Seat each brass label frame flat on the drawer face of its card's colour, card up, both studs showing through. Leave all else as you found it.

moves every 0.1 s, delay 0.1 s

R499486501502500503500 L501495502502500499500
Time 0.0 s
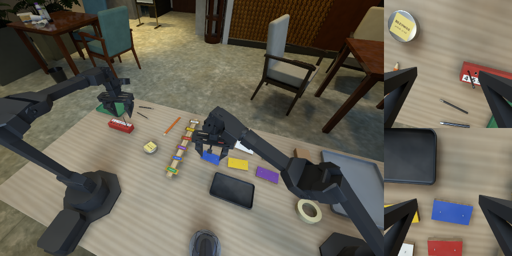C546 R516638341502600498403502524066 L419628389500600498403500525066

R502484501502503504500 L506495498
R506480501501507506500 L514497492
R513476500501513509500 L527501483
R520474500500517511500 L540505475
R525478500499520512500 L548507470503502498500
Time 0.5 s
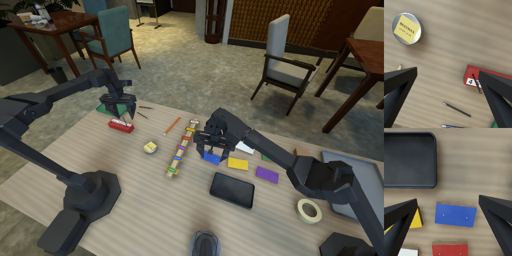C546 R519638340498600497406499534066 L425629386499600498403500523066

R527483500499521512500 L551508468503503498500
R527485498498522511500 L552510467502503498500
R525486497498521511500 L553513467501502499500
R524486497498521511500 L554514466
R524486497498521511500 L553516466500502499500
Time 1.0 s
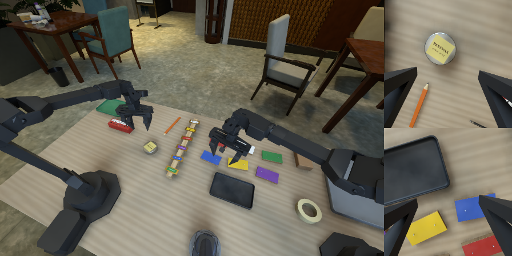C546 R529639339486599493420493559066 L446635373500600499403500525066

R525486498498522511500 L554515467501502499500
R525486498498522511500 L554511470501502498500
R525487497498522511500 L555510471502502498500
R525488497498521511500 L555510471
R524488497498521511500 L554511472502502497500
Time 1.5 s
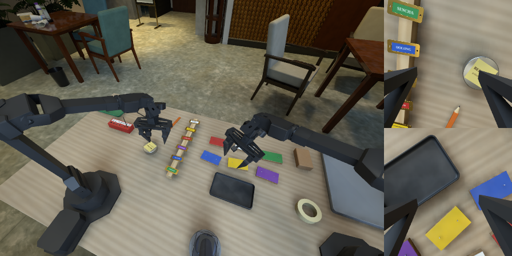C546 R539640337473596493441489580066 L466642360500600499404500527066

R524488497498522510500 L551514472
R524489497498522510500 L544514476502502497500
R524489497498522510500 L535513481
R525490498498522510500 L524511487
R525490499498522510500 L512510493501501499500
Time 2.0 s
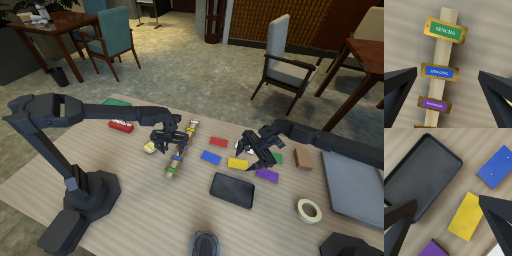C546 R549641335462593497468490594066 L480649351500600500404500529066

R526490499498522510500 L506506497
R525491499498522510500 L502503499
R525492499498522510500
R525494498498522510500
R524493498498522510500
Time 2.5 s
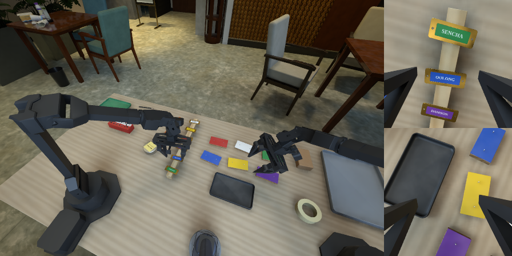C546 R559642334453588504497494600066 L481652350500600500404500529066

R521492499498522510500
R517492500498520509500
R512492501499517507500
R508492501500512505500
R504491502
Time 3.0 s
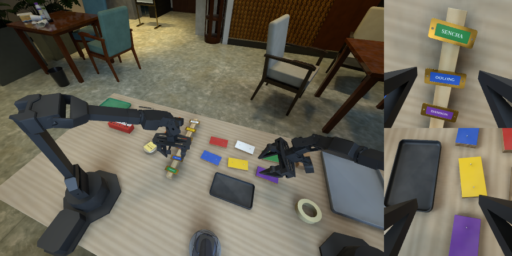C546 R566642333447584512522500598066 L481652350500600500404500529066

hold
hold
L503498500
L507499508502501499500
L511500515504503499500
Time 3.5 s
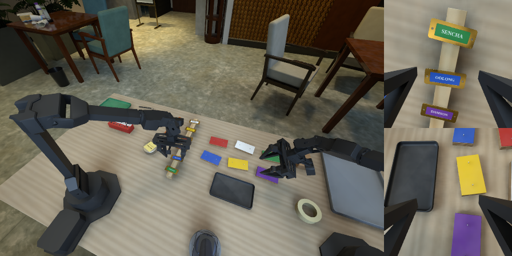C546 R566642333447584513524500597066 L481652350499600500404499529066

L512506516506505499500
L509512512506507500500
L506512508506506500500
L505508504
L503503501503503499500
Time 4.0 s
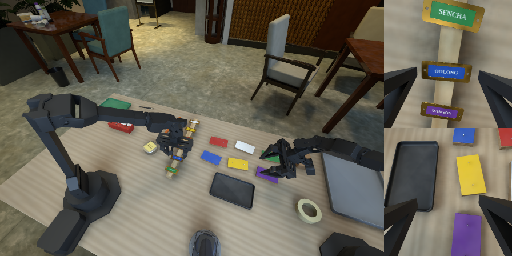C546 R567642333447584513524500597066 L483657354498600506407496535066

hold
hold
L502498499
hold
L502500498500501500500
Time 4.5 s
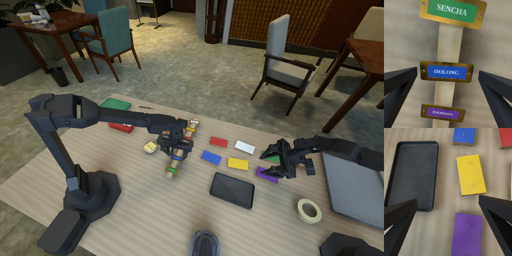C546 R567642333447584513524500597066 L483658355498600508407496536066

L502503497500502500500
hold
hold
hold
hold
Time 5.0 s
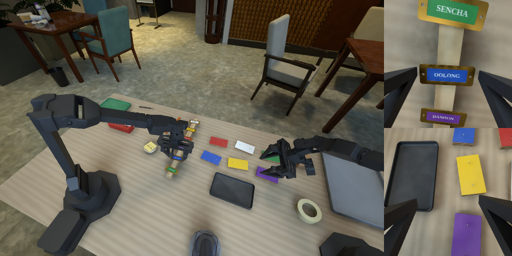C546 R567642333447584513524500597066 L483659354498600507407495537066

L502500499
L502501500
L502501500
L502500500
hold
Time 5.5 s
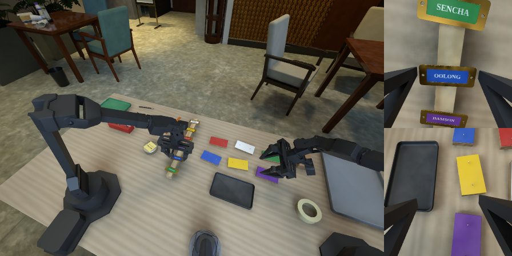C546 R567642333447584513524500597066 L483660354498600507407495537066

hold
hold
L503495501501500498500
L504493501501500498488
hold
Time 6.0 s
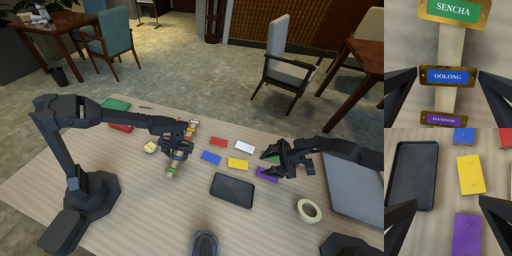C546 R567642333447584513524500597066 L483660354498600507407495537061

L504492502
hold
L505492502501500497492
hold
hold
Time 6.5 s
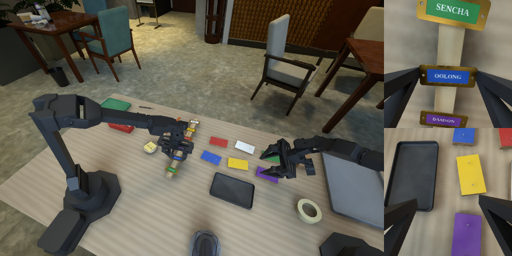C546 R567642333447584513524500597066 L483660354498600507407495537060

L506486502
L508481502501501496500
L514477502501502497500
L525475503501504497500
L542476503501505497500
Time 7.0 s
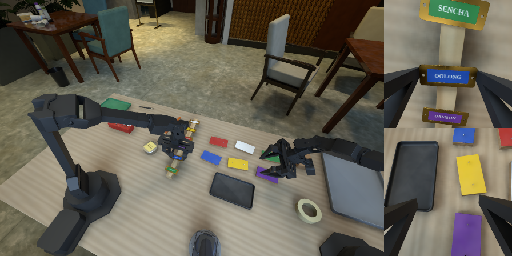C546 R567642333447584513524500597066 L485657355498600507408495538060

L557480502501507497500
L567485501501508497500
L572487502501508497500
L570492503501508497500
L566497503501507497500
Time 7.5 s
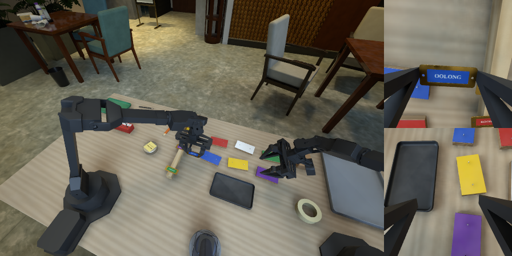C546 R567642333447584513524500597066 L507654356499600507412496546060

L554502503501506497500
L542505502501505497500
L527504502
L517501502
hold
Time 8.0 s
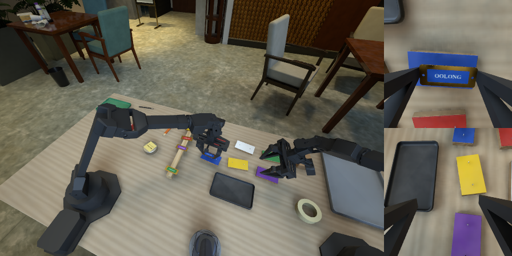C546 R567642333447584513524500597066 L521659357500600508414496551060

hold
L508491500
hold
L508491500
L509494501
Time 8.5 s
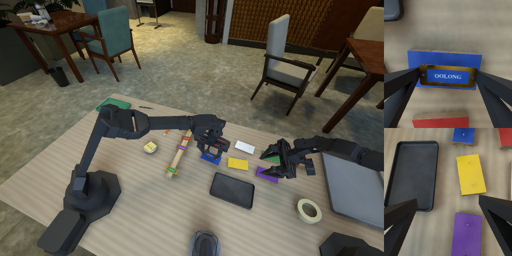C546 R567642333447584513524500597066 L521659357500600508414496551060

L512497502501500496500
L512498502
L512497502
L510495502501500496500
L509493501
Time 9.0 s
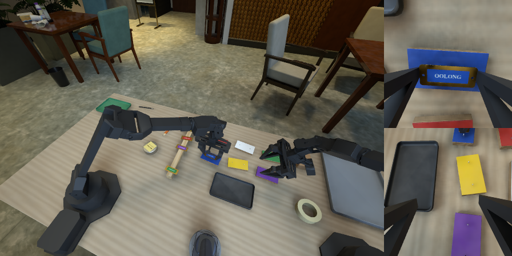C546 R567642333447584513524500597066 L523662358500600508414496551060

hold
hold
hold
L505493501
L504495501501499498500
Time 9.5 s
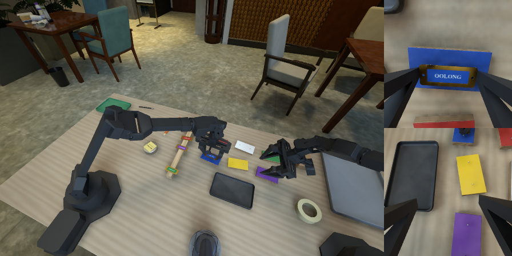C546 R567642333447584513524500597066 L523662358501600508414497551060

L504496501
L503498501500499499500
hold
hold
hold
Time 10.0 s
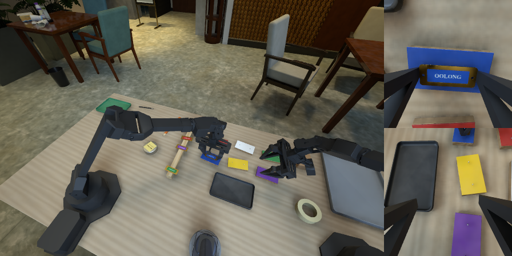C546 R567642333447584513524500597066 L523663358501600508414497551060

L504492500500500498500
L504489499500501498500
hold
hold
L504488500
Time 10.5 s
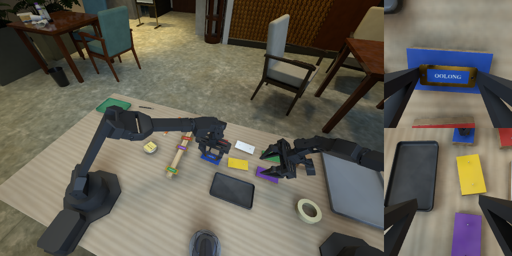C546 R567642333447584513524500597066 L523663358500600507414496551060

hold
hold
L505492501
L505495501
hold
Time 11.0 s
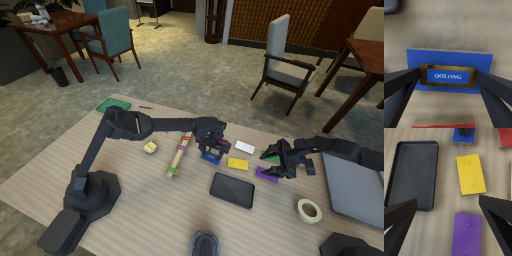C546 R567642333447584513524500597066 L523663358500600507414497551060

hold
L504496500
hold
hold
L503492500
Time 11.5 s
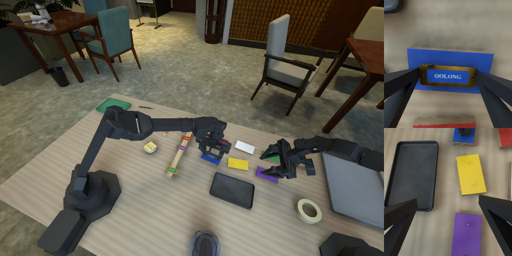C546 R567642333447584513524500597066 L523663358501600508414497551060

L503489501
hold
hold
L504488501501500497500
hold
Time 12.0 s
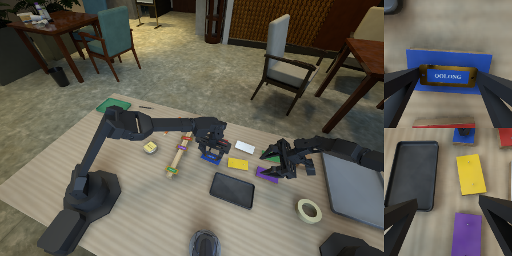C546 R567642333447584513524500597066 L523663358500600507414496551060

hold
L505492501
L506494502
L505495501
L505495501
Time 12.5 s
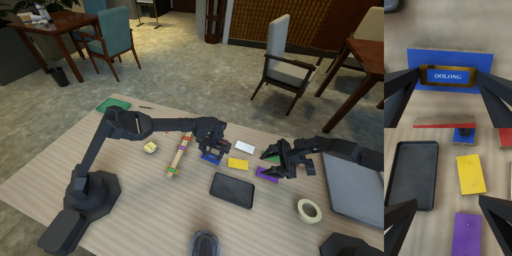C546 R567642333447584513524500597066 L523663358501600508414497551060

hold
hold
L505493501
L505492500501501498500
L505491500
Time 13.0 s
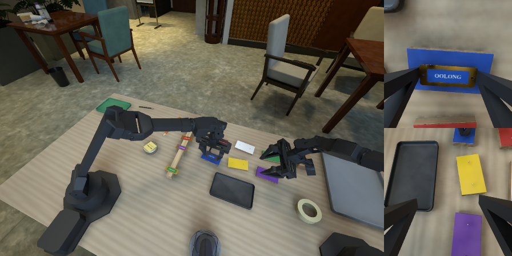C546 R567642333447584513524500597066 L524663358501600508414497551060

hold
hold
L505494501
L504496501501500498500
L504496501
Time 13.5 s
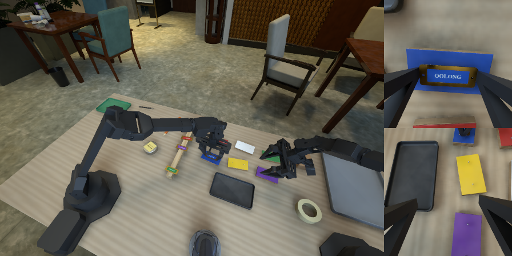C546 R567642333447584513524500597066 L523663358501600508414497551060

hold
hold
L503491501501500498510
L504487502501500497505
L504486502501500496500
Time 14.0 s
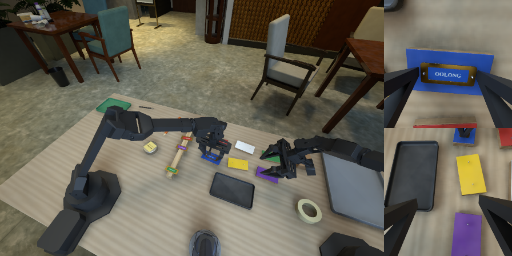C546 R567642333447584513524500597066 L524663358501600508414497551065

hold
hold
hold
hold
hold
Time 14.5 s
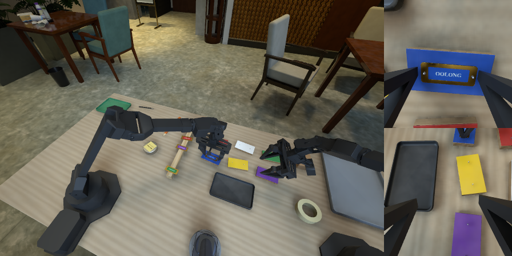C546 R567642333447584513524500597066 L524664358502600508414497551065

L506477502501500495500
L508469503501500494500
L507464503500496493500
L505460504498490493470
L498460503496484493500
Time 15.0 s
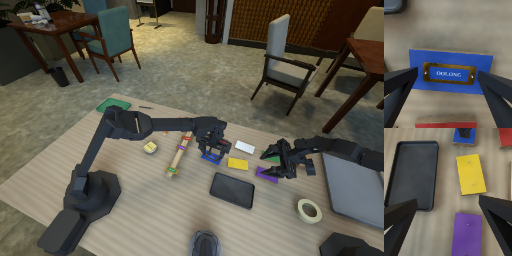C546 R567642333447584513524500597066 L524661357502600506413499549063

L490463501494480493500
L483465499493479493500
L478470496492479493500
L477473495492479493500
L476476495492478493500
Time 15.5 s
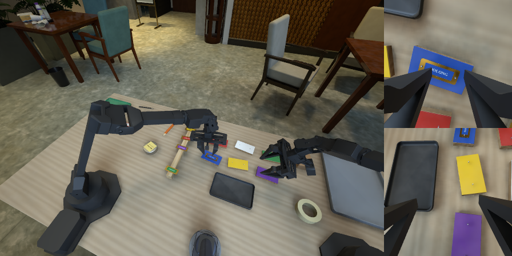C546 R567642333447584513524500597066 L517654356506600497403506523035

L476478493492478493500
L475479493492478493500
L475481492492479493500
L475483493492479494500
L474485493492478494500
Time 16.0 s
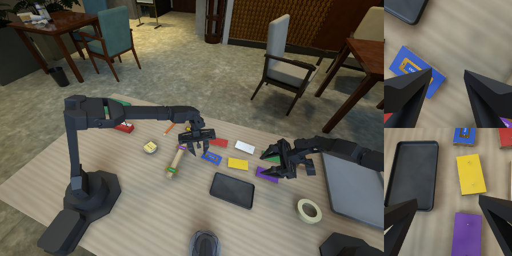C546 R567642333447584513524500597066 L506652352513598488401512493035

L474487493492478494500
L475488493492478494500
L475489493492478494500
L475490493492478494500
L474491493492478494500
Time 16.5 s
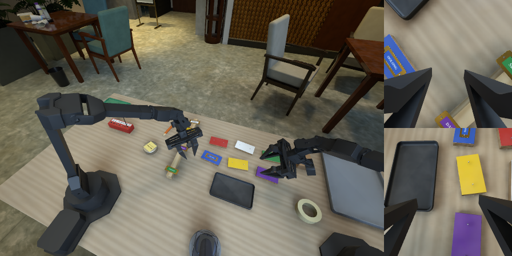C546 R567642333447584513524500597066 L495651348521596481408513463035

L474493493492478494500
L474494494492477494500
L474495494492477494500
L474496495492477494500
L474497495492478495500
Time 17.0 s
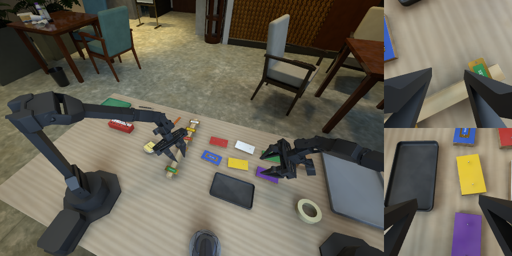C546 R567642333447584513524500597066 L484652345532592478424511436035

L475498495492478495500
L476499495492478495500
L479500495492478495500
L483502496493481495500
L489504498495485496500
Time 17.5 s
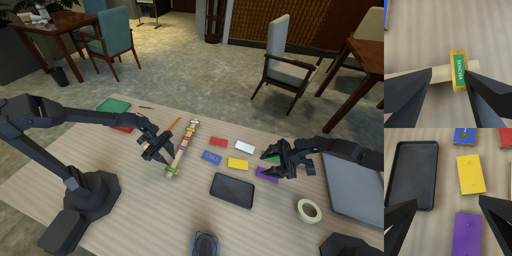C546 R567642333447584513524500597066 L475654342542588477445505417035

L494506499
L497507501499495498500
L499505501
hold
L500501502499499500500
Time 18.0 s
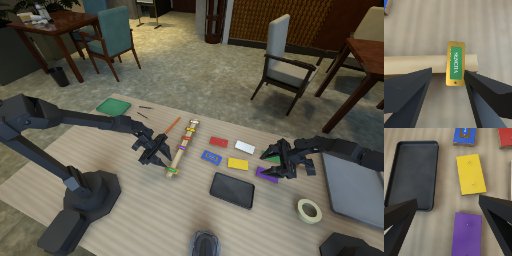C546 R567642333447584513524500597066 L473657341545587478451503413035

hold
hold
L499503499502499500500
L498508496504499501500
L496510493505499501500
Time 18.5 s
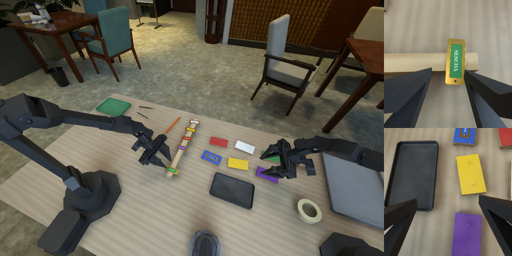C546 R567642333447584513524500597066 L472659341544587479452503412035

L497508492
L498504495503500500500
hold
hold
hold
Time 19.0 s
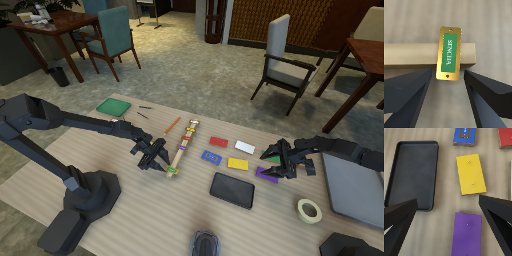C546 R567642333447584513524500597066 L471662340543589482452505412035

L502496500
hold
hold
L504494500500500497500
L505493500500500496500
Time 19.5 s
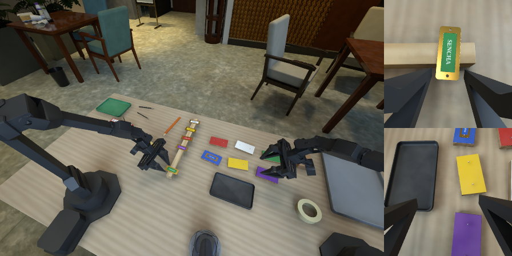C546 R567642333447584513524500597066 L471662340543589482452505412035

L505493501
L504494501500500497500
hold
L502495502
hold
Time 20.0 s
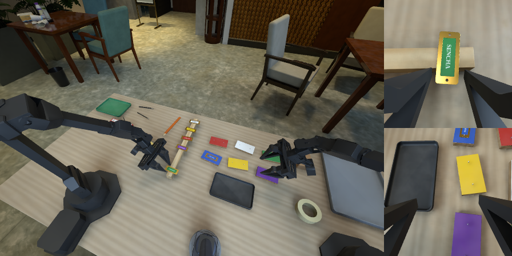C546 R567642333447584513524500597066 L472661339544588481452505413035

hold
L502495502
L503495502501500499483
hold
hold
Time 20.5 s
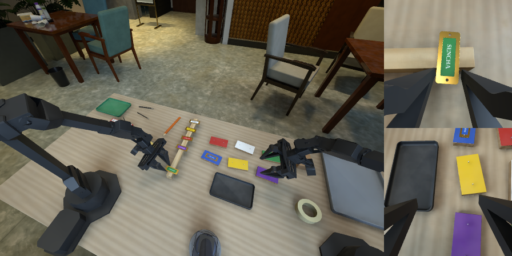C546 R567642333447584513524500597066 L472661339544588481452505412023

L504495502501500498500
hold
L504495502501500498493
hold
hold
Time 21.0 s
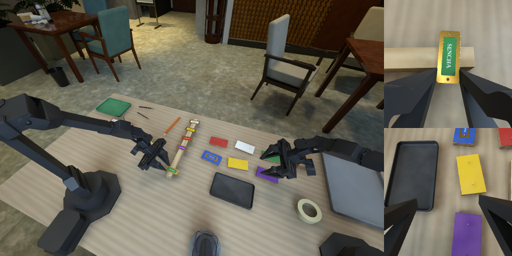C546 R567642333447584513524500597066 L472661339544588481452505412023

R492491508502500502469 L504490503
R483491514 L505485503502500498500
R470489521 L510478504502499497500
R460488524 L519473505
R454488524 L533473506502498497500
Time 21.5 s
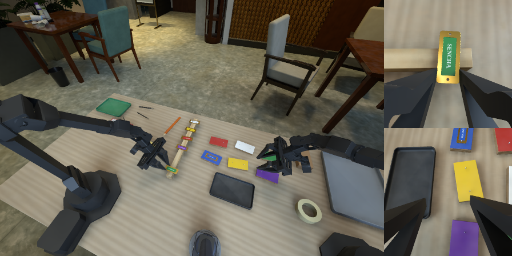C546 R561642337447584513525501597038 L472658339544588482453505412023

R452488522503499501500 L547475507501497498500
R456489518 L556478508501497498500
R461489515 L561482509501497498500
R471490511 L563484510502497498500
R479490509 L564485510502497498500
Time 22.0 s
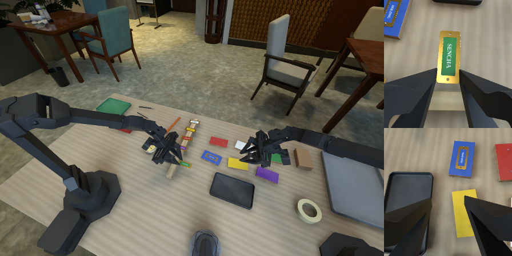C546 R546641342447584513524500597035 L491652342545588484458505409023

L565487511502497498500
L565488511502497497500
L565488511502496497500
R495491504 L564487510501496497500
L559487509501497497500
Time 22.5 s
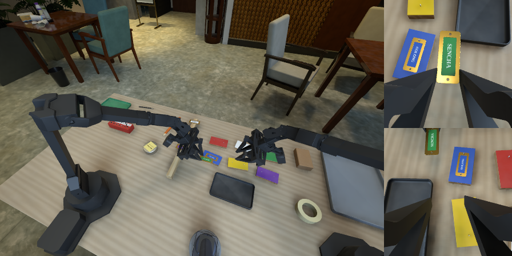C546 R544641343447584513524500597035 L514651347546588487464505407023

L552488508501497497500
L541489507502497497500
L532489505
L522489502
hold
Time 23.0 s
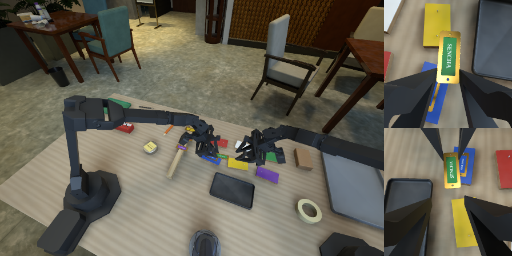C546 R544641343447584513524500597035 L528650349546588490468506406023

hold
hold
R490491506
R485493510503500502500
R480499513
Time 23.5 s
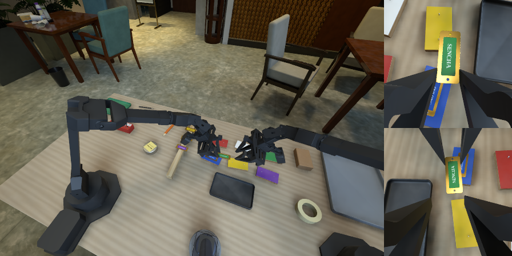C546 R543641344447584513524500597035 L529650349546588490468506406023

R477505514
R480509513503500501500
R485510509
R491508505
R496505501502499501500
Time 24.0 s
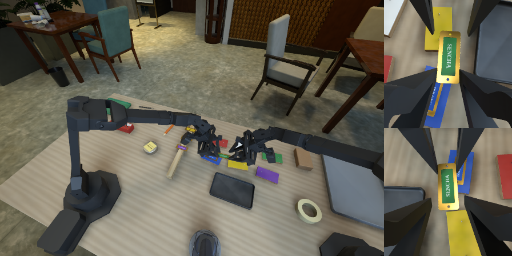C546 R537647347448584514524498597035 L529650349546588490468506406023

R498501499
hold
R498497499
hold
hold
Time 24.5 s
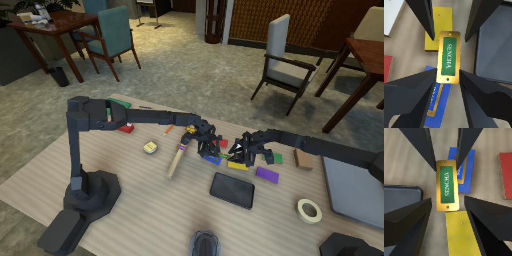C546 R538649347447584514523498597035 L529650349547588490468506406023

R497491502501500501500
R497488503502500502483
R497487503
R497486504
hold
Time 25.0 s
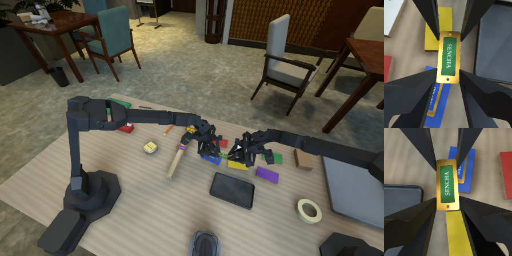C546 R538649347448584514523498597024 L529650349546588490468506406023

hold
R497486504503501502492
hold
hold
R497486504503500502504 L506488501501499497512
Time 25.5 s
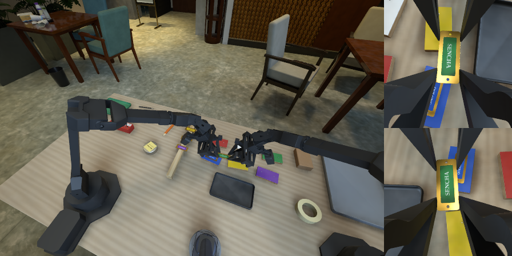C546 R538649347448584514523498597023 L529650349546588490468506406023

L505486502
hold
hold
hold
R508485502 L494483504501501496500
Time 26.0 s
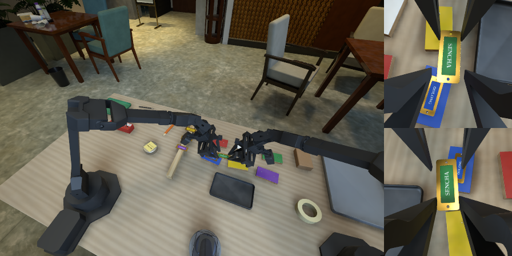C546 R538649347448584514523498597023 L529650349546588490468506405035

R521485501 L482480508
R540486503502501502500 L467478514501502496500
R553486507 L457478521501502496500
R561490511 L451482524500503497500
R564492513502502502500 L448487524500503497500
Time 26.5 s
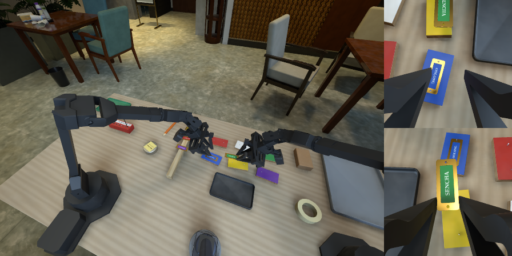C546 R552649347448584514522498597023 L516649353546588488463507407035

R564494515 L448490524500503498500
R564495516 L448491524500503498500
R564500517500502501500 L448494524500503498500
R563504517 L448497524500504497500
R560506518 L451501522500504497500
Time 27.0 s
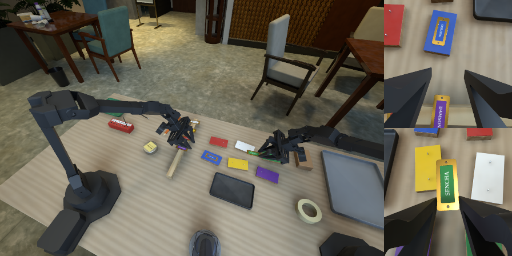C546 R577651353448584514523498597023 L495650362545588484457506410035

R555508518501501500500 L455505520500503498500
R543509516 L466511515499502499500
R530509514 L476516510
R517509510501500501500 L487515506499501499500
R508508505 L494513503
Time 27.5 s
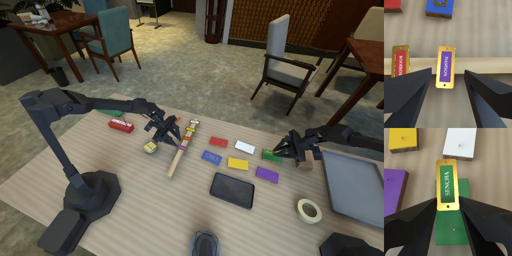C546 R594658357449585513524499597023 L481656368545587481454505412035

R503503504 L499506502
R501499504501501500500
R501497503501501500500
hold
R502497503
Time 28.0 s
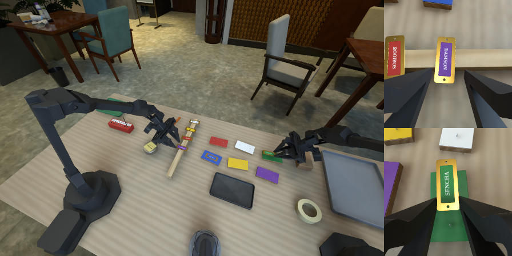C546 R595660357448585513524500597023 L481658368545587480453504412035

R508499502501500498500
R514501501501500496500
R517502501502500496500
R515502501501501496500
R510500501
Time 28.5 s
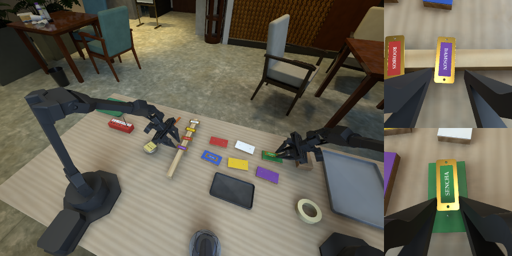C546 R599661357452587513523499597023 L481658368545587480453504412035

R506499501501500499500
hold
hold
hold
R501496502
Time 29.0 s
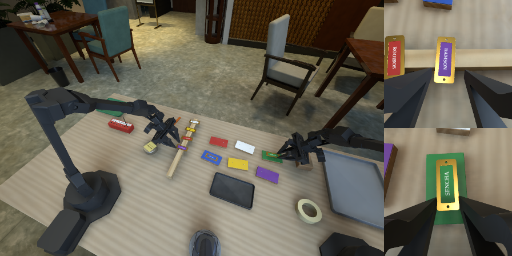C546 R600662357453587513523498597023 L481658368545587480453504412035

R501497502
R500498501
R499500501500501501500
R499500501
R499499501
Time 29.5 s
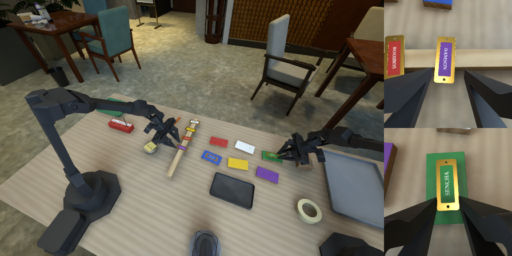C546 R600663357453587512523499597023 L481658368545587480453504412035

hold
hold
R500496503
R500495504
R500498503
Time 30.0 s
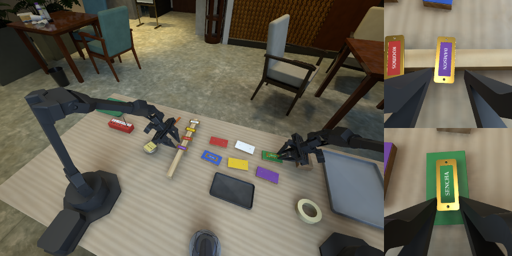C546 R600663357452587512524500597023 L481658368545587480453504412035

R500501502500501501500
hold
hold
hold
R500495504502500500510
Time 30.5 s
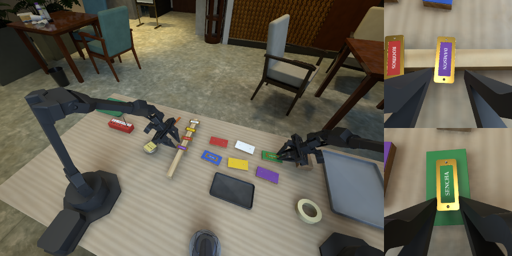C546 R600664357452587511524501597023 L481658368545587480453504412035

R500492505503500500506
R500491506
hold
hold
hold
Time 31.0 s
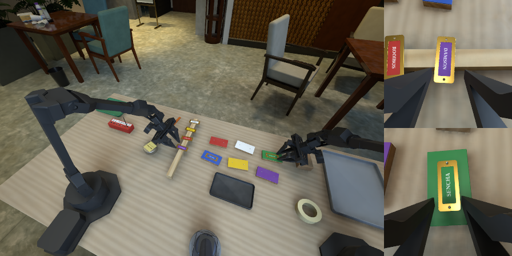C546 R600664357452587512524500597029 L481658368545587480454504412035

R500491505
hold
hold
R499485507 L503502502502500500500
R498478509504500501500 L504506502
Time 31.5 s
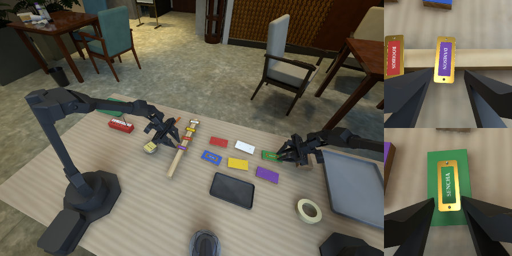C546 R600664357452587512524501597029 L481659368544587480454504411035

R501470509505500501500 L505508502502499500500
R504462509506501502500 L505506501502500500500
R510452506
R515444505505502503500
R517442504505501503500
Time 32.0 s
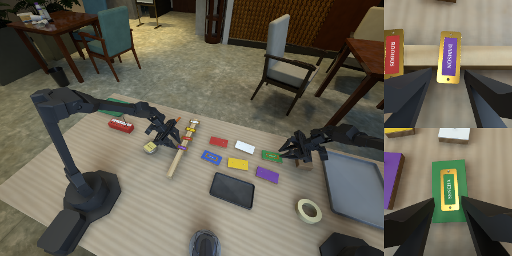C546 R601654356450586512524500597029 L482662369544588482455505411035

R516446504505501503500
R513455503505501503500
R510464503
hold
hold
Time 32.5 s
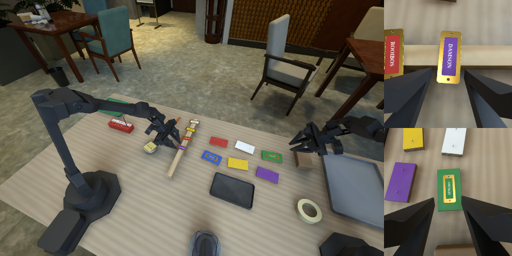C546 R606642356447584513525500597029 L482662369544588482455505411035

hold
hold
L503495501502500498500
L503492503502500498483
hold
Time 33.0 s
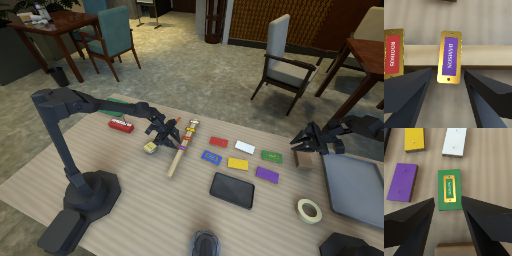C546 R606642356447584513525500597029 L482662369544588483455505411031

hold
hold
hold
L503492503502500498492
hold
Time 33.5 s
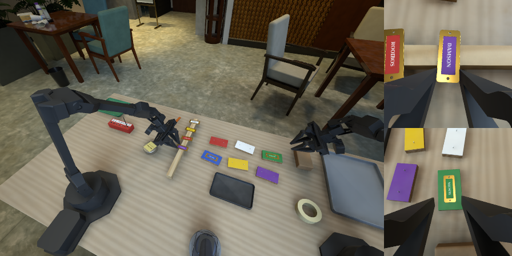C546 R606642356447584513525500597029 L482662369544588483455505411023

hold
R490488502504500500506 L504485504502500498504
R477491499503500500500 L505479504503500497500
R458493495 L510472502503499497500
R442494490503499501500 L519467500
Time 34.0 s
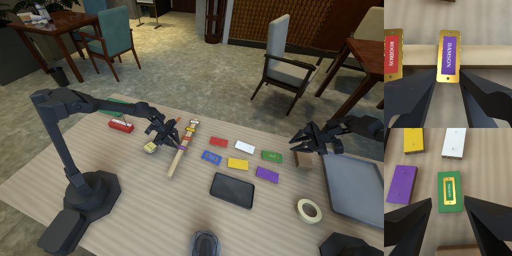C546 R601642355448584514526500597035 L481660369544588483455505411023

R434493490 L533469494503498497500
R431492491504499501500 L547473487502498497500
R431493494 L557476483502497497500
R431494496 L562479481502497497500
R431495497 L562483481502497498500
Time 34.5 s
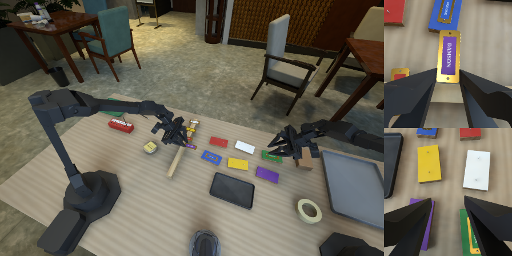C546 R575643351448584514525499597035 L496653364545588485460505409023

R430495500 L562484481502497497500
R430494501 L561484481502497497500
R431493502 L561485481502497497500
R438492503503498501500 L557486482502497497500
R448491505 L551487485502497497500
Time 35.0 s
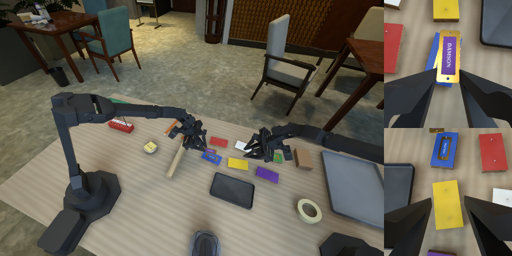C546 R550645349448584514524499597035 L518651356545588487465505407023

R462490507504499501500 L540488489502497497500
R475490508 L530488493
R485490507 L520488496
L514488499
hold
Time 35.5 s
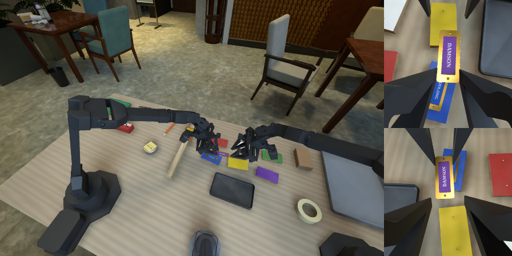C546 R540645350448584514523498597035 L528651352546588489467505406023

hold
R492498501502501502500
R489505500501502503500
R487508498
R488508497
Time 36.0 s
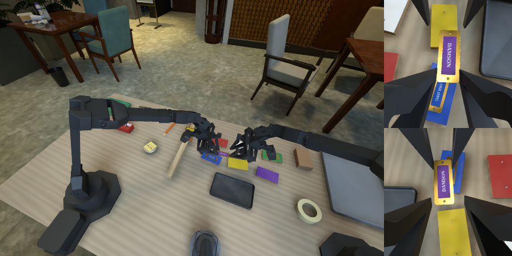C546 R539647350448584516525498597035 L528651352546588489467506406023

hold
hold
hold
hold
R497491502502500502500
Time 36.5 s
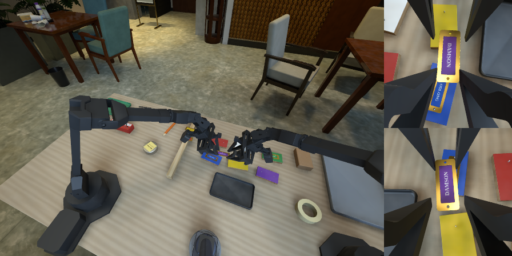C546 R537649350447584516526498597035 L528651352546588489467506406023

R497487503503500502483
R497486503
hold
L506489500500500497500
hold
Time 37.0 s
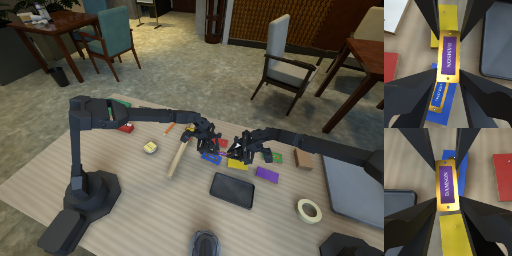C546 R537649350447583516526498597023 L528650352546588489467506406023

R498486503503500502492
hold
L506489500
R497486504503500502504
hold
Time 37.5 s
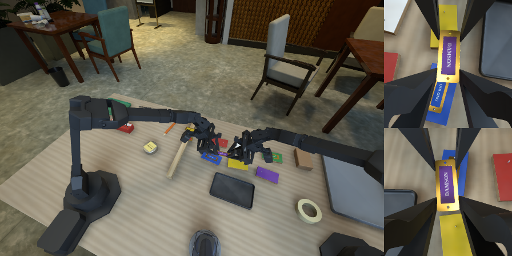C546 R537649350447583516526498597023 L528651352546588489467505406023

hold
L505487501501500497512
L505486502
hold
L505485502501500496500
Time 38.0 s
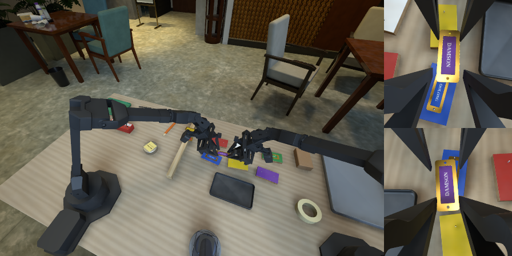C546 R537649350447584516526498597023 L528651352545588489467505406035

hold
hold
hold
R509485500503502502500 L495483506
R522484497503503502500 L484480510
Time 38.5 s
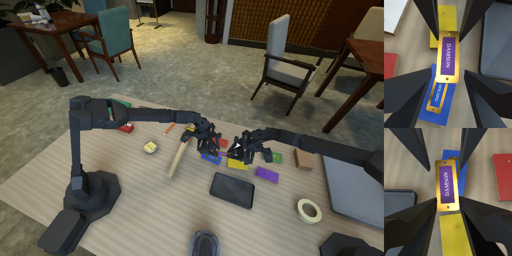C546 R537649350447584516526498597023 L528650352546588489467505406035

R539485492503505501500 L469478518501499497500
R553486490503506501500 L460477527502498497500
R561491486503507501500 L455481532502498498500
R564495483502508501500 L454484534
R565499481502508501500 L455487535501499499500
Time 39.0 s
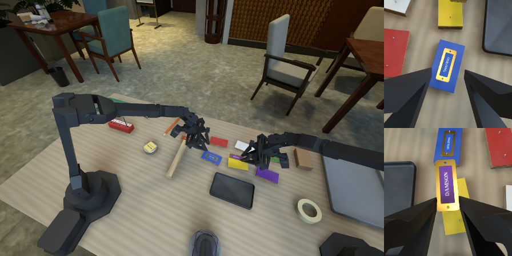C546 R557650344450584519531497595023 L513649360545589490467506406035

R563503480502508500500 L455489537
R560507480502508500500 L456492538
R554510482502508500500 L457496539501499498500
R543512486502507500500 L459503537501499499500
R532513491 L463510534500499500500
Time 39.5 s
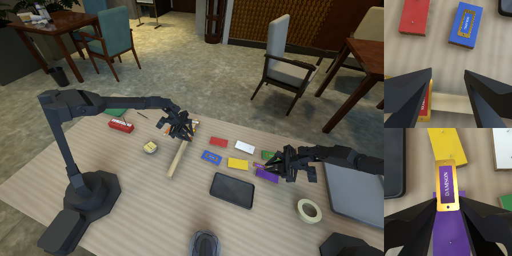C546 R580656336453585524540496592023 L495651375544589489467505406035

R519513494501504500500 L471514527
R510511497500502501500 L479517519500499500500
R504507499 L488515511500499500500
L495510506
R501500502500501500500
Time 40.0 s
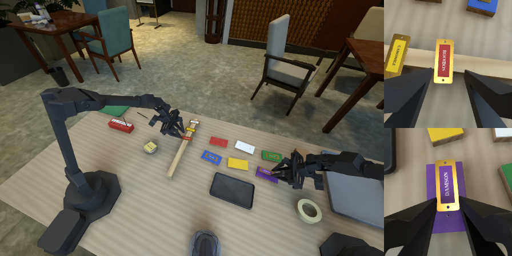C546 R585660334454585524542497591023 L487657382543590489467504406035

hold
hold
hold
R502500501501500500500
R504502499501499499500
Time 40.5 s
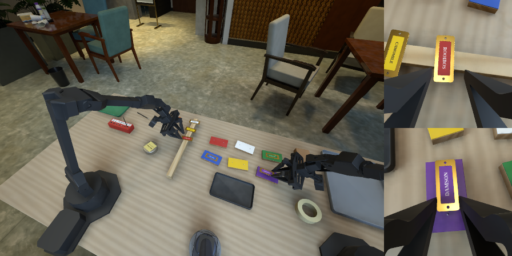C546 R585661334454586524542497591023 L487658382543590489467504406035

R506503498500498498500
R506503499
hold
hold
hold
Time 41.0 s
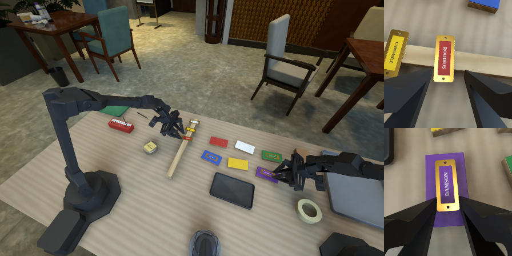C546 R586662333455587523540497592023 L487658382543590489467504406035

hold
R501498500
R500499500
R501501500
R502502501
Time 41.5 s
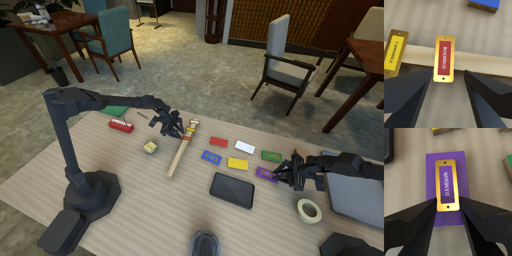C546 R586663333455587522540497592023 L487658382543590489467504406035

R502502501500501501500
hold
hold
R501499502
hold
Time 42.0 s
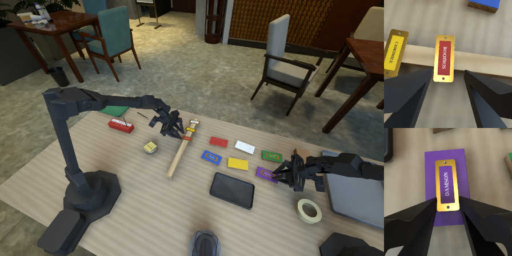C546 R586663332455586522540497591023 L487658382543590489467504406035

hold
R500496503501500500510
R499494503502500501506
R499493504
hold
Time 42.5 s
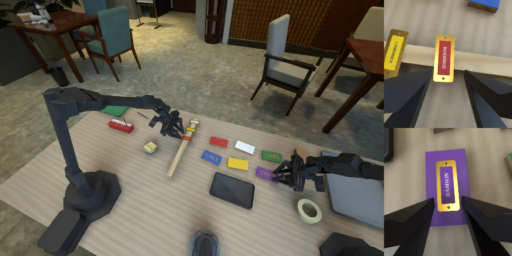C546 R586663332455586522540498592029 L486658382543590489467504406035

hold
R499488506503500501500 L503501502502499499500
R499482507 L505505503
R500475507503499502500 L505507502502499499500
R502467507504497503500 L505505501502499499500
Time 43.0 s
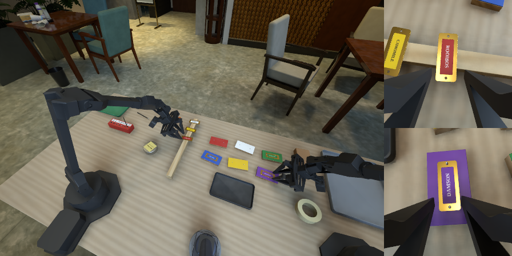C546 R586662332454586521540498592029 L487660383543590491469505405035

R507458506504495503500
R512450504504493503500 L504499500
R514448502503491503500
R515451501503491503500
R512460502503492503500
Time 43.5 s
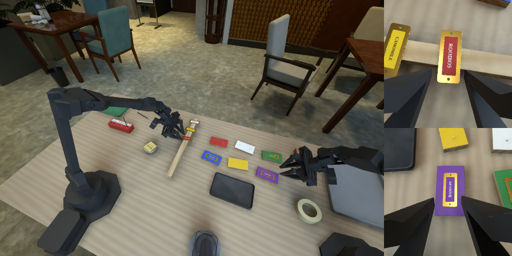C546 R590647331449585517530499595029 L487661383543590492469506405035

R509469503504494502500
R505478504504496501500
hold
R501487505
hold
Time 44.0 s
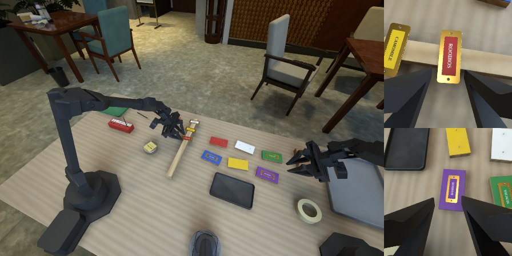C546 R592642330447584514525500597029 L487661383543590492469506405035

hold
L503493501
L504490503502500498483
L504489504
hold
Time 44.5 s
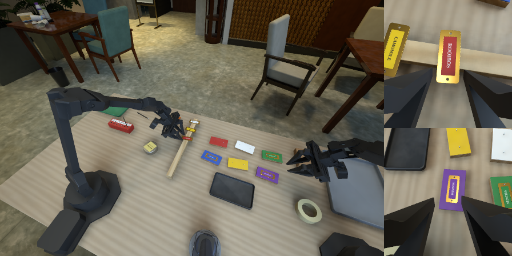C546 R592642330447584514525500597029 L487661383543590492469506405024

hold
hold
L504489504502500498492
hold
hold
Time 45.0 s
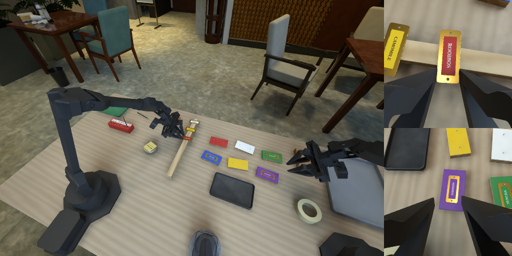C546 R592642330447584514525500597029 L487661383543590492469506405023

L505483506503499497504
L506477506
L512472505503500497500
L520469504
L534472502503502497500
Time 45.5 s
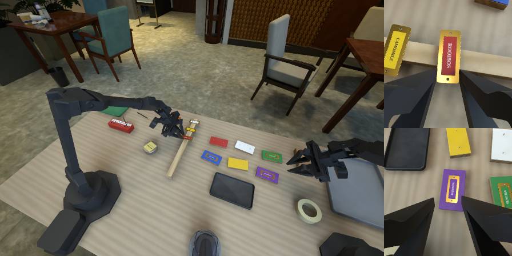C546 R592642330447584514525499597029 L488659383542590492470505405023

L547477500502503498500
L557484498502504498500
L562491497
L563492497502503498500
L562493497502503498500
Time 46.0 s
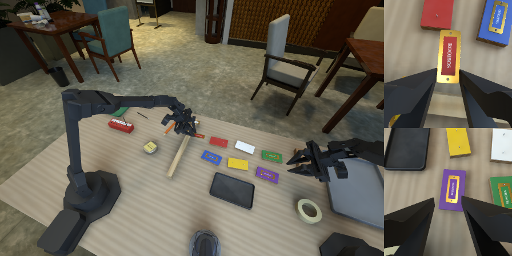C546 R592642330447584514525499597029 L507656382542590491467506406023

L559495498502503498500
L554498499502503497500
L545501500
L534502500501502497500
L523501501
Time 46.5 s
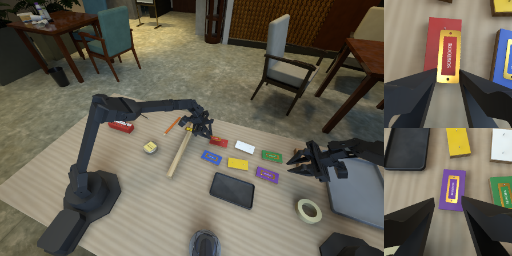C546 R592642330447584514525499597029 L525659381542590489464506407023

L515498502
L510494503
L508491502
hold
hold
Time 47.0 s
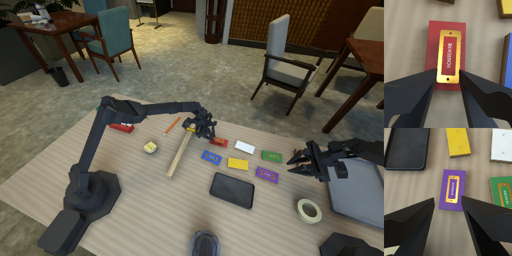C546 R592642330447584514525499597029 L527662381542590489463505407023

L510491502502499496500
L512494502
L513495502
L512494501
hold
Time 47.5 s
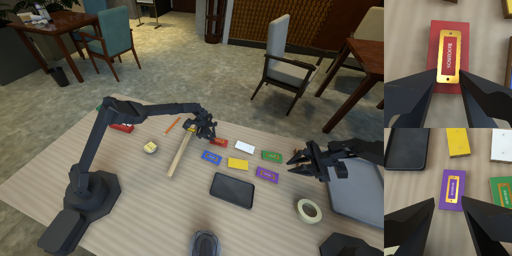C546 R592642330447584514525499597029 L528664381542590489464506407023

L509488501502499496500
hold
L508487501
L507488500501500497500
L506488499
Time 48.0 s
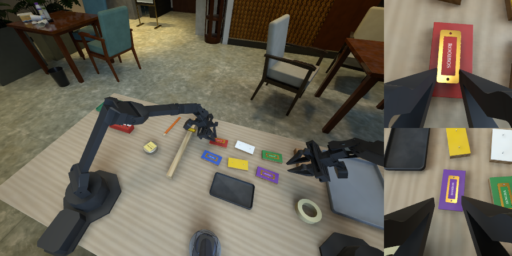C546 R592642330447584514525499597029 L529664382544590491464507407023

L506487499
L505480500501501497500
L505472501502501496500
L506471502
L507470503
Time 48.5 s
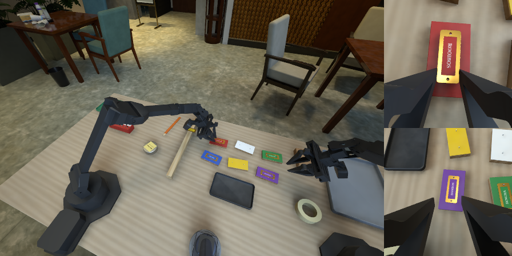C546 R592642330447584514525499597029 L528664381543590489464506407023

hold
hold
hold
hold
L506482503502500496500
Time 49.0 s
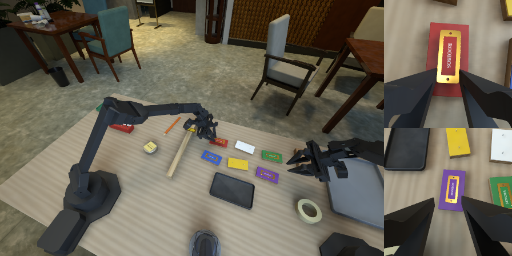C546 R592642330447584514525499597029 L528664381543590489464506407023

L505490503501500498500
L505493504
L506495505502500498500
hold
hold
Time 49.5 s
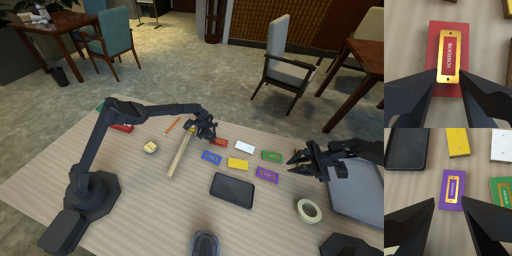C546 R592642330447584514525499597029 L528665381542590489464506407023

hold
hold
L506486504502500497510
L505484503502500497506
hold
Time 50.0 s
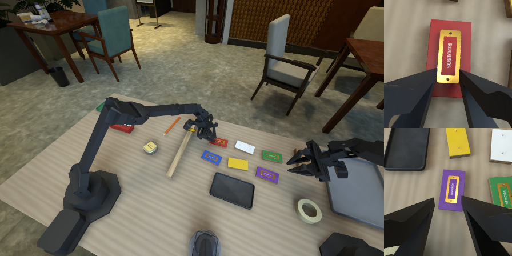C546 R592642330447584514525499597029 L528665381542590489464506407023

hold
hold
hold
hold
hold
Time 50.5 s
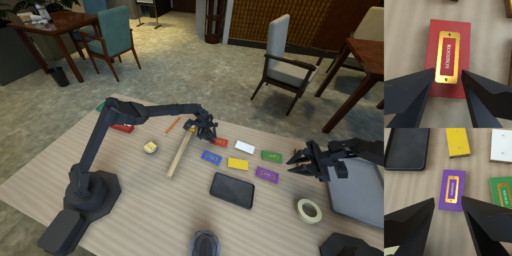C546 R592642330447584514525499597029 L528665381542590489464506407029

hold
L506475504502500496500
L506467506503500495500
L503458508
L498450512504501495506
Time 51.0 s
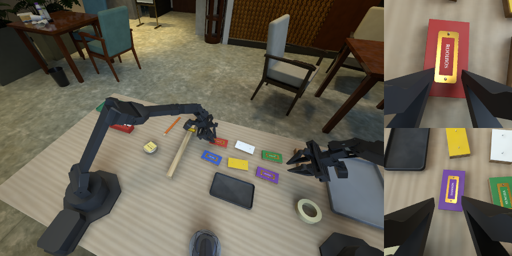C546 R592642330447584514525499597029 L528664381542590488463505407029

L485448517503501495500
L470451522502502496500
L457457526
L448465528501501498500
L446472528501502498500
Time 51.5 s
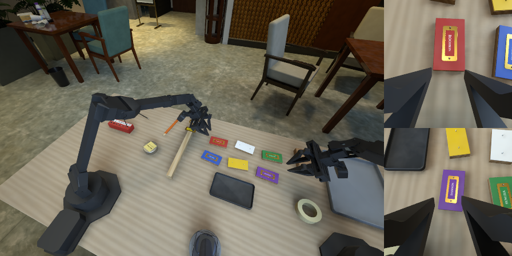C546 R592641330447584514525499597029 L516653387542590487460506409035

L447478527
L449485526502502498500
L453490524502502498500
L463496519
L473500514501501498500
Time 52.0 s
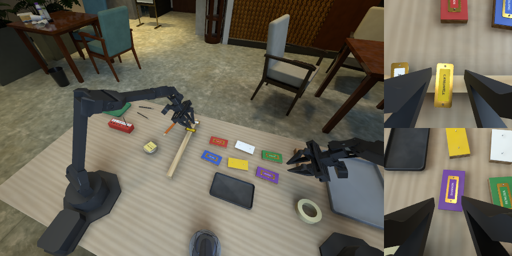C546 R592641330447584514525499597029 L496654396540590485456505410035

L485503508501501498500
L493504504500501498500
L498503502500500499500
hold
hold
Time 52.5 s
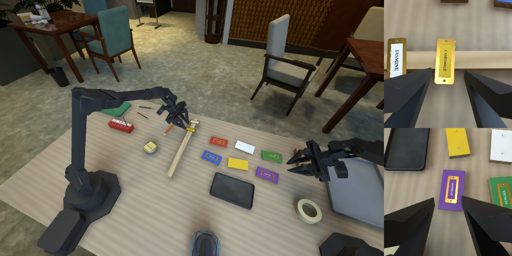C546 R592641330447584514525499597029 L492658398540590484455504411035

hold
L501500504501499499500
L501504505502498499500
L502506506
L502504505502498499500
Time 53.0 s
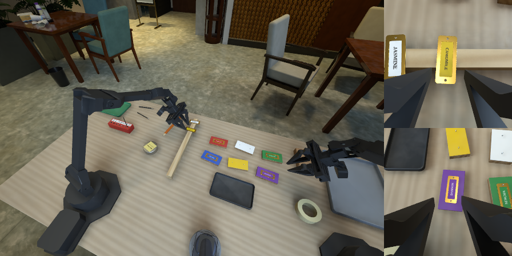C546 R592641330447584514525499597029 L492660399540590485456505410035

L502501504
hold
hold
hold
hold
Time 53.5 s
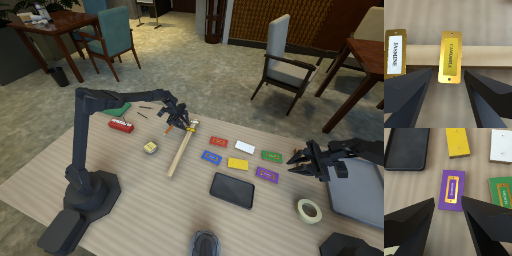C546 R592641330447584514525499597029 L492661399540590486457505410035

L502491502502499498500
L503488503502500498483
L503487503
L503486503502500497500
hold
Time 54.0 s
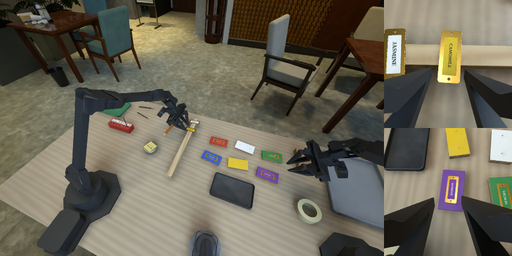C546 R592641330447584514525499597029 L492661399540590486457505410035

hold
hold
hold
hold
L503486504503500498492
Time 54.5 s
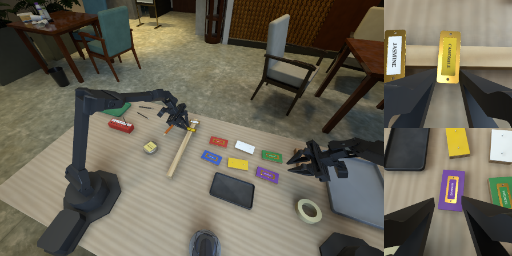C546 R592641330447584514525499597029 L492661399541590486457505410023

hold
hold
L505479504504500497504
L508472503
L512469497504499497500
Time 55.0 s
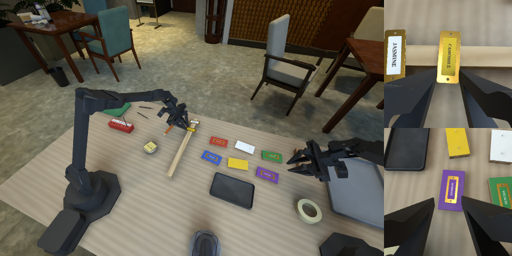C546 R592641330447584514525499597029 L492661399540590486457505410023

L520467488503498497500
L533468476503498496500
L545470464503498496500
L553472457504497495500
L558473454504497495500
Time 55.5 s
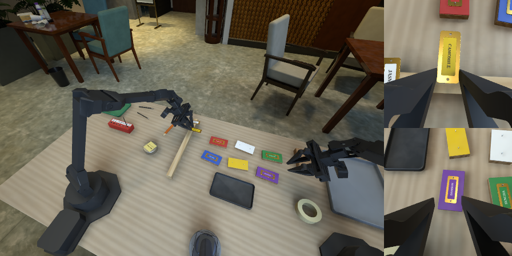C546 R592641330447584514525499597029 L503656390542590488461505408023

L557481454503497495500
L556488454502497496500
L558489455502496496500
L559492454502496496500
L558493453502497496500
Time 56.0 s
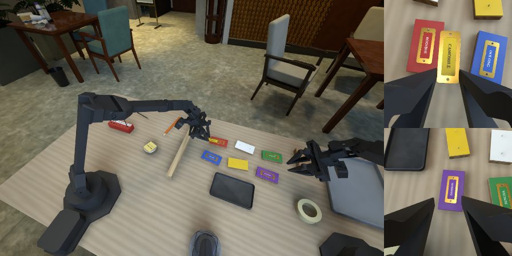C546 R592641330447584514525499597029 L523655371543590490467506406023

L556492454502497496500
L553494456502497496500
L550496459502496496500
L543498466
L535498474502498496500
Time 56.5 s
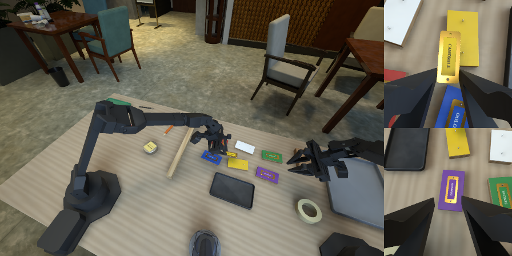C546 R592641331447584514525499597029 L542658353545589493472506404023

L524497485
L516496495
hold
hold
hold
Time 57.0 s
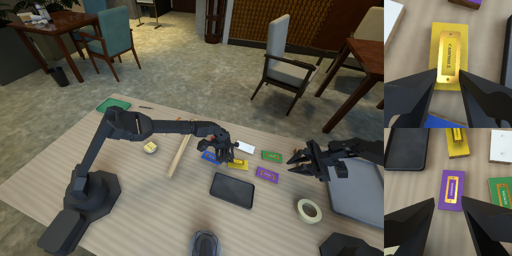C546 R592641331447584514525499597029 L546661349545589494473507404023

hold
L509490500
L511492499500500495500
L512493498
L511492498
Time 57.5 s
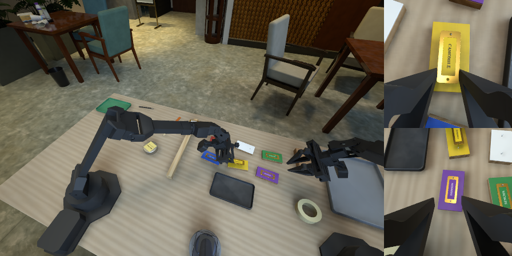C546 R592641331447584514525499597029 L547662349546589494473507404023

L510490498501500496500
hold
hold
hold
hold
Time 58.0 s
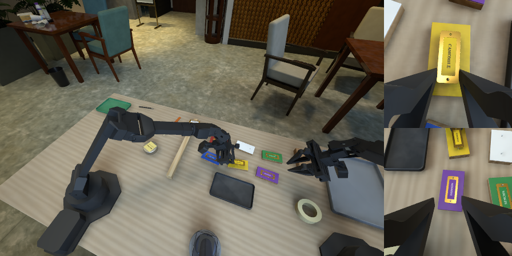C546 R592641331447584514525499597029 L547663349546589494473507404023

hold
L508490501
L507493502501500497500
hold
hold
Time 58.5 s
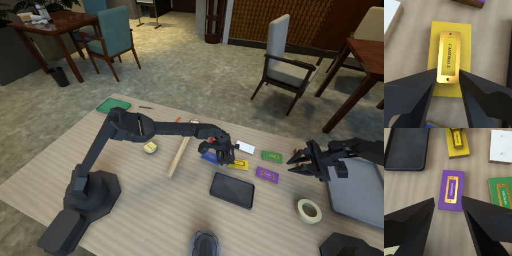C546 R592641331447584514525499597029 L548664349546589494474507404023

hold
hold
hold
hold
hold
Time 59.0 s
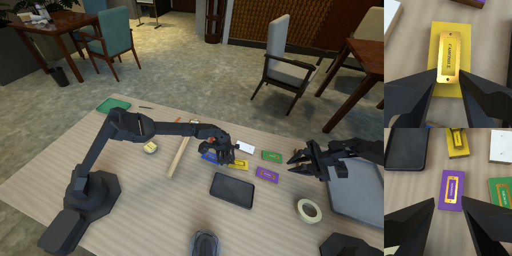C546 R592641331447584514525499597029 L548664349546589494474507404023

hold
L506486502501500497510
L506483502501500496506
L506481503
hold
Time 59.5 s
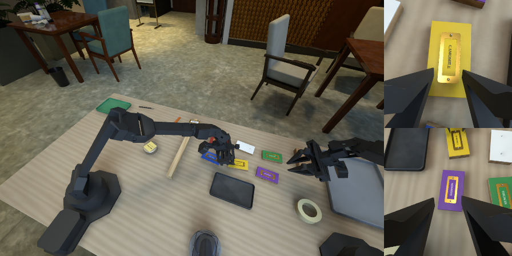C546 R592641331447584514525499597029 L548664349546589494474507404029

hold
hold
hold
L507472503502500495500
L507464504
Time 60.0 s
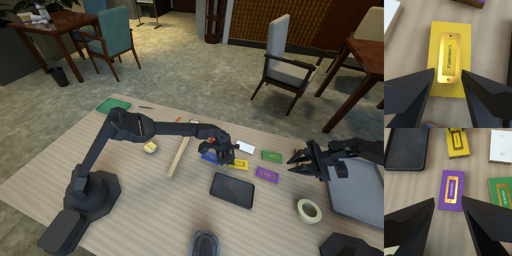C546 R592641331447584514525499597029 L548664349546589494474507404029

L502458508
L496452515501500495506
L486451529
L474455543501500495500
L465462553
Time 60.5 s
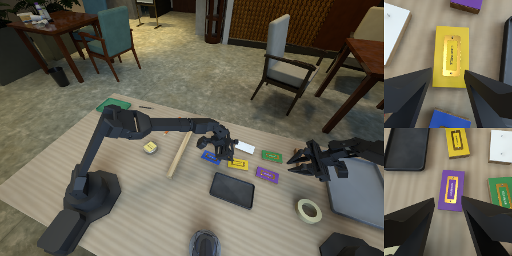C546 R592641331447584514525499597029 L543656354546589493472508404035

L461466558500500496500
L460471558
L459474557
L459477556501500496500
L459479555
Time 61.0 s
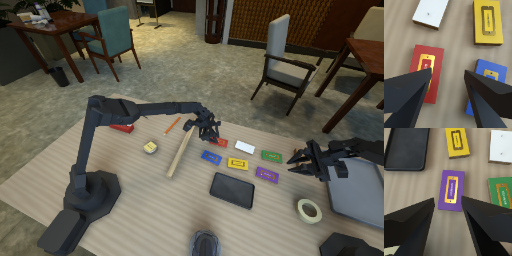C546 R592641331447584514525499597029 L527652376546588492471507405035

L459485556501501497500
L460490557
L459492557
L460495557500500497500
L462497554
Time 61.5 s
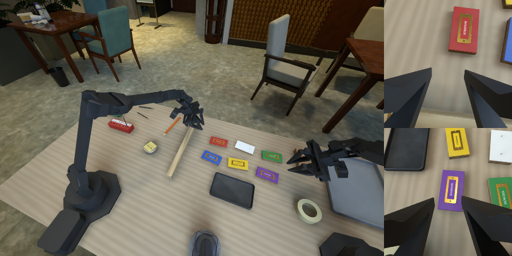C546 R592641331447584514525499597029 L509653396547588491469506405035

L465499550500501498500
L473500542
L482501532
L492500521
L499499513
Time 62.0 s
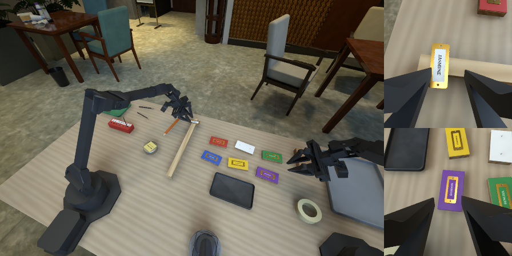C546 R592641331447584514525499597029 L497657411546588489468505405035

L503495508503500497500
hold
hold
hold
L501497504501498499500
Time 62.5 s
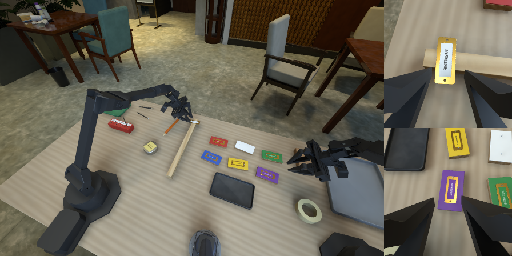C546 R592641331447584515525499597029 L497659412547588489468506405035

L500503504501497499500
L500506504
L500505504501497500500
hold
L501497503501498499500
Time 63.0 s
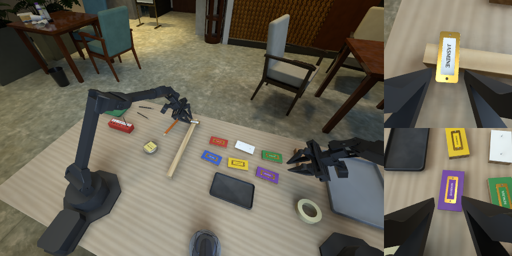C546 R592641331447584515525499597029 L497662413547588491470506405035

L501495502
hold
hold
hold
L502488503502500498500
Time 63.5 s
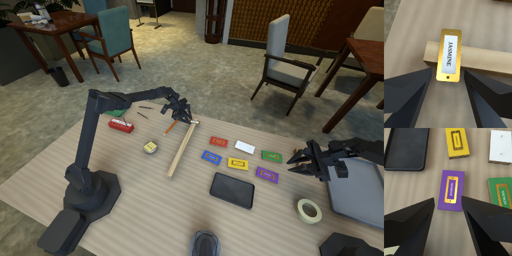C546 R592641331447584515525499597029 L497662413547588491471506405035

L503485504503500498483
L503484505
hold
hold
hold
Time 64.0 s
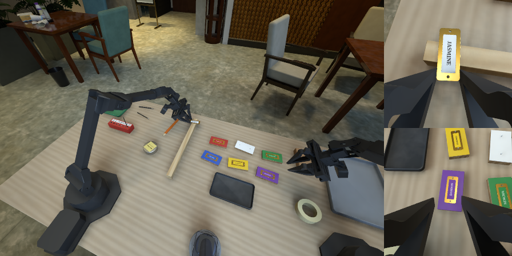C546 R592641331447584515525499597029 L497662413546588491471506405023

L504483505503500497492
hold
hold
R493494512502500501506 L504475506504500497504
R485495522 L505467506
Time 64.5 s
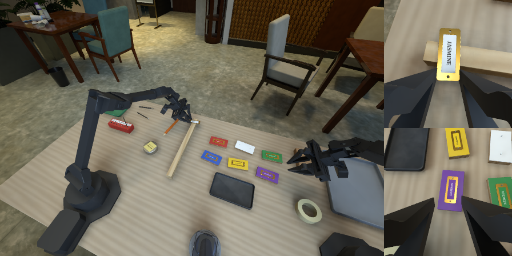C546 R592641331447584515525499597031 L497662413546588491471506405023

R475495537 L509460503505500496500
R466495548 L516454498
R461495555503499500500 L529452489
R459496558 L541454478505501496500
R457496558 L551457470505502495500
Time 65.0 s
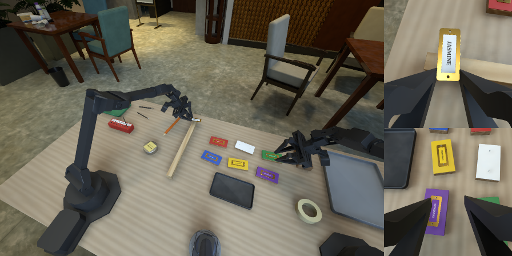C546 R581642347447584514525499597035 L501656410547588492472506404023

R456495558 L555461465
R454495557 L555470464504502496500
R451494555 L554478465503501497500
R448494551 L555481465
R447494546 L555485465502501497500
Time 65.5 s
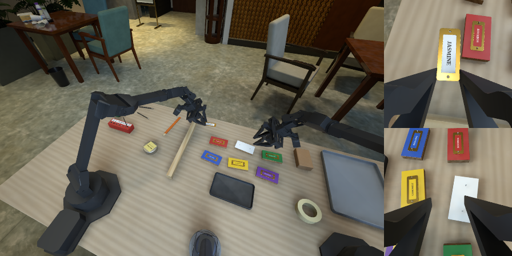C546 R564644368448584515525499597035 L521651395547588492470507405023

R450493538 L551486467
R456492529 L546485471502502497500
R466491521 L535486478
R476490514 L525486485502501497500
R485489509502499501500 L516487493
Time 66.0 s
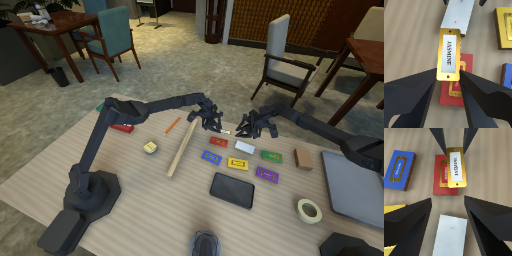C546 R549645378448584514524498597035 L536651383547588491469507405023

hold
L507487501
hold
R496489503
R495496503503501501500
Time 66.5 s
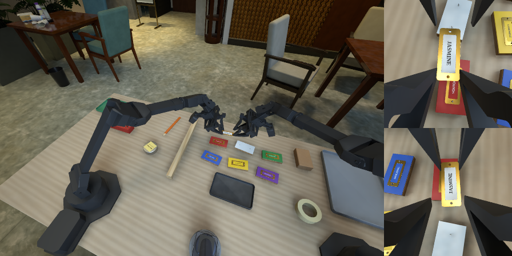C546 R548645379448584514523499597035 L537651382547588491468507405023

R494502502503502500500
R494505502503503500500
R493505501
hold
hold
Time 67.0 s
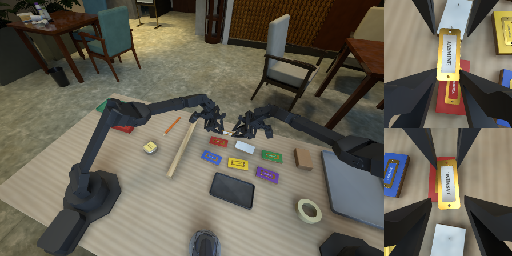C546 R546648380449585517526497597035 L537651382547588491468507405023

hold
hold
R498488502502500501500
R498483503503500502483
R498482503
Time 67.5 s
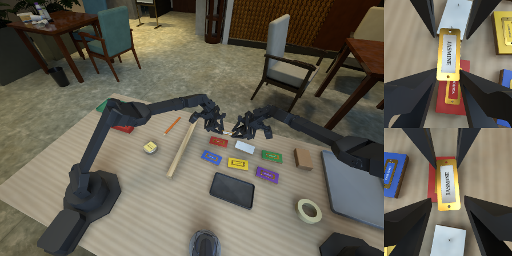C546 R546649380449585516526497597029 L537651382547588491468507405023

hold
hold
hold
R497482503504500502493
hold
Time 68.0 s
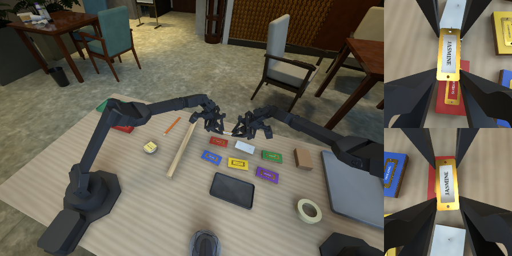C546 R547649380449585517526497596023 L537651382547588491468507405023

hold
L505483503502500496512
L504481503
L504480503
R498482502503500502500
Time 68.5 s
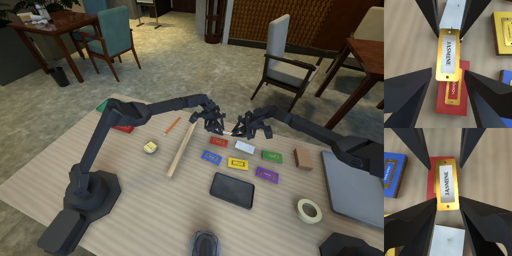C546 R547649380449585517526496596023 L537651382547588491468508405035

hold
hold
R508480500504503502500 L494476506
R521479497504506502500 L483471510503500496500
R537480491504509502500 L466468515
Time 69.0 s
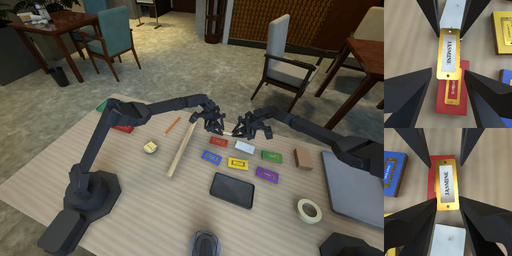C546 R548649378450585517528497596023 L536651382547588491467507406035

R549484488505512502500 L454465520
R552494484504513502500 L446466521
R547503482504513502500 L444469520
R534508484503511502500 L449471517
R521510490503509502500 L457474514502499497500
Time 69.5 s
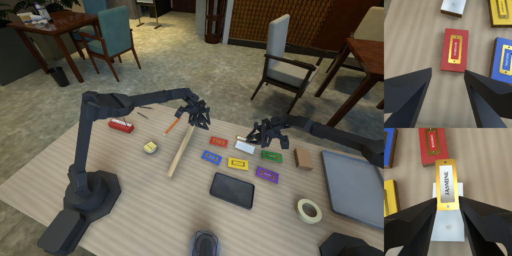C546 R566654372453585525542496591023 L515645388547588492468508406035

R511511495502506501500 L468476510
R505510498501503501500 L477478507
R502505500 L487480504
hold
hold
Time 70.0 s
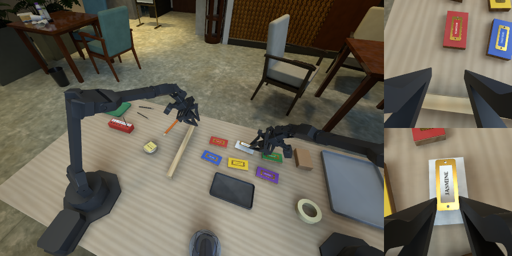C546 R569660369454585527546497589023 L506644391547588492468508406035

hold
R501499503
R501501502501501500500
R501502503
R501501503
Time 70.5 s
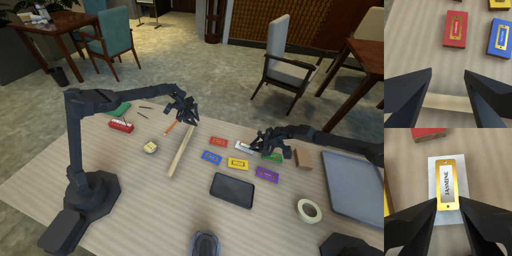C546 R569661369454585527546497589023 L506644391547588492468508406035

R501500503
hold
hold
hold
hold
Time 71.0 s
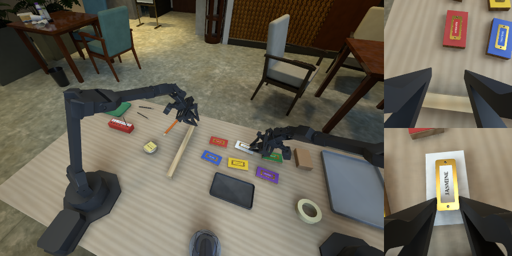C546 R569663369455585527547497588023 L506644391547588492468508406035

R500495506502499500500
R499494508504499500500
R499493509504498500500
hold
hold
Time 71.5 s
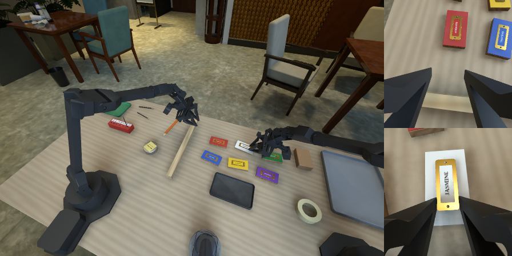C546 R569663370455585527545495589023 L506644391547588491468508406035

hold
R499489506503500501510
R499487506503500501506
R499486505
hold
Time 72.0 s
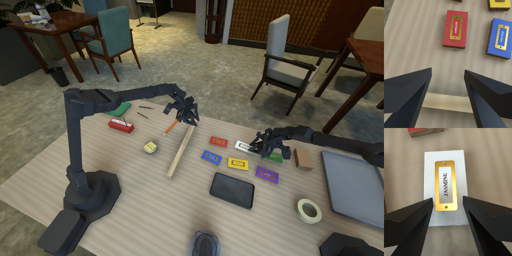C546 R569663370455585527545495589029 L506644391547588491468508406035

hold
hold
hold
R497479506504500502500
R496471507505500502500
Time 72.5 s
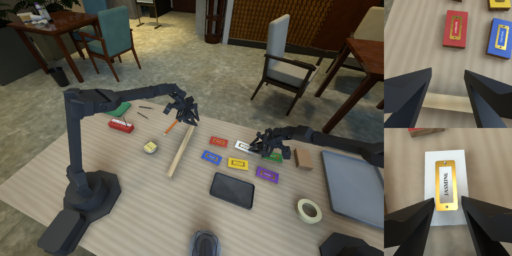C546 R569663370455585527545495589029 L506644391547588491468508406035

R499462508
R504453509506501502500
R511445507
R519440504
R524442500504501501500
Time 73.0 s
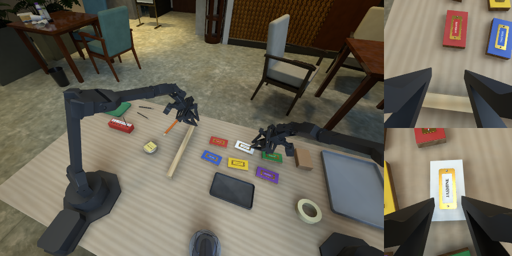C546 R571653369454585528544495589029 L506644391547588491468508406035

R525448497503501501500
R521458497
R515465498
R510474500
hold
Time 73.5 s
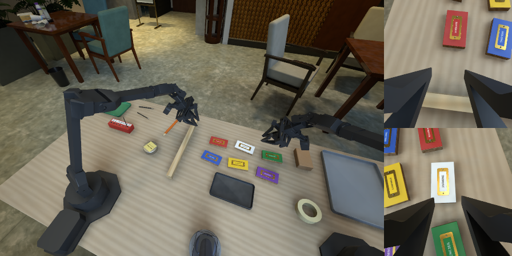C546 R579642368454585528545495589029 L506644391547588491468508406035

hold
hold
R501484503
hold
hold
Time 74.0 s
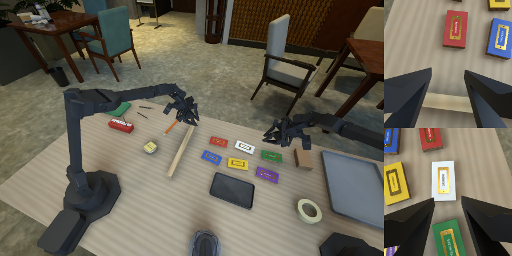C546 R579642367455585527545495589029 L506644391547588491468508406035

hold
hold
hold
hold
hold
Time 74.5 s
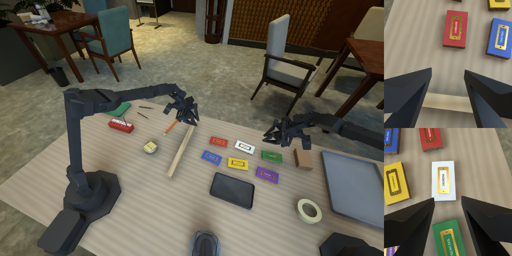C546 R579642367455585527545495589029 L506644391547588491468508406035

hold
hold
hold
hold
hold
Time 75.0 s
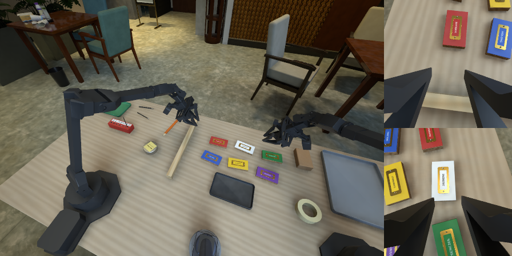C546 R579642367455585527545495589029 L506644391547588491468508406035

done
